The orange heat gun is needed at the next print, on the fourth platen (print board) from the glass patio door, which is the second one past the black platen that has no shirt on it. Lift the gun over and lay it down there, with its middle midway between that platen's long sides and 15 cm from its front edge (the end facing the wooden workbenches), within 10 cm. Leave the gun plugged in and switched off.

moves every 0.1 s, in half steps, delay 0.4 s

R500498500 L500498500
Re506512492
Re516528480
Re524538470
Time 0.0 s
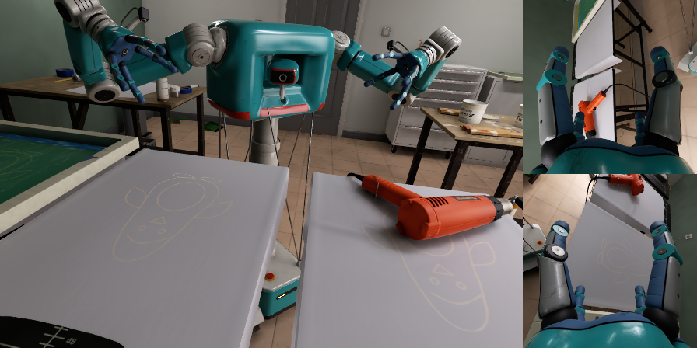C524 R442523421575560473458513410126t500427623i572500623m500572623r428500623e379540484 L584524465422548460466521592126t500573623i573500623m500427623r427500623e635540545

Re528538466
R500498502e530536466
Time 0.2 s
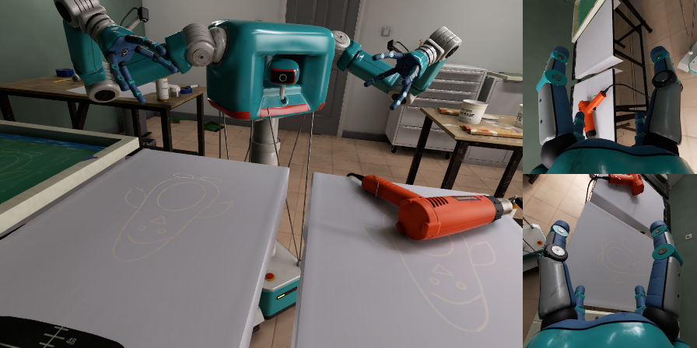C524 R442523421575560473458513410126t500427623i572500623m500572623r428500623e380540484 L584524465422548460466521592126t500573623i573500623m500427623r427500623e635541545

R508500500t500504500i497500500m500497500r503500500e528530468
R528500496502504498500t500508503i488500504m500488504r512500504e518516476
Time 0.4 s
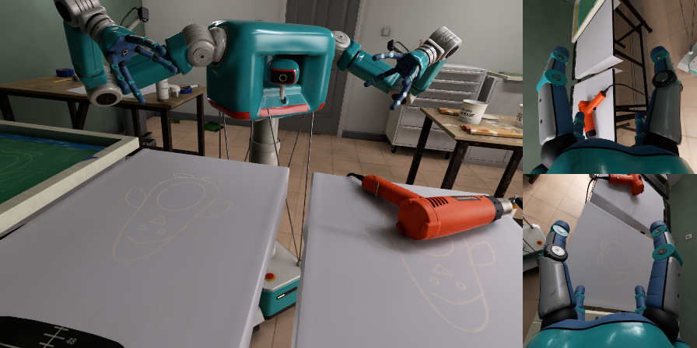C524 R441523421575560473458513410126t500427623i572500623m500572623r428500623e382544481 L584524465422548460466521592126t500573623i573500623m500427623r427500623e635541545

R550500490504508498500t500501500i499500500m500499500r501500500
R568500486504512498500t500506501i491500502m500491502r509500502
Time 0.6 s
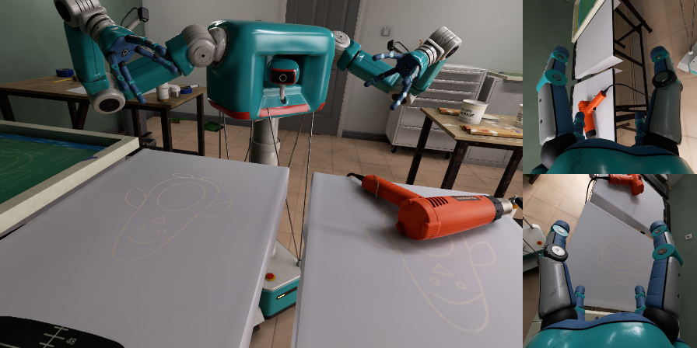C524 R441523421575560473457513410126t500427623i572500623m500572623r428500623e386548477 L584524465422548460466521592126t500573623i573500623m500427623r427500623e635540545

R582500484504516498500t500517503i474500503m500474503r526500503
R594502482506522496500t500500499i501500499m500501499r499500499
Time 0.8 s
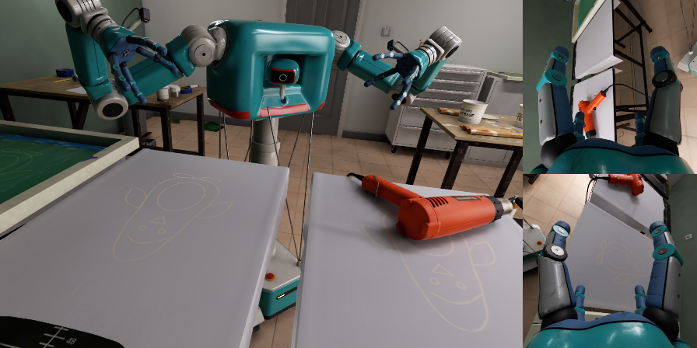C524 R444523420575560473457514411124t500431624i569500624m500569624r431500624e388550474 L584524465422548460466521592126t500573623i573500623m500427623r427500623e635540545

R602502478508524494500t500506500i490500500m500490500r510500500
R606502478508526494500t500490497i515500496m500515496r485500496
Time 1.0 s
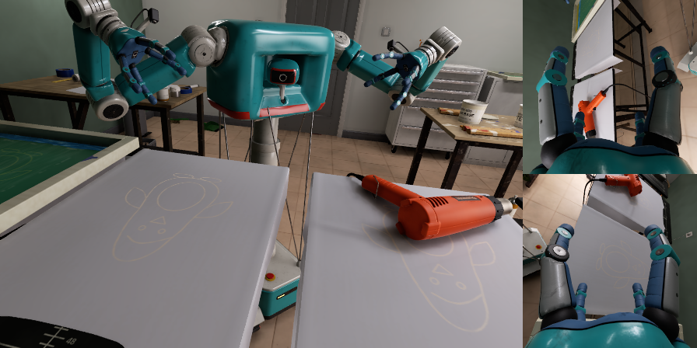C524 R451523419574560471453516413120t500433624i566500625m500566625r434500625e388549472 L584524465422548460466521592126t500573623i573500623m500427623r427500623e635540545

R608502478508528494500
R610502478508528492500e528450420
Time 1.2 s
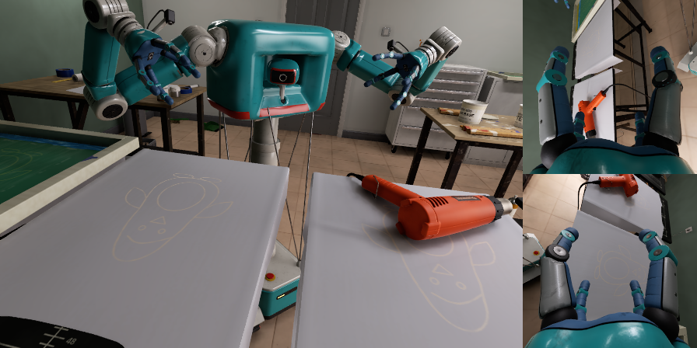C524 R461524417573560466447518417098t500442626i553500627m500553627r447500627e389547468 L584524465422548460466521592126t500573623i573500623m500427623r427500623e635540545

R610502478508528492500e546448408
R606502478508528492500e558444406
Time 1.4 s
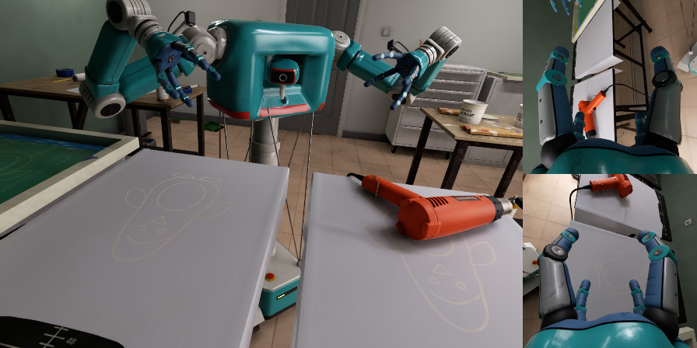C524 R473525415570560462440522423103t500439625i556500626m500556626r444500626e390543461 L584524465422548460466521592126t500573623i573500623m500427623r427500623e635540545

R600502480508528494500e572448408
R596502480508528494500e592470412
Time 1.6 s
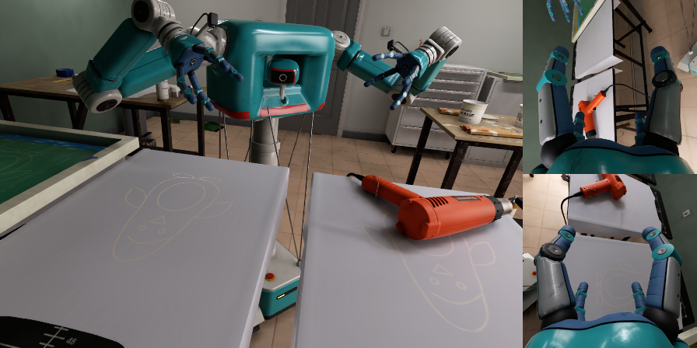C524 R484526412568559457433526430120t500433624i566500624m500566624r434500624e393537453 L584524465422548460466521592126t500573623i573500623m500427623r427500623e635540545

R594502480508528492500e614498420
R600506480508528492500e630508428 L498498502
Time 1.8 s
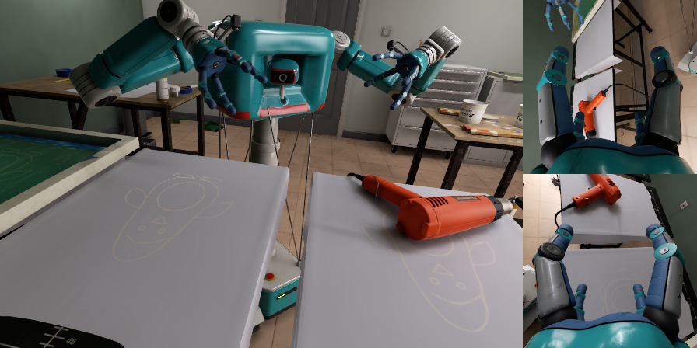C524 R495527410565559452427530438122t500432623i567500624m500567624r433500624e399531442 L584524465422548460466521592126t500573623i573500623m500427623r427500623e635541545

R606506480510530494500e642510438
R608506480510532494500
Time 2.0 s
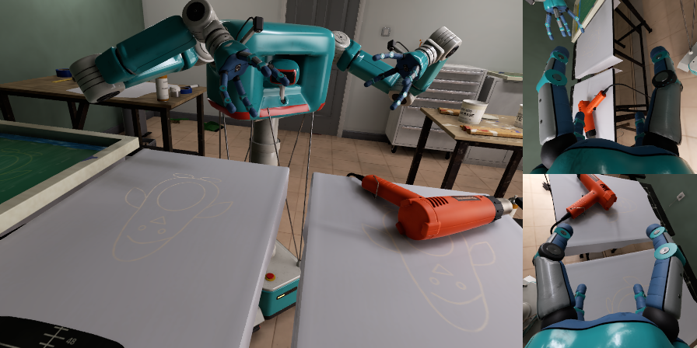C524 R505527407560560447422533447122t500432623i568500624m500568624r432500624e409527433 L584524465422548460466521592126t500573623i573500623m500427623r427500623e635540545

R610508480510532492500
R608512480510532492500e628490482
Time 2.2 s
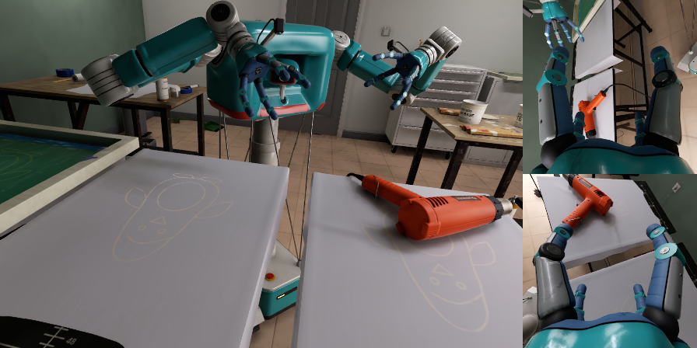C524 R516528405557560443418537457122t500432623i568500624m500568624r432500624e422528425 L584524465422548460466521592126t500573623i573500623m500427623r427500623e635541545

R606512480510534492500e618462488
R604512476510534492500e608446494
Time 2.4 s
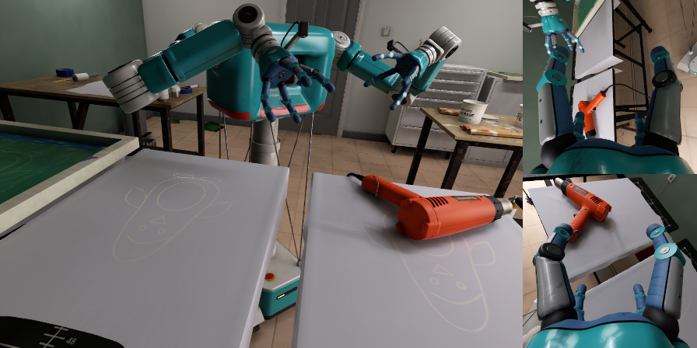C524 R527529402551561439414540469122t500432623i568500624m500568624r432500624e439529420 L584524465422548460466521592126t500573623i573500623m500427623r427500623e635541545

R604514474510534492500e604442502
R600518472510534492500e606452514
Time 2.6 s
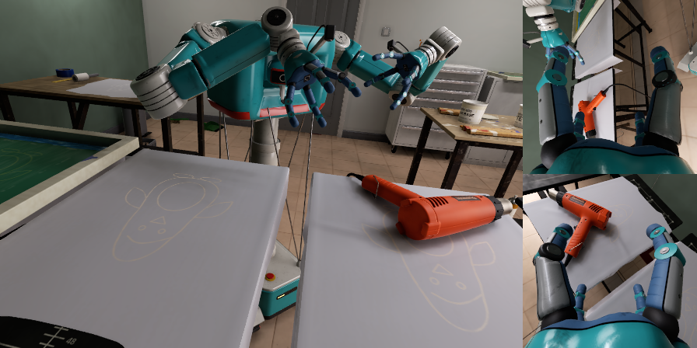C524 R536531400547561436413543478122t500432623i568500624m500568624r432500624e446530419 L584524465422548460466521592126t500573623i573500623m500427623r427500623e635541545

R598522470510532492500e608464526
R586526470510528492500e594480532
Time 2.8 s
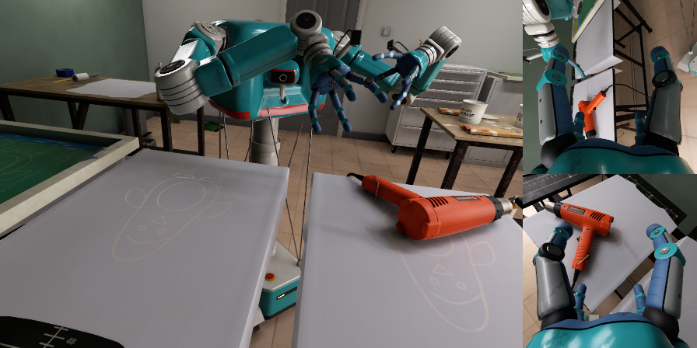C524 R550533396538563432412547494122t500432623i568500624m500568624r432500624e465523417 L584524465422548460466521592126t500573623i573500623m500427623r427500623e635540545

R572528470508522494500e582496536
R550530472506512496500
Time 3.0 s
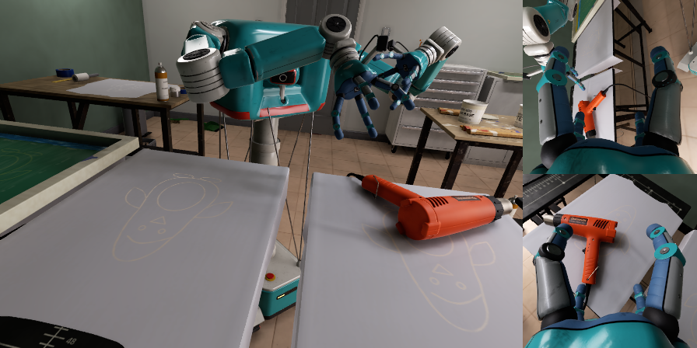C524 R561535393531565430413549508122t500432623i568500624m500568624r432500624e477517418 L584524465422548460466521592126t500573623i573500623m500427623r427500623e635540545

R532530476502504498500
R514518482e514500508
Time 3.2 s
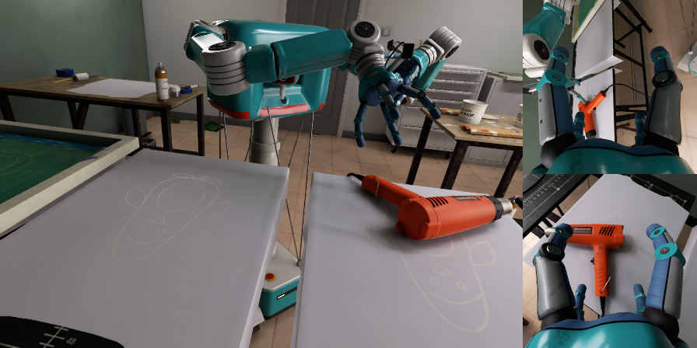C524 R571538389524567429416551519122t500432623i568500624m500568624r432500624e487515422 L584524465422548460466521592126t500573623i573500623m500427623r427500623e635540545

R504506494
hold
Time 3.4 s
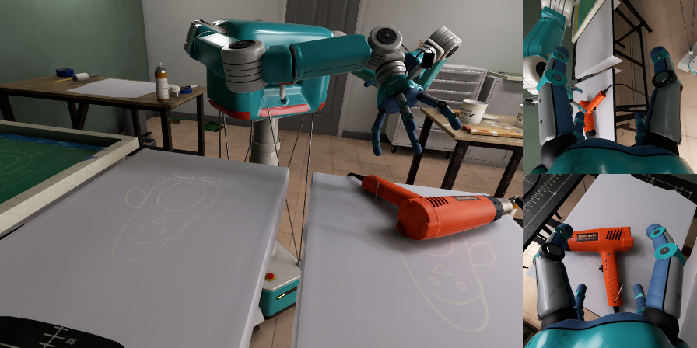C524 R577541386521568430418551525122t500432623i568500624m500568624r432500624e495515425 L584524465422548460466521592126t500573623i573500623m500427623r427500623e635541545

hold
hold
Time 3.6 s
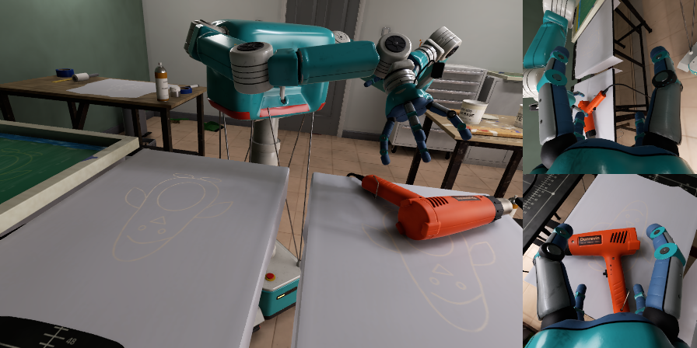C524 R579544383521568430418552525122t500432623i568500624m500568624r432500624e497515427 L584524465422548460466521592126t500573623i573500623m500427623r427500623e635540545

hold
hold
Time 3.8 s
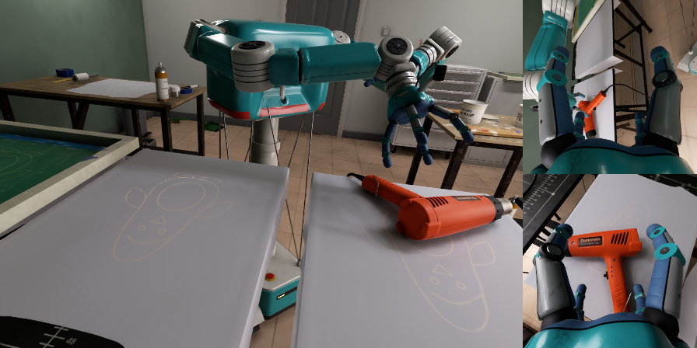C524 R579544383521568430418552525122t500432623i568500624m500568624r432500624e496515427 L584524465422548460466521592126t500573623i573500623m500427623r427500623e635540545

R498494504
hold
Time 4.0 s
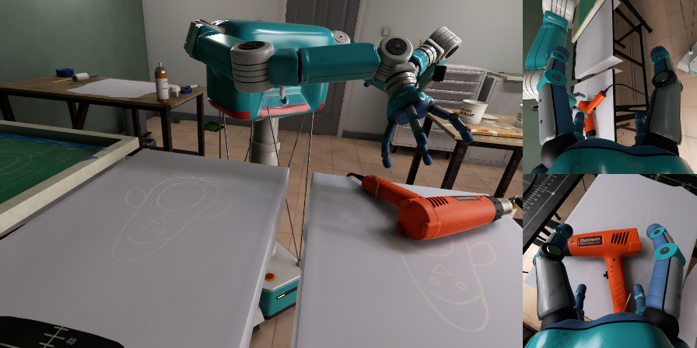C524 R579544383521568430418552525122t500432623i568500624m500568624r432500624e496515427 L584524465422548460466521592126t500573623i573500623m500427623r427500623e635540545

hold
hold
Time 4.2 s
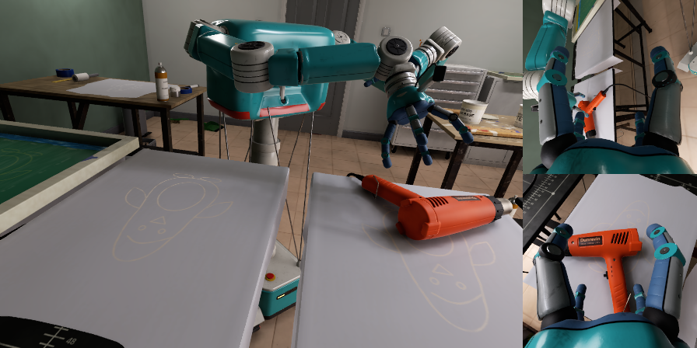C524 R579544383521568430418552525122t500432623i568500624m500568624r432500624e496515426 L584524465422548460466521592126t500573623i573500623m500427623r427500623e635540545

R502510492
R504526480
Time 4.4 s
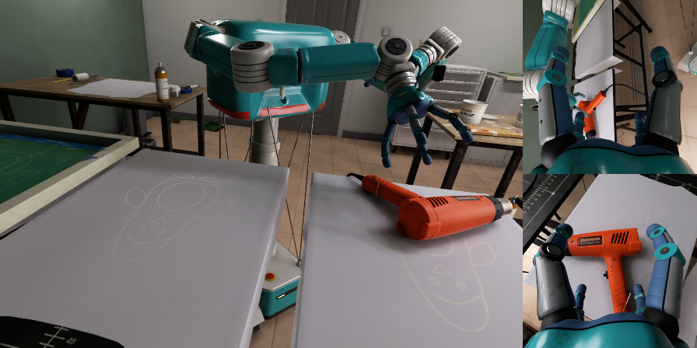C524 R578544383522568430418552525122t500432623i568500624m500568624r432500624e496515426 L584524465422548460466521592126t500573623i573500623m500427623r427500623e635540545

R506540472
R506546466e508506506
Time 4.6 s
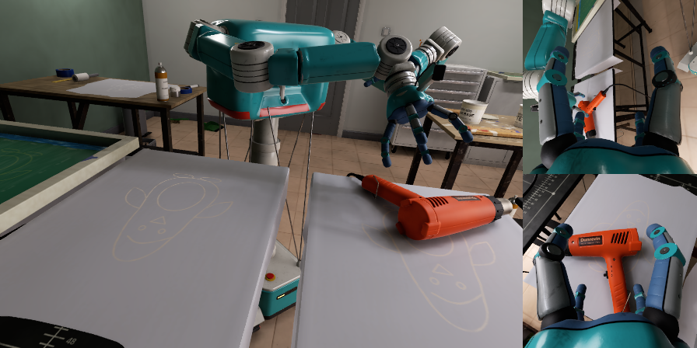C524 R578544383522568430418552525122t500432623i568500624m500568624r432500624e496515426 L584524465422548460466521592126t500573623i573500623m500427623r427500623e635540545

R508550464500498500500e512504508
R510546462
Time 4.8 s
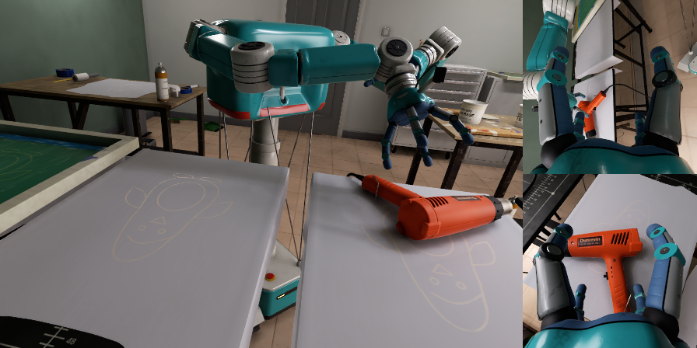C524 R579547381521568430418552525122t500432623i568500624m500568624r432500624e497516427 L584524465422548460466521592126t500573623i573500623m500427623r427500623e635540545

R510540466
R508532472
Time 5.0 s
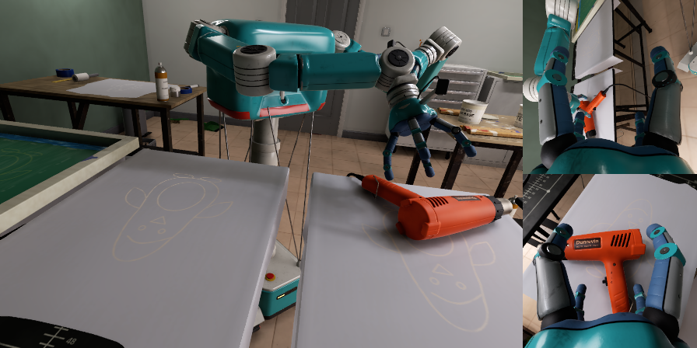C524 R580552378521568430418552525122t500432623i568500624m500568624r432500624e498517428 L584524465422548460466521592126t500573623i573500623m500427623r427500623e635541545

R504520480
R502514486t500505500i497500500m500497500r503500500
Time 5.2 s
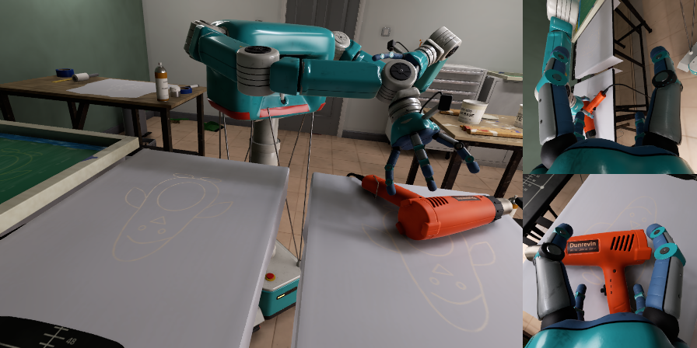C524 R581558373522568430418552524122t500432623i568500624m500568624r432500624e500518429 L584524465422548460466521592126t500573623i573500623m500427623r427500623e635541545

R504512488t500512500i489500500m500489500r511500500
R504512486t500511500r511500500
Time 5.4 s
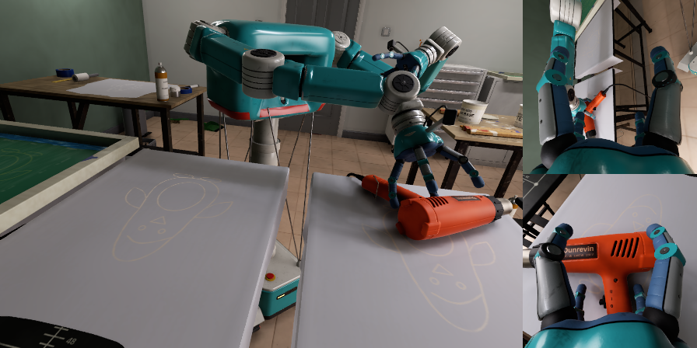C524 R582562370522568430418552524122t500432623i568500624m500568624r432500624e503519431 L584524465422548460466521592126t500573623i573500623m500427623r427500623e635541545

Rt500508499i490500499m500490499r510500499
R500498498t500505500i490500500m500490500r510500500
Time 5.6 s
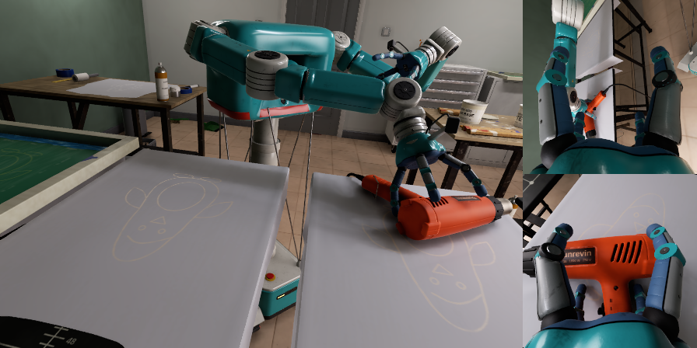C524 R582563368522568430418552524120t500433623i567500624m500567624r433500624e504520433 L584524465422548460466521592126t500573623i573500623m500427623r427500623e635541545

Rt500504500i502500500m500489500r511500500
Rt500505500m500501500r499500500
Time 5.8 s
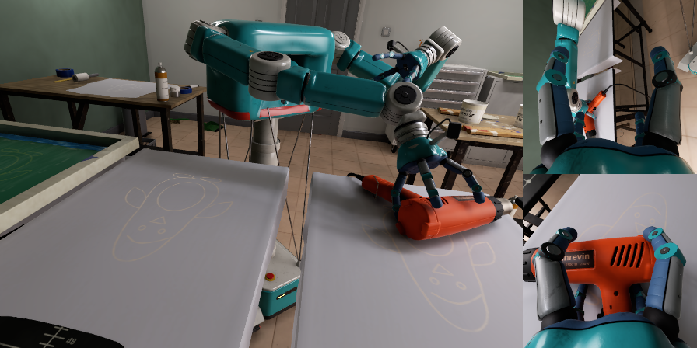C524 R583565366522568430418552524104t500442623i559500624m500559624r441500624e506520435 L584524465422548460466521592126t500573623i573500623m500427623r427500623e635541545

Rt500507500
Rt500508500
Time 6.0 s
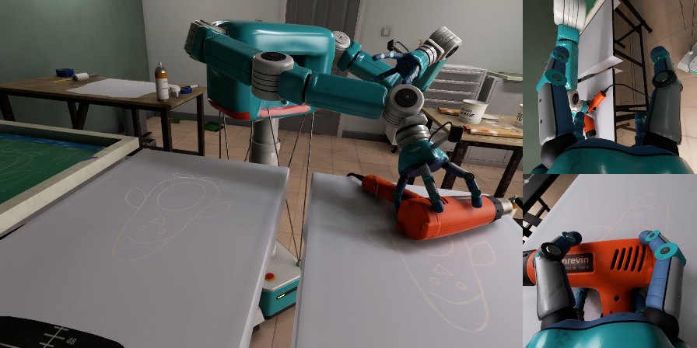C524 R583565366522568430418552524096t500445623i556500623m500555623r445500623e507520435 L584524465422548460466521592126t500573623i573500623m500427623r427500623e635541545

Rt500504500
Rt500507499i480500500m500479499r520500499
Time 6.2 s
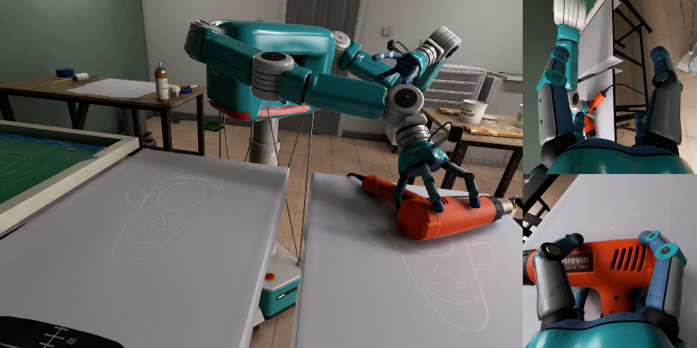C524 R583566366522568430418552524092t500448623i559500623m500553623r447500623e507520435 L584524465422548460466521592126t500573623i573500623m500427623r427500623e635541545

Rt500520497i460500495m500459492r540500493
R498496502t500531491i448500486m500447482r552500483
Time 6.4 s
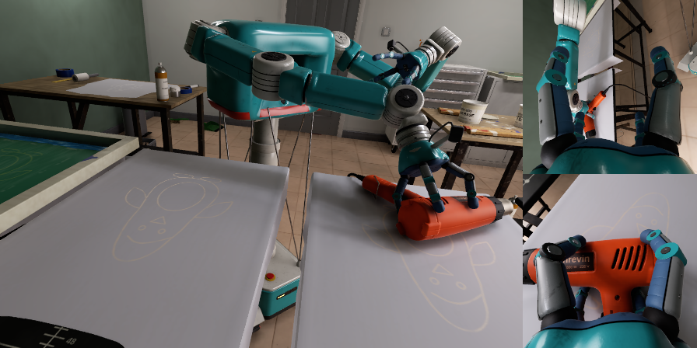C524 R583565366522568430418552524090t500452623i559500623m500555623r445500623e507520435 L584524465422548460466521592126t500573623i573500623m500427623r427500623e635541545

R498488502t500531491m500450483r548500484
R498478502i450500487
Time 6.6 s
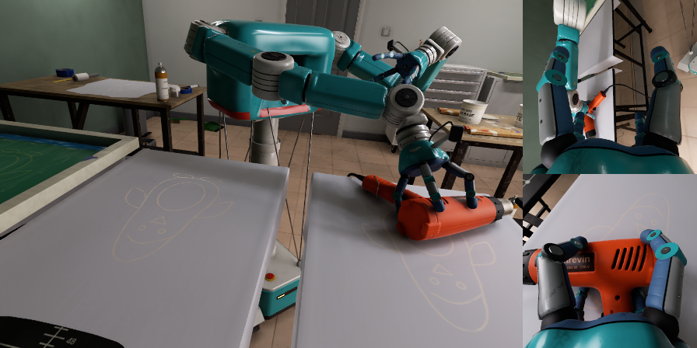C524 R583565366522568430418552524088t500452623i556500624m500554623r447500623e507520435 L584524465422548460466521592126t500573623i573500623m500427623r427500623e635541545

R496460502t500530492i451500487
R496446504
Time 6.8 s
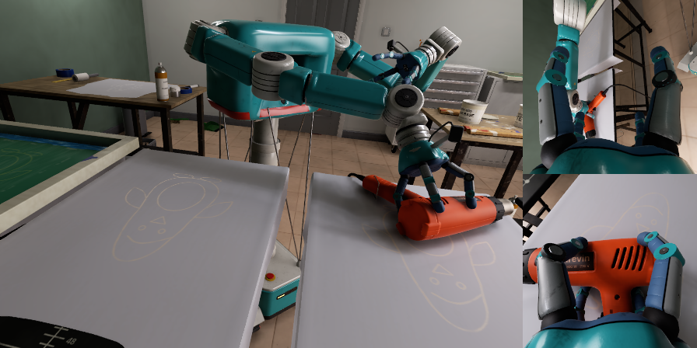C524 R583565366522568430418552524084t500453623i554500623m500551623r450500623e507520435 L584524465422548460466521592126t500573623i573500623m500427623r427500623e635541545

R488436504
R484434506
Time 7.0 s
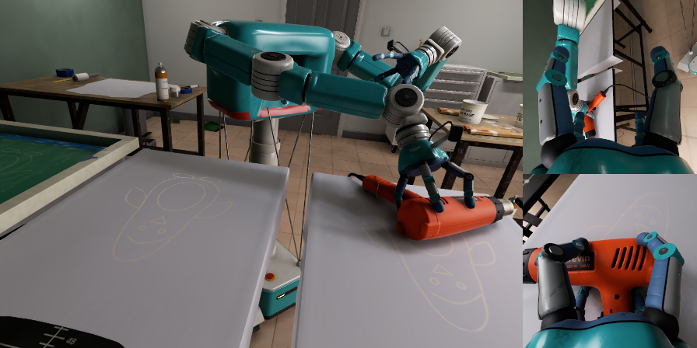C524 R583565366522568430418552524083t500454623i554500624m500551623r450500623e506520434 L584524465422548460466521592126t500573623i573500623m500427623r427500623e635541545

R478440504
R476452504
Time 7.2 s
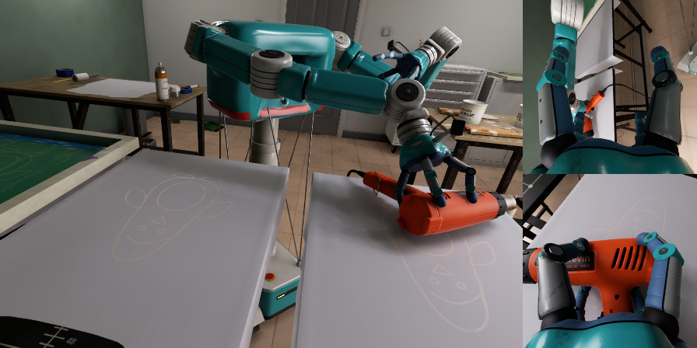C524 R582560366522567429418552524083t500454623i554500624m500551623r450500623e505518433 L584524465422548460466521592126t500573623i573500623m500427623r427500623e635541545

R482470504
hold
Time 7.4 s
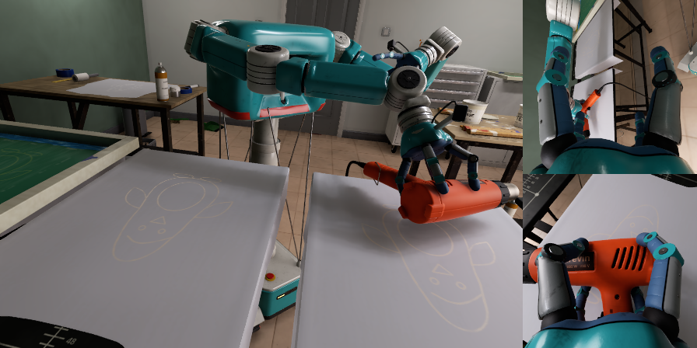C524 R581554366522567429418552524083t500454623i554500624m500551623r450500623e502515430 L584524465422548460466521592126t500573623i573500623m500427623r427500623e635541545

hold
hold
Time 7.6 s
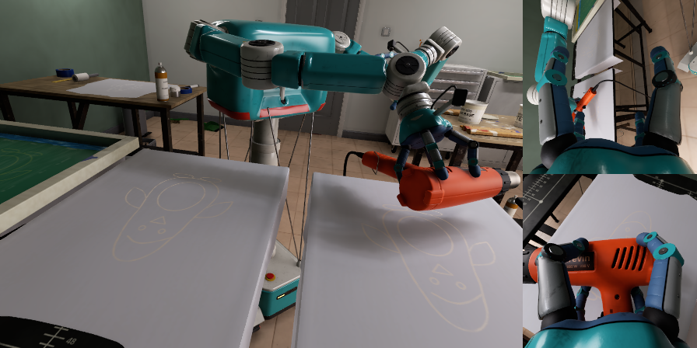C524 R579549366522567429418552524083t500454623i554500624m500551623r450500623e499513428 L584524465422548460466521592126t500573623i573500623m500427623r427500623e635541545

hold
R498492504502500498500
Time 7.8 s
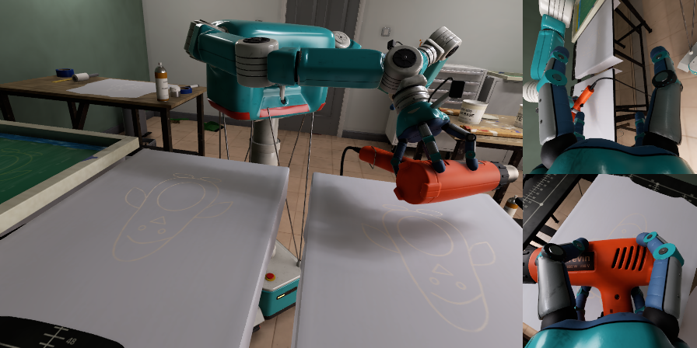C524 R578548367522567429418552524083t500454623i554500624m500551623r450500623e498512427 L584524465422548460466521592126t500573623i573500623m500427623r427500623e635541545

hold
R498494502502500500500
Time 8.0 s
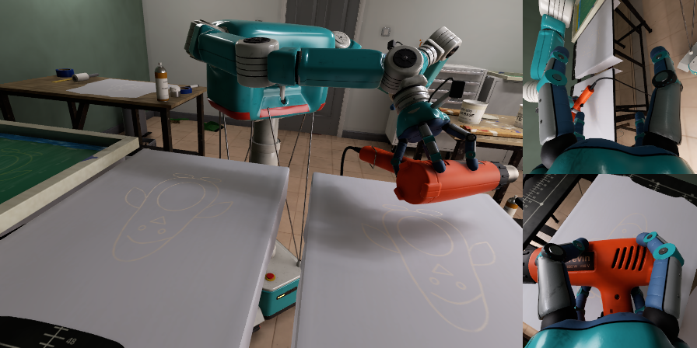C524 R578548366522567429418552524083t500454623i554500624m500551623r450500623e498512427 L584524465422548460466521592126t500573623i573500623m500427623r427500623e635541545

hold
hold
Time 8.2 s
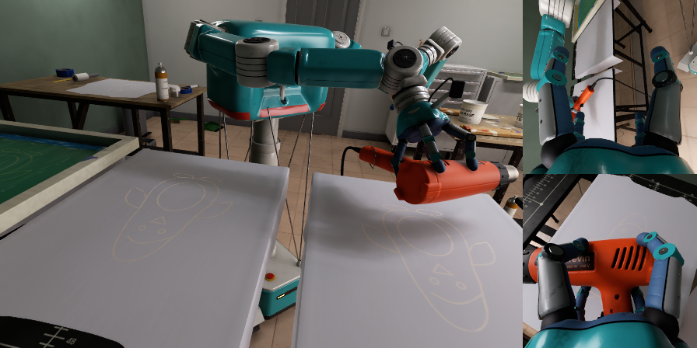C524 R578548367522567429418552524083t500454623i554500624m500551623r450500623e498513427 L584524465422548460466521592126t500573623i573500623m500427623r427500623e635541545

hold
hold
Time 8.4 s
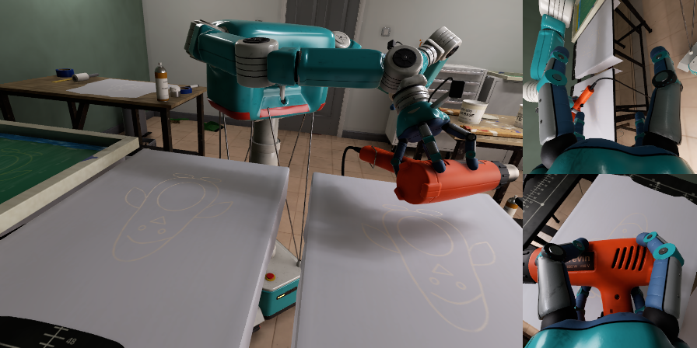C524 R578548366522568430418552524083t500454623i554500624m500551623r450500623e498513427 L584524465422548460466521592126t500573623i573500623m500427623r427500623e635541545

hold
R480486510
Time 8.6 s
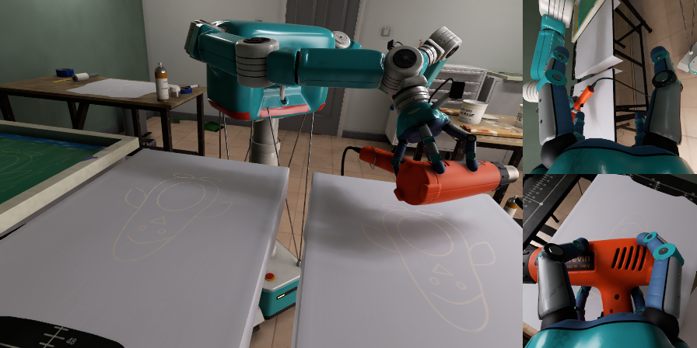C524 R578548366522568430418552524083t500454623i554500624m500551623r450500623e498513427 L584524465422548460466521592126t500573623i573500623m500427623r427500623e635541545

R460480516
R440478518502502500500
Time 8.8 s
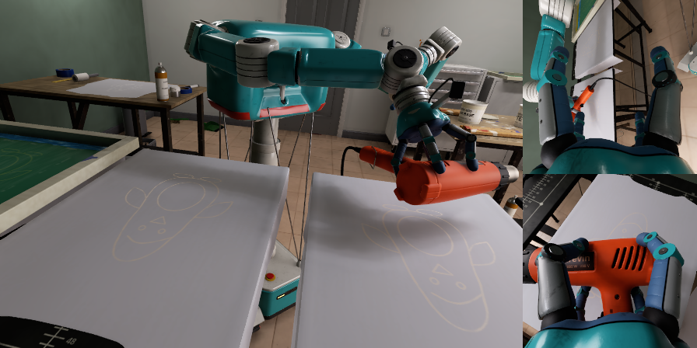C524 R578548366522568430418552524083t500454623i554500624m500551623r450500623e498513427 L584524465422548460466521592126t500573623i573500623m500427623r427500623e635541545

R430478522502504500500
R416478522500506500500
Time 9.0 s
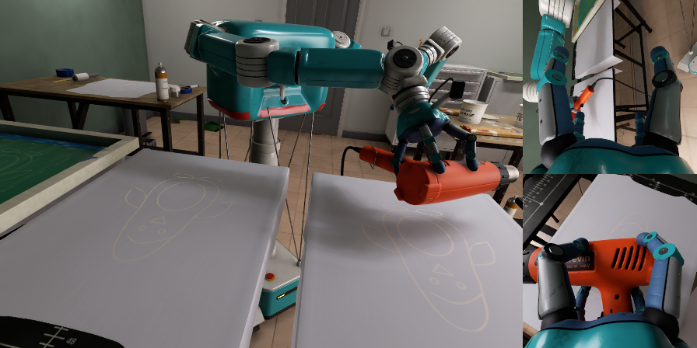C524 R577548367522568430418552524083t500454623i554500624m500551623r450500623e497512426 L584524465422548460466521592126t500573623i573500623m500427623r427500623e635541545

R406476522500508498500
R398478520502510500500
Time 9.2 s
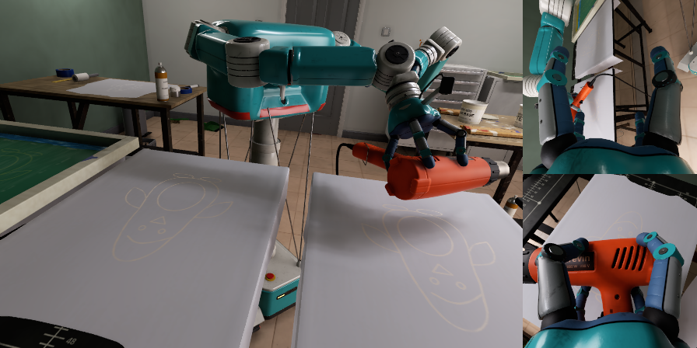C524 R571546369522568430418552525083t500454623i554500624m500551623r450500623e490512423 L584524465422548460466521592126t500573623i573500623m500427623r427500623e635541545

R394480520502512500500
R392484520502512500500
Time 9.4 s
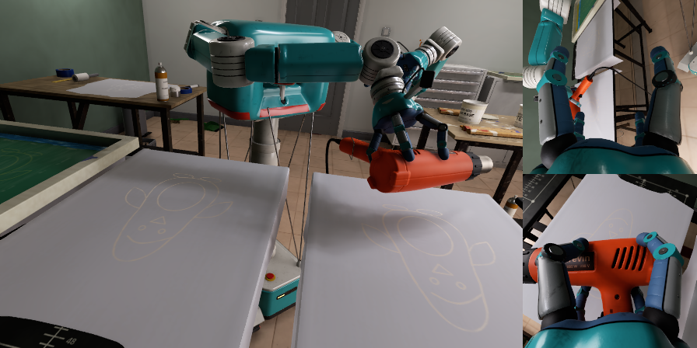C524 R563544371520568429419552526083t500454623i554500624m500551623r450500623e481512419 L584524465422548460466521592126t500573623i573500623m500427623r427500623e635541545

R392484518502512500500
R392486516502512500500
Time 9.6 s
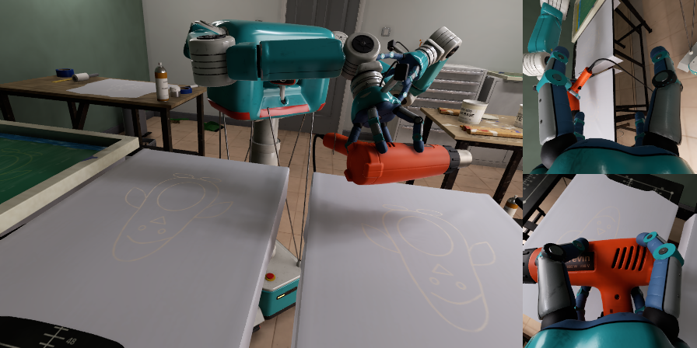C524 R552543373518567428420552529083t500454623i554500624m500551623r450500623e471512417 L584524465422548460466521592126t500573623i573500623m500427623r427500623e635541545

R392488516502514500500
R390490516502514500500
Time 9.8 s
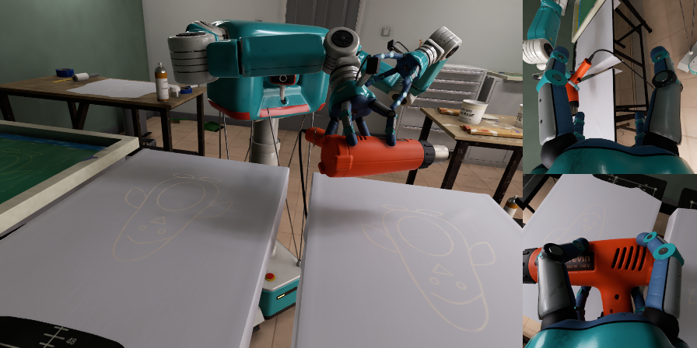C524 R540542375515568428421552532083t500454623i554500624m500551623r450500623e461511415 L584524465422548460466521592126t500573623i573500623m500427623r427500623e635541545

R392490514500514500500
R392494514500514500500
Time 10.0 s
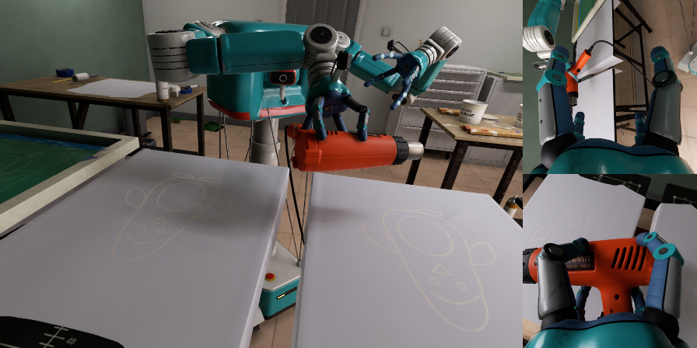C524 R529541377512568427423552536083t500454623i554500624m500551623r450500623e452510415 L584524465422548460466521592126t500573623i573500623m500427623r427500623e635541545

R392496512502516500500
R392498510502516500500
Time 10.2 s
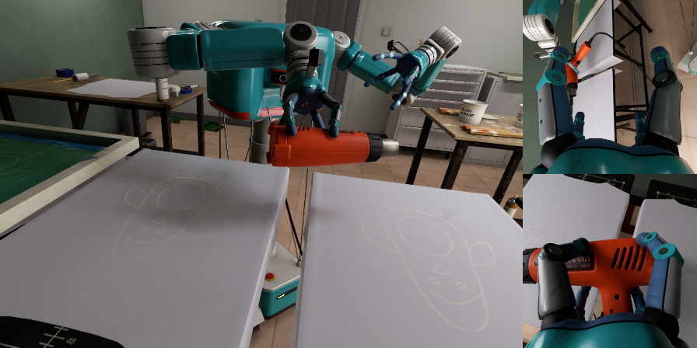C524 R517540378508568427424552540083t500454623i554500624m500551623r450500623e442509416 L584524465422548460466521592126t500573623i573500623m500427623r427500623e635541545

R392502510502516500500
R394506508500516500500
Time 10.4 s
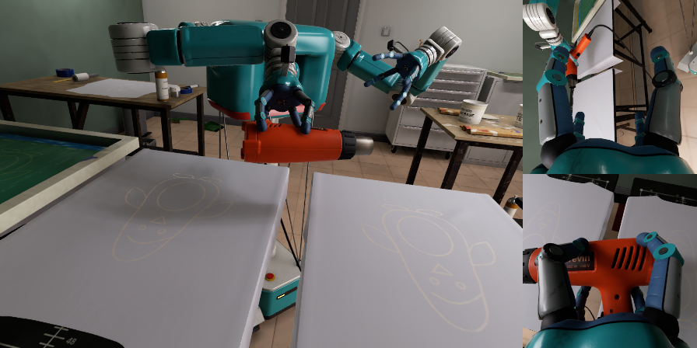C524 R506540379505567426427552543083t500454623i554500624m500551623r450500623e432507419 L584524465422548460466521592126t500573623i573500623m500427623r427500623e635541545

R394510508500516500500
R396516506502516500500
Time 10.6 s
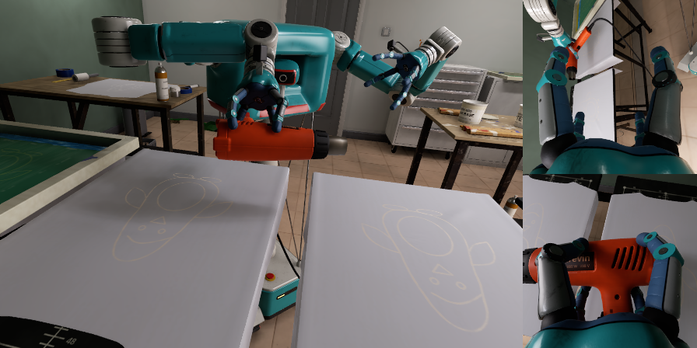C524 R494540380500568426429552548083t500454623i554500624m500551623r450500623e423505422 L584524465422548460466521592126t500573623i573500623m500427623r427500623e635541545

R398522502502514500500
R406534498500510500500
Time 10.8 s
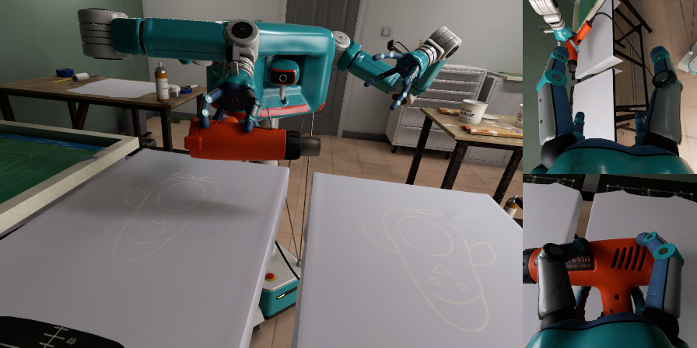C524 R483542381496568426432552552083t500454623i554500624m500551623r450500623e414502427 L584524465422548460466521592126t500573623i573500623m500427623r427500623e635541545

R420544498500506500500
R442552498
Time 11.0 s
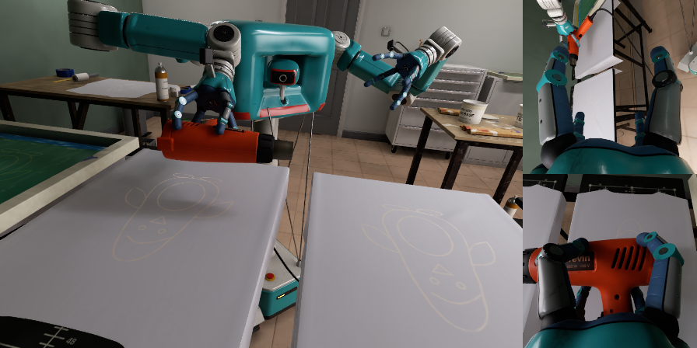C524 R471544382491568427435552556083t500454623i554500624m500551623r450500623e406498434 L584524465422548460466521592126t500573623i573500623m500427623r427500623e635541545

R462554496
R482550496
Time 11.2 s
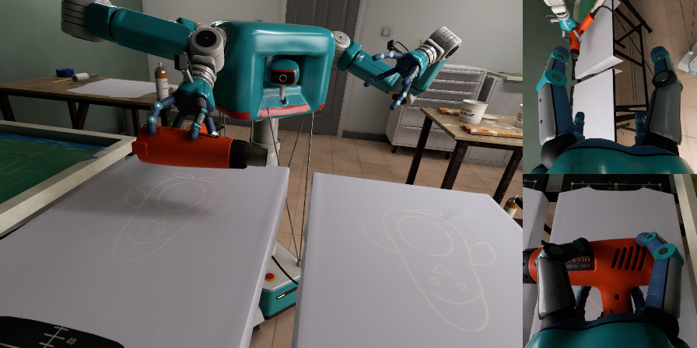C524 R461548381488567427438552558083t500454623i554500624m500551623r450500623e401493440 L584524465422548460466521592126t500573623i573500623m500427623r427500623e635541545

R492540498
R498528502
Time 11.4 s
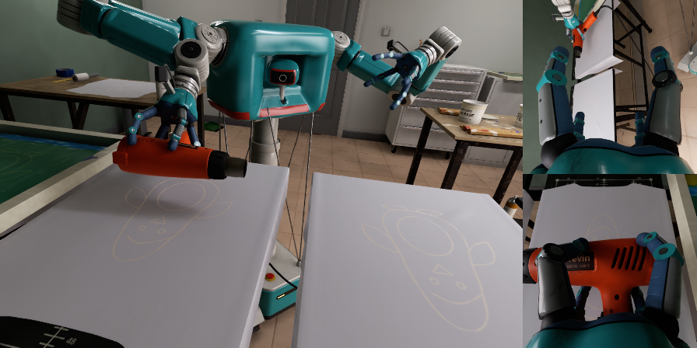C524 R454554381488567427438552559083t500454623i554500624m500551623r450500623e398491443 L584524465422548460466521592126t500573623i573500623m500427623r427500623e635541545

R500518502500500500500t500523496i462501493m501461491r537501491
R500508502t500508499i486500500m500486499r513500499
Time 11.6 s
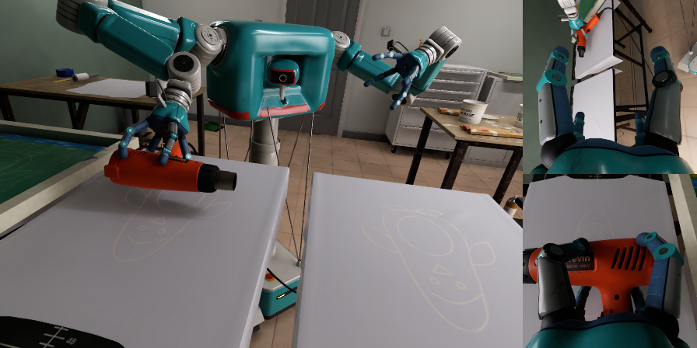C524 R452560380487568427438552559083t500454623i554500624m500551623r450500623e398493442 L584524465422548460466521592126t500573623i573500623m500427623r427500623e635541545

Rt500499500i501500500m500501500r499500500
R500500502500500498500t500498500i502500500m500502500r498500500
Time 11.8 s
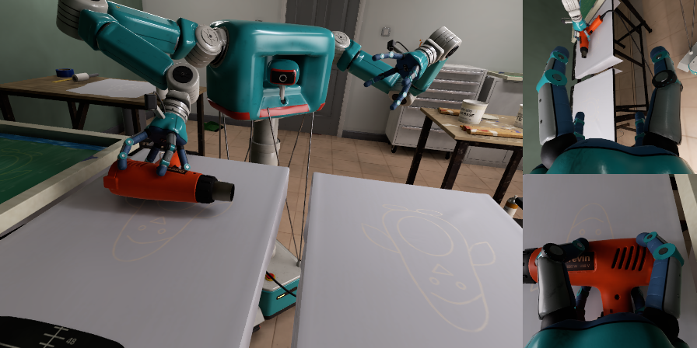C524 R452564380488568427438552559083t500454623i554500624m500551623r450500623e398495442 L584524465422548460466521592126t500573623i573500623m500427623r427500623e635541545

Rt500497500i502500500m500503500r497500500
R498500502t500497499i503500500m500503500r497500500
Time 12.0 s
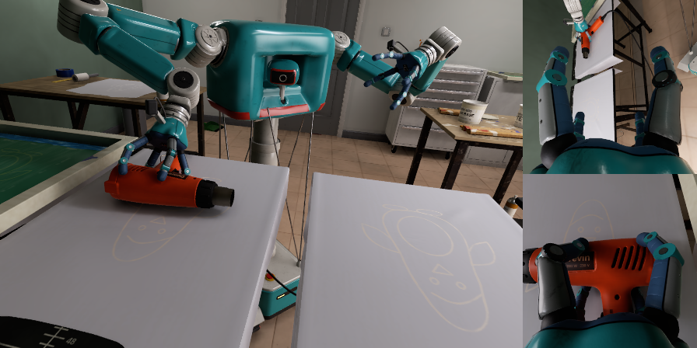C524 R452565380487567427438552559084t500453623i554500624m500551623r450500623e399496441 L584524465422548460466521592126t500573623i573500623m500427623r427500623e635541545

Rt500489500i507500500m500508500r492500500
Ri508500500m500505500r494500500
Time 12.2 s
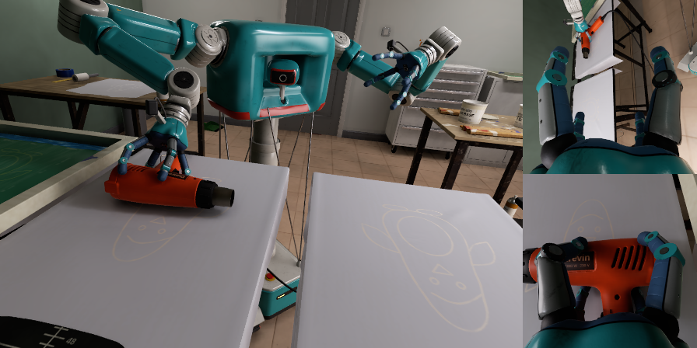C524 R452565380487568427438552559088t500452623i557500623m500553623r448500623e399496441 L584524465422548460466521592126t500573623i573500623m500427623r427500623e635541545

Rt500494501i507500500m500502500r497500500
Rt500499500i501500500m500499500
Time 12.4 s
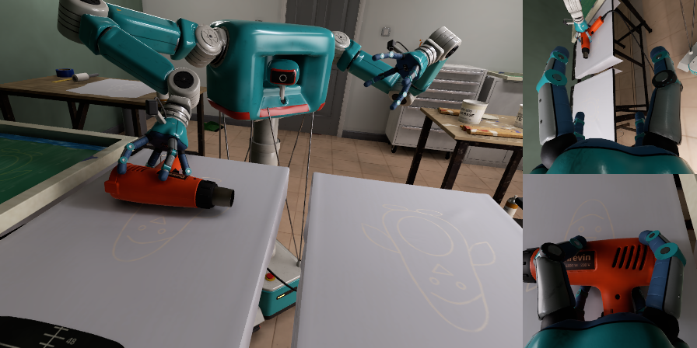C524 R452565380488568427438552559092t500450623i558500623m500555623r446500623e399496441 L584524465422548460466521592126t500573623i573500623m500427623r427500623e635541545

Rt500501500i495500500r501500500
R500494502i492500500
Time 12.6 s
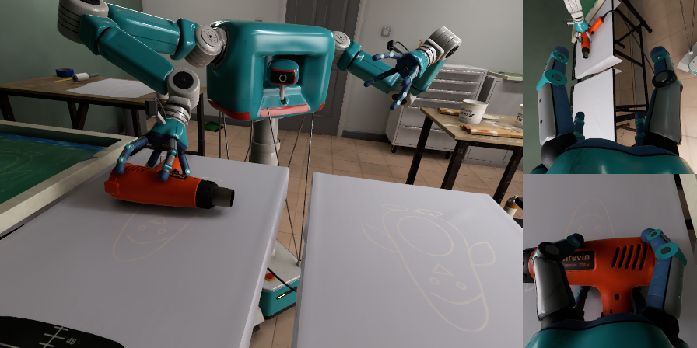C524 R452565380488568427438552559103t500442623i563500623m500559623r441500623e399496441 L584524465422548460466521592126t500573623i573500623m500427623r427500623e635541545

R500492504
hold
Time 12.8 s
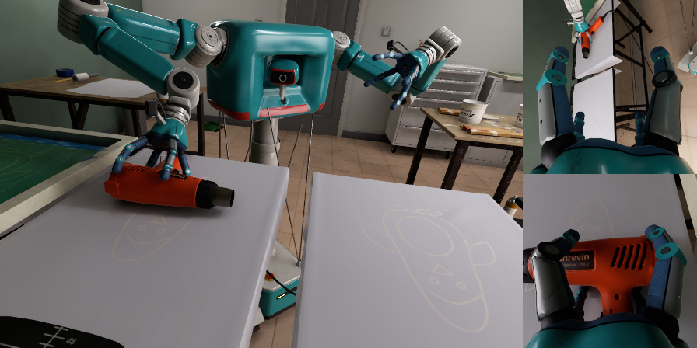C524 R452565380488568427438552559104t500441623i566500623m500559623r441500623e399496441 L584524465422548460466521592126t500573623i573500623m500427623r427500623e635541545

hold
R500498502
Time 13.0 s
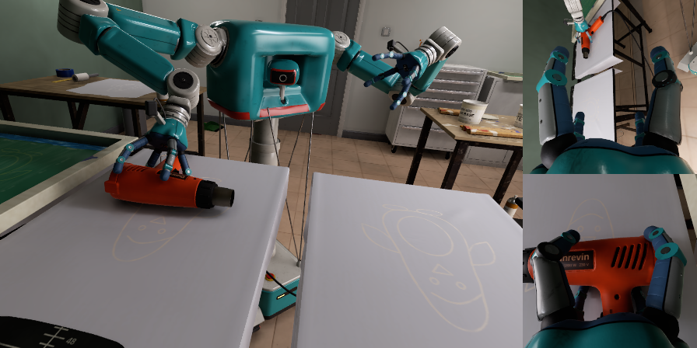C524 R452565380488568427438552559103t500442623i561500623m500558623r441500623e399496441 L584524465422548460466521592126t500573623i573500623m500427623r427500623e635541545

hold
hold
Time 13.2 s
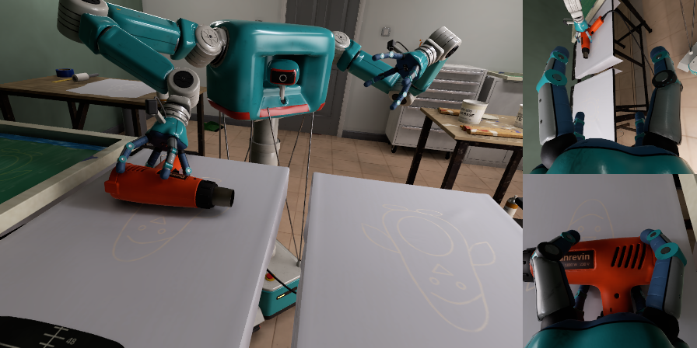C524 R452565380488568427438552559103t500442623i559500623m500558623r442500623e398496441 L584524465422548460466521592126t500573623i573500623m500427623r427500623e635541545

hold
R500488510t500499500i501500500m500501500r499500500
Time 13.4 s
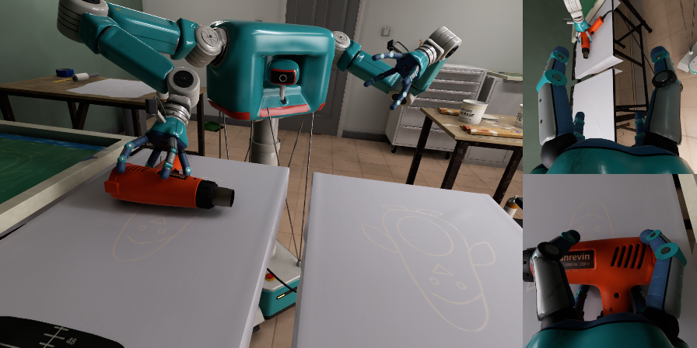C524 R452565380488568427438552559103t500442623i559500623m500558623r442500623e398496441 L584524465422548460466521592126t500573623i573500623m500427623r427500623e635541545

R502478518t500495500i505500500m500505500r495500500
R504464524t500489500i511500500m500511500r489500500
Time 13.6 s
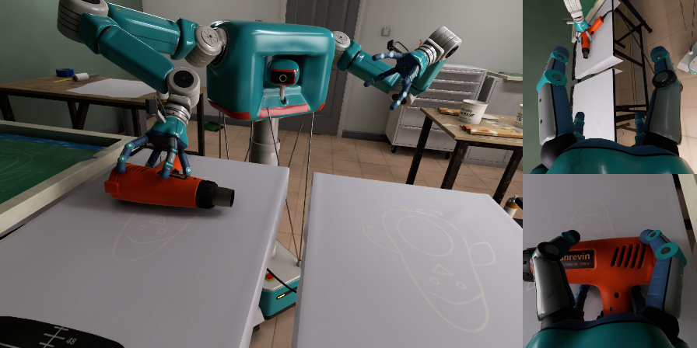C524 R452565381488568427438552559103t500442623i559500623m500558623r442500623e398496441 L584524465422548460466521592126t500573623i573500623m500427623r427500623e635541545

R502452526t500496500i504500500m500504500r496500500
R502436528t500492500i508500500m500509500r492500500
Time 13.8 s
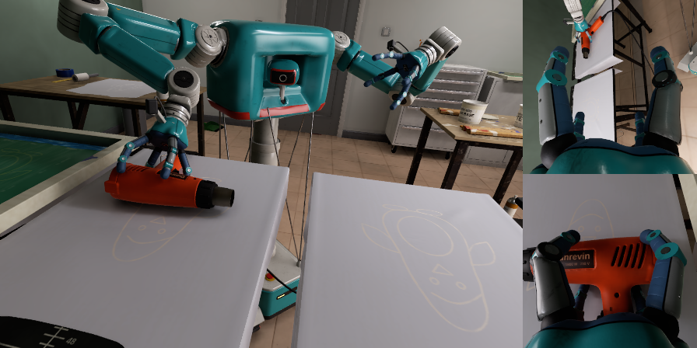C524 R452564381488568427438552559103t500441623i559500623m500558623r442500623e398495442 L584524465422548460466521592126t500573623i573500623m500427623r427500623e635541545

R502426526t500494500i506500500r494500500
R502424520m500506500
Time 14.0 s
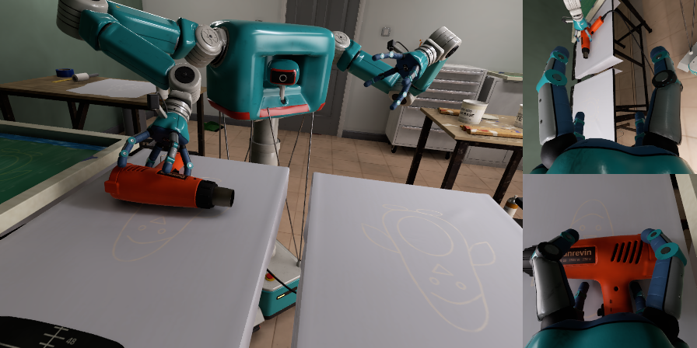C524 R452561384488568427438552559114t500436623i564500623m500563623r436500624e398493443 L584524465422548460466521592126t500573623i573500623m500427623r427500623e635541545

R502428516
R500436510
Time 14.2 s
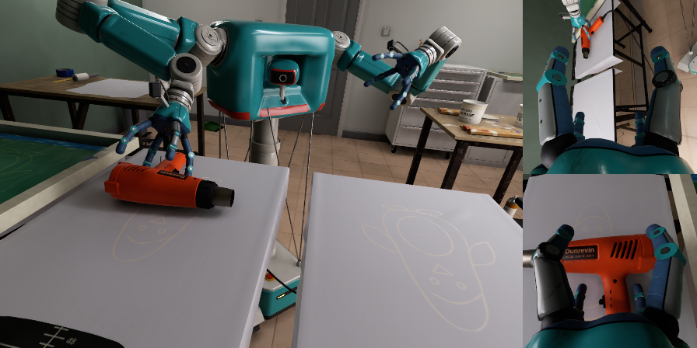C524 R453555386488568427438552559121t500433623i567500624m500567623r433500624e397489445 L584524465422548460466521592126t500573623i573500623m500427623r427500623e635541545

R500450508
R500470504
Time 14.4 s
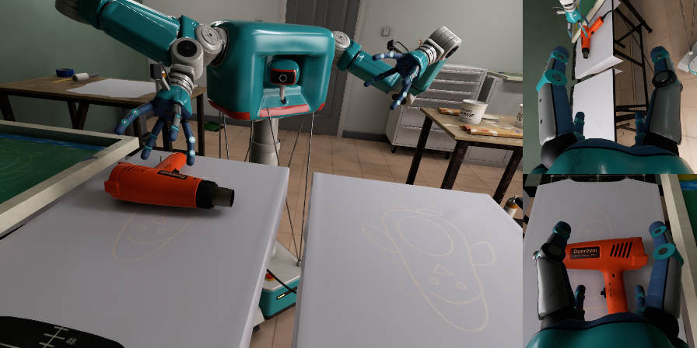C524 R453547389488568427438552559126t500428623i573500623m500572623r428500623e396484449 L584524465422548460466521592126t500573623i573500623m500427623r427500623e635541545

hold
hold
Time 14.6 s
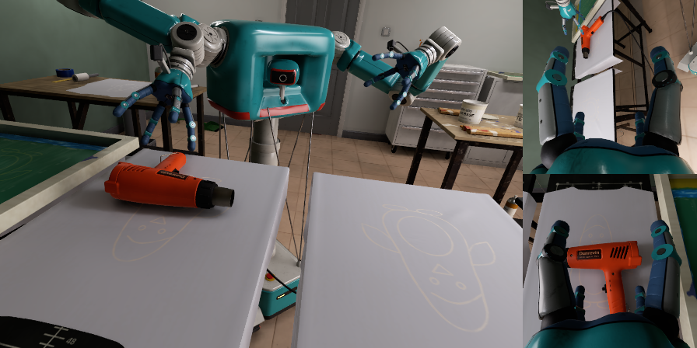C524 R453540390488568427438552559126t500427623i573500623m500573623r427500623e396481452 L584524465422548460466521592126t500573623i573500623m500427623r427500623e635541545

hold
hold
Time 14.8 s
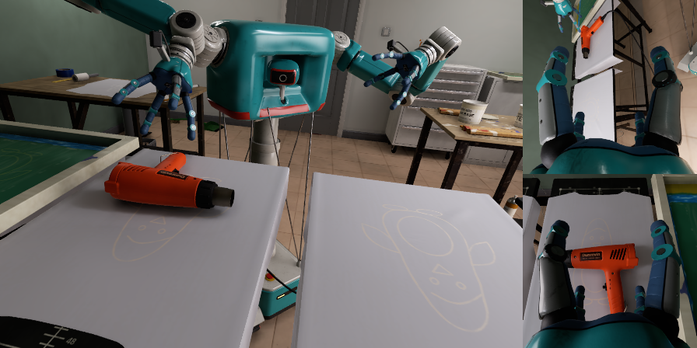C524 R453537390488567427438552559126t500427623i573500623m500573623r428500623e396480452 L584524465422548460466521592126t500573623i573500623m500427623r427500623e635541545

hold
hold
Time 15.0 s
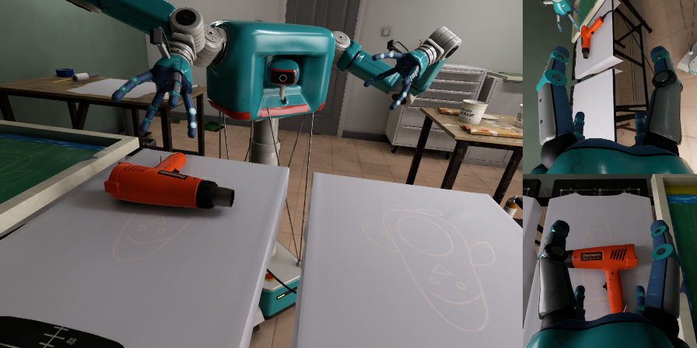C524 R453536390488568427438552559126t500427623i573500623m500573623r428500623e395479453 L584524465422548460466521592126t500573623i573500623m500427623r427500623e635541545

hold
hold
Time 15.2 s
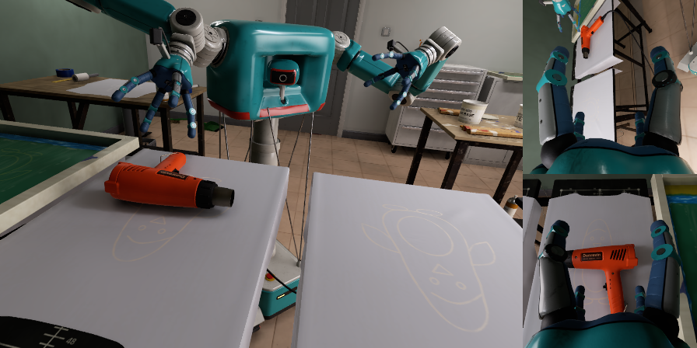C524 R453536390488567427438552559126t500427623i573500623m500573623r428500623e395479453 L584524465422548460466521592126t500573623i573500623m500427623r427500623e635541545

hold
hold
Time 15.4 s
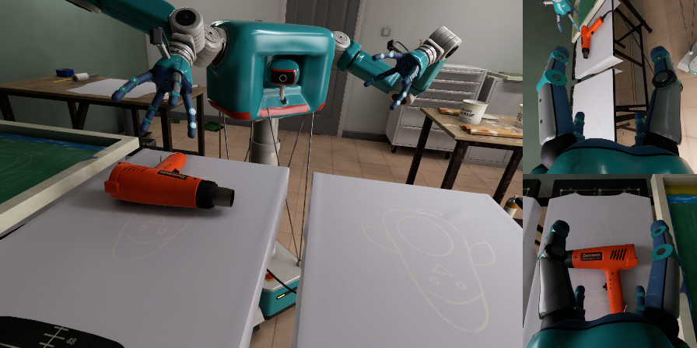C524 R453536390488567427438552559126t500427623i573500623m500573623r428500623e395479453 L584524465422548460466521592126t500573623i573500623m500427623r427500623e635541545

hold
hold
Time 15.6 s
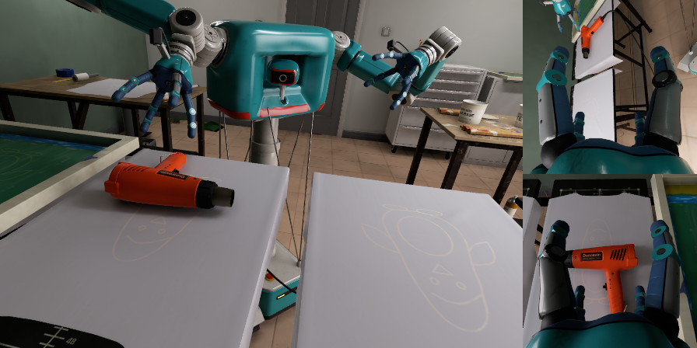C524 R453536390488567427438552559126t500427623i573500623m500573623r428500623e395479453 L584524465422548460466521592126t500573623i573500623m500427623r427500623e635541545

done
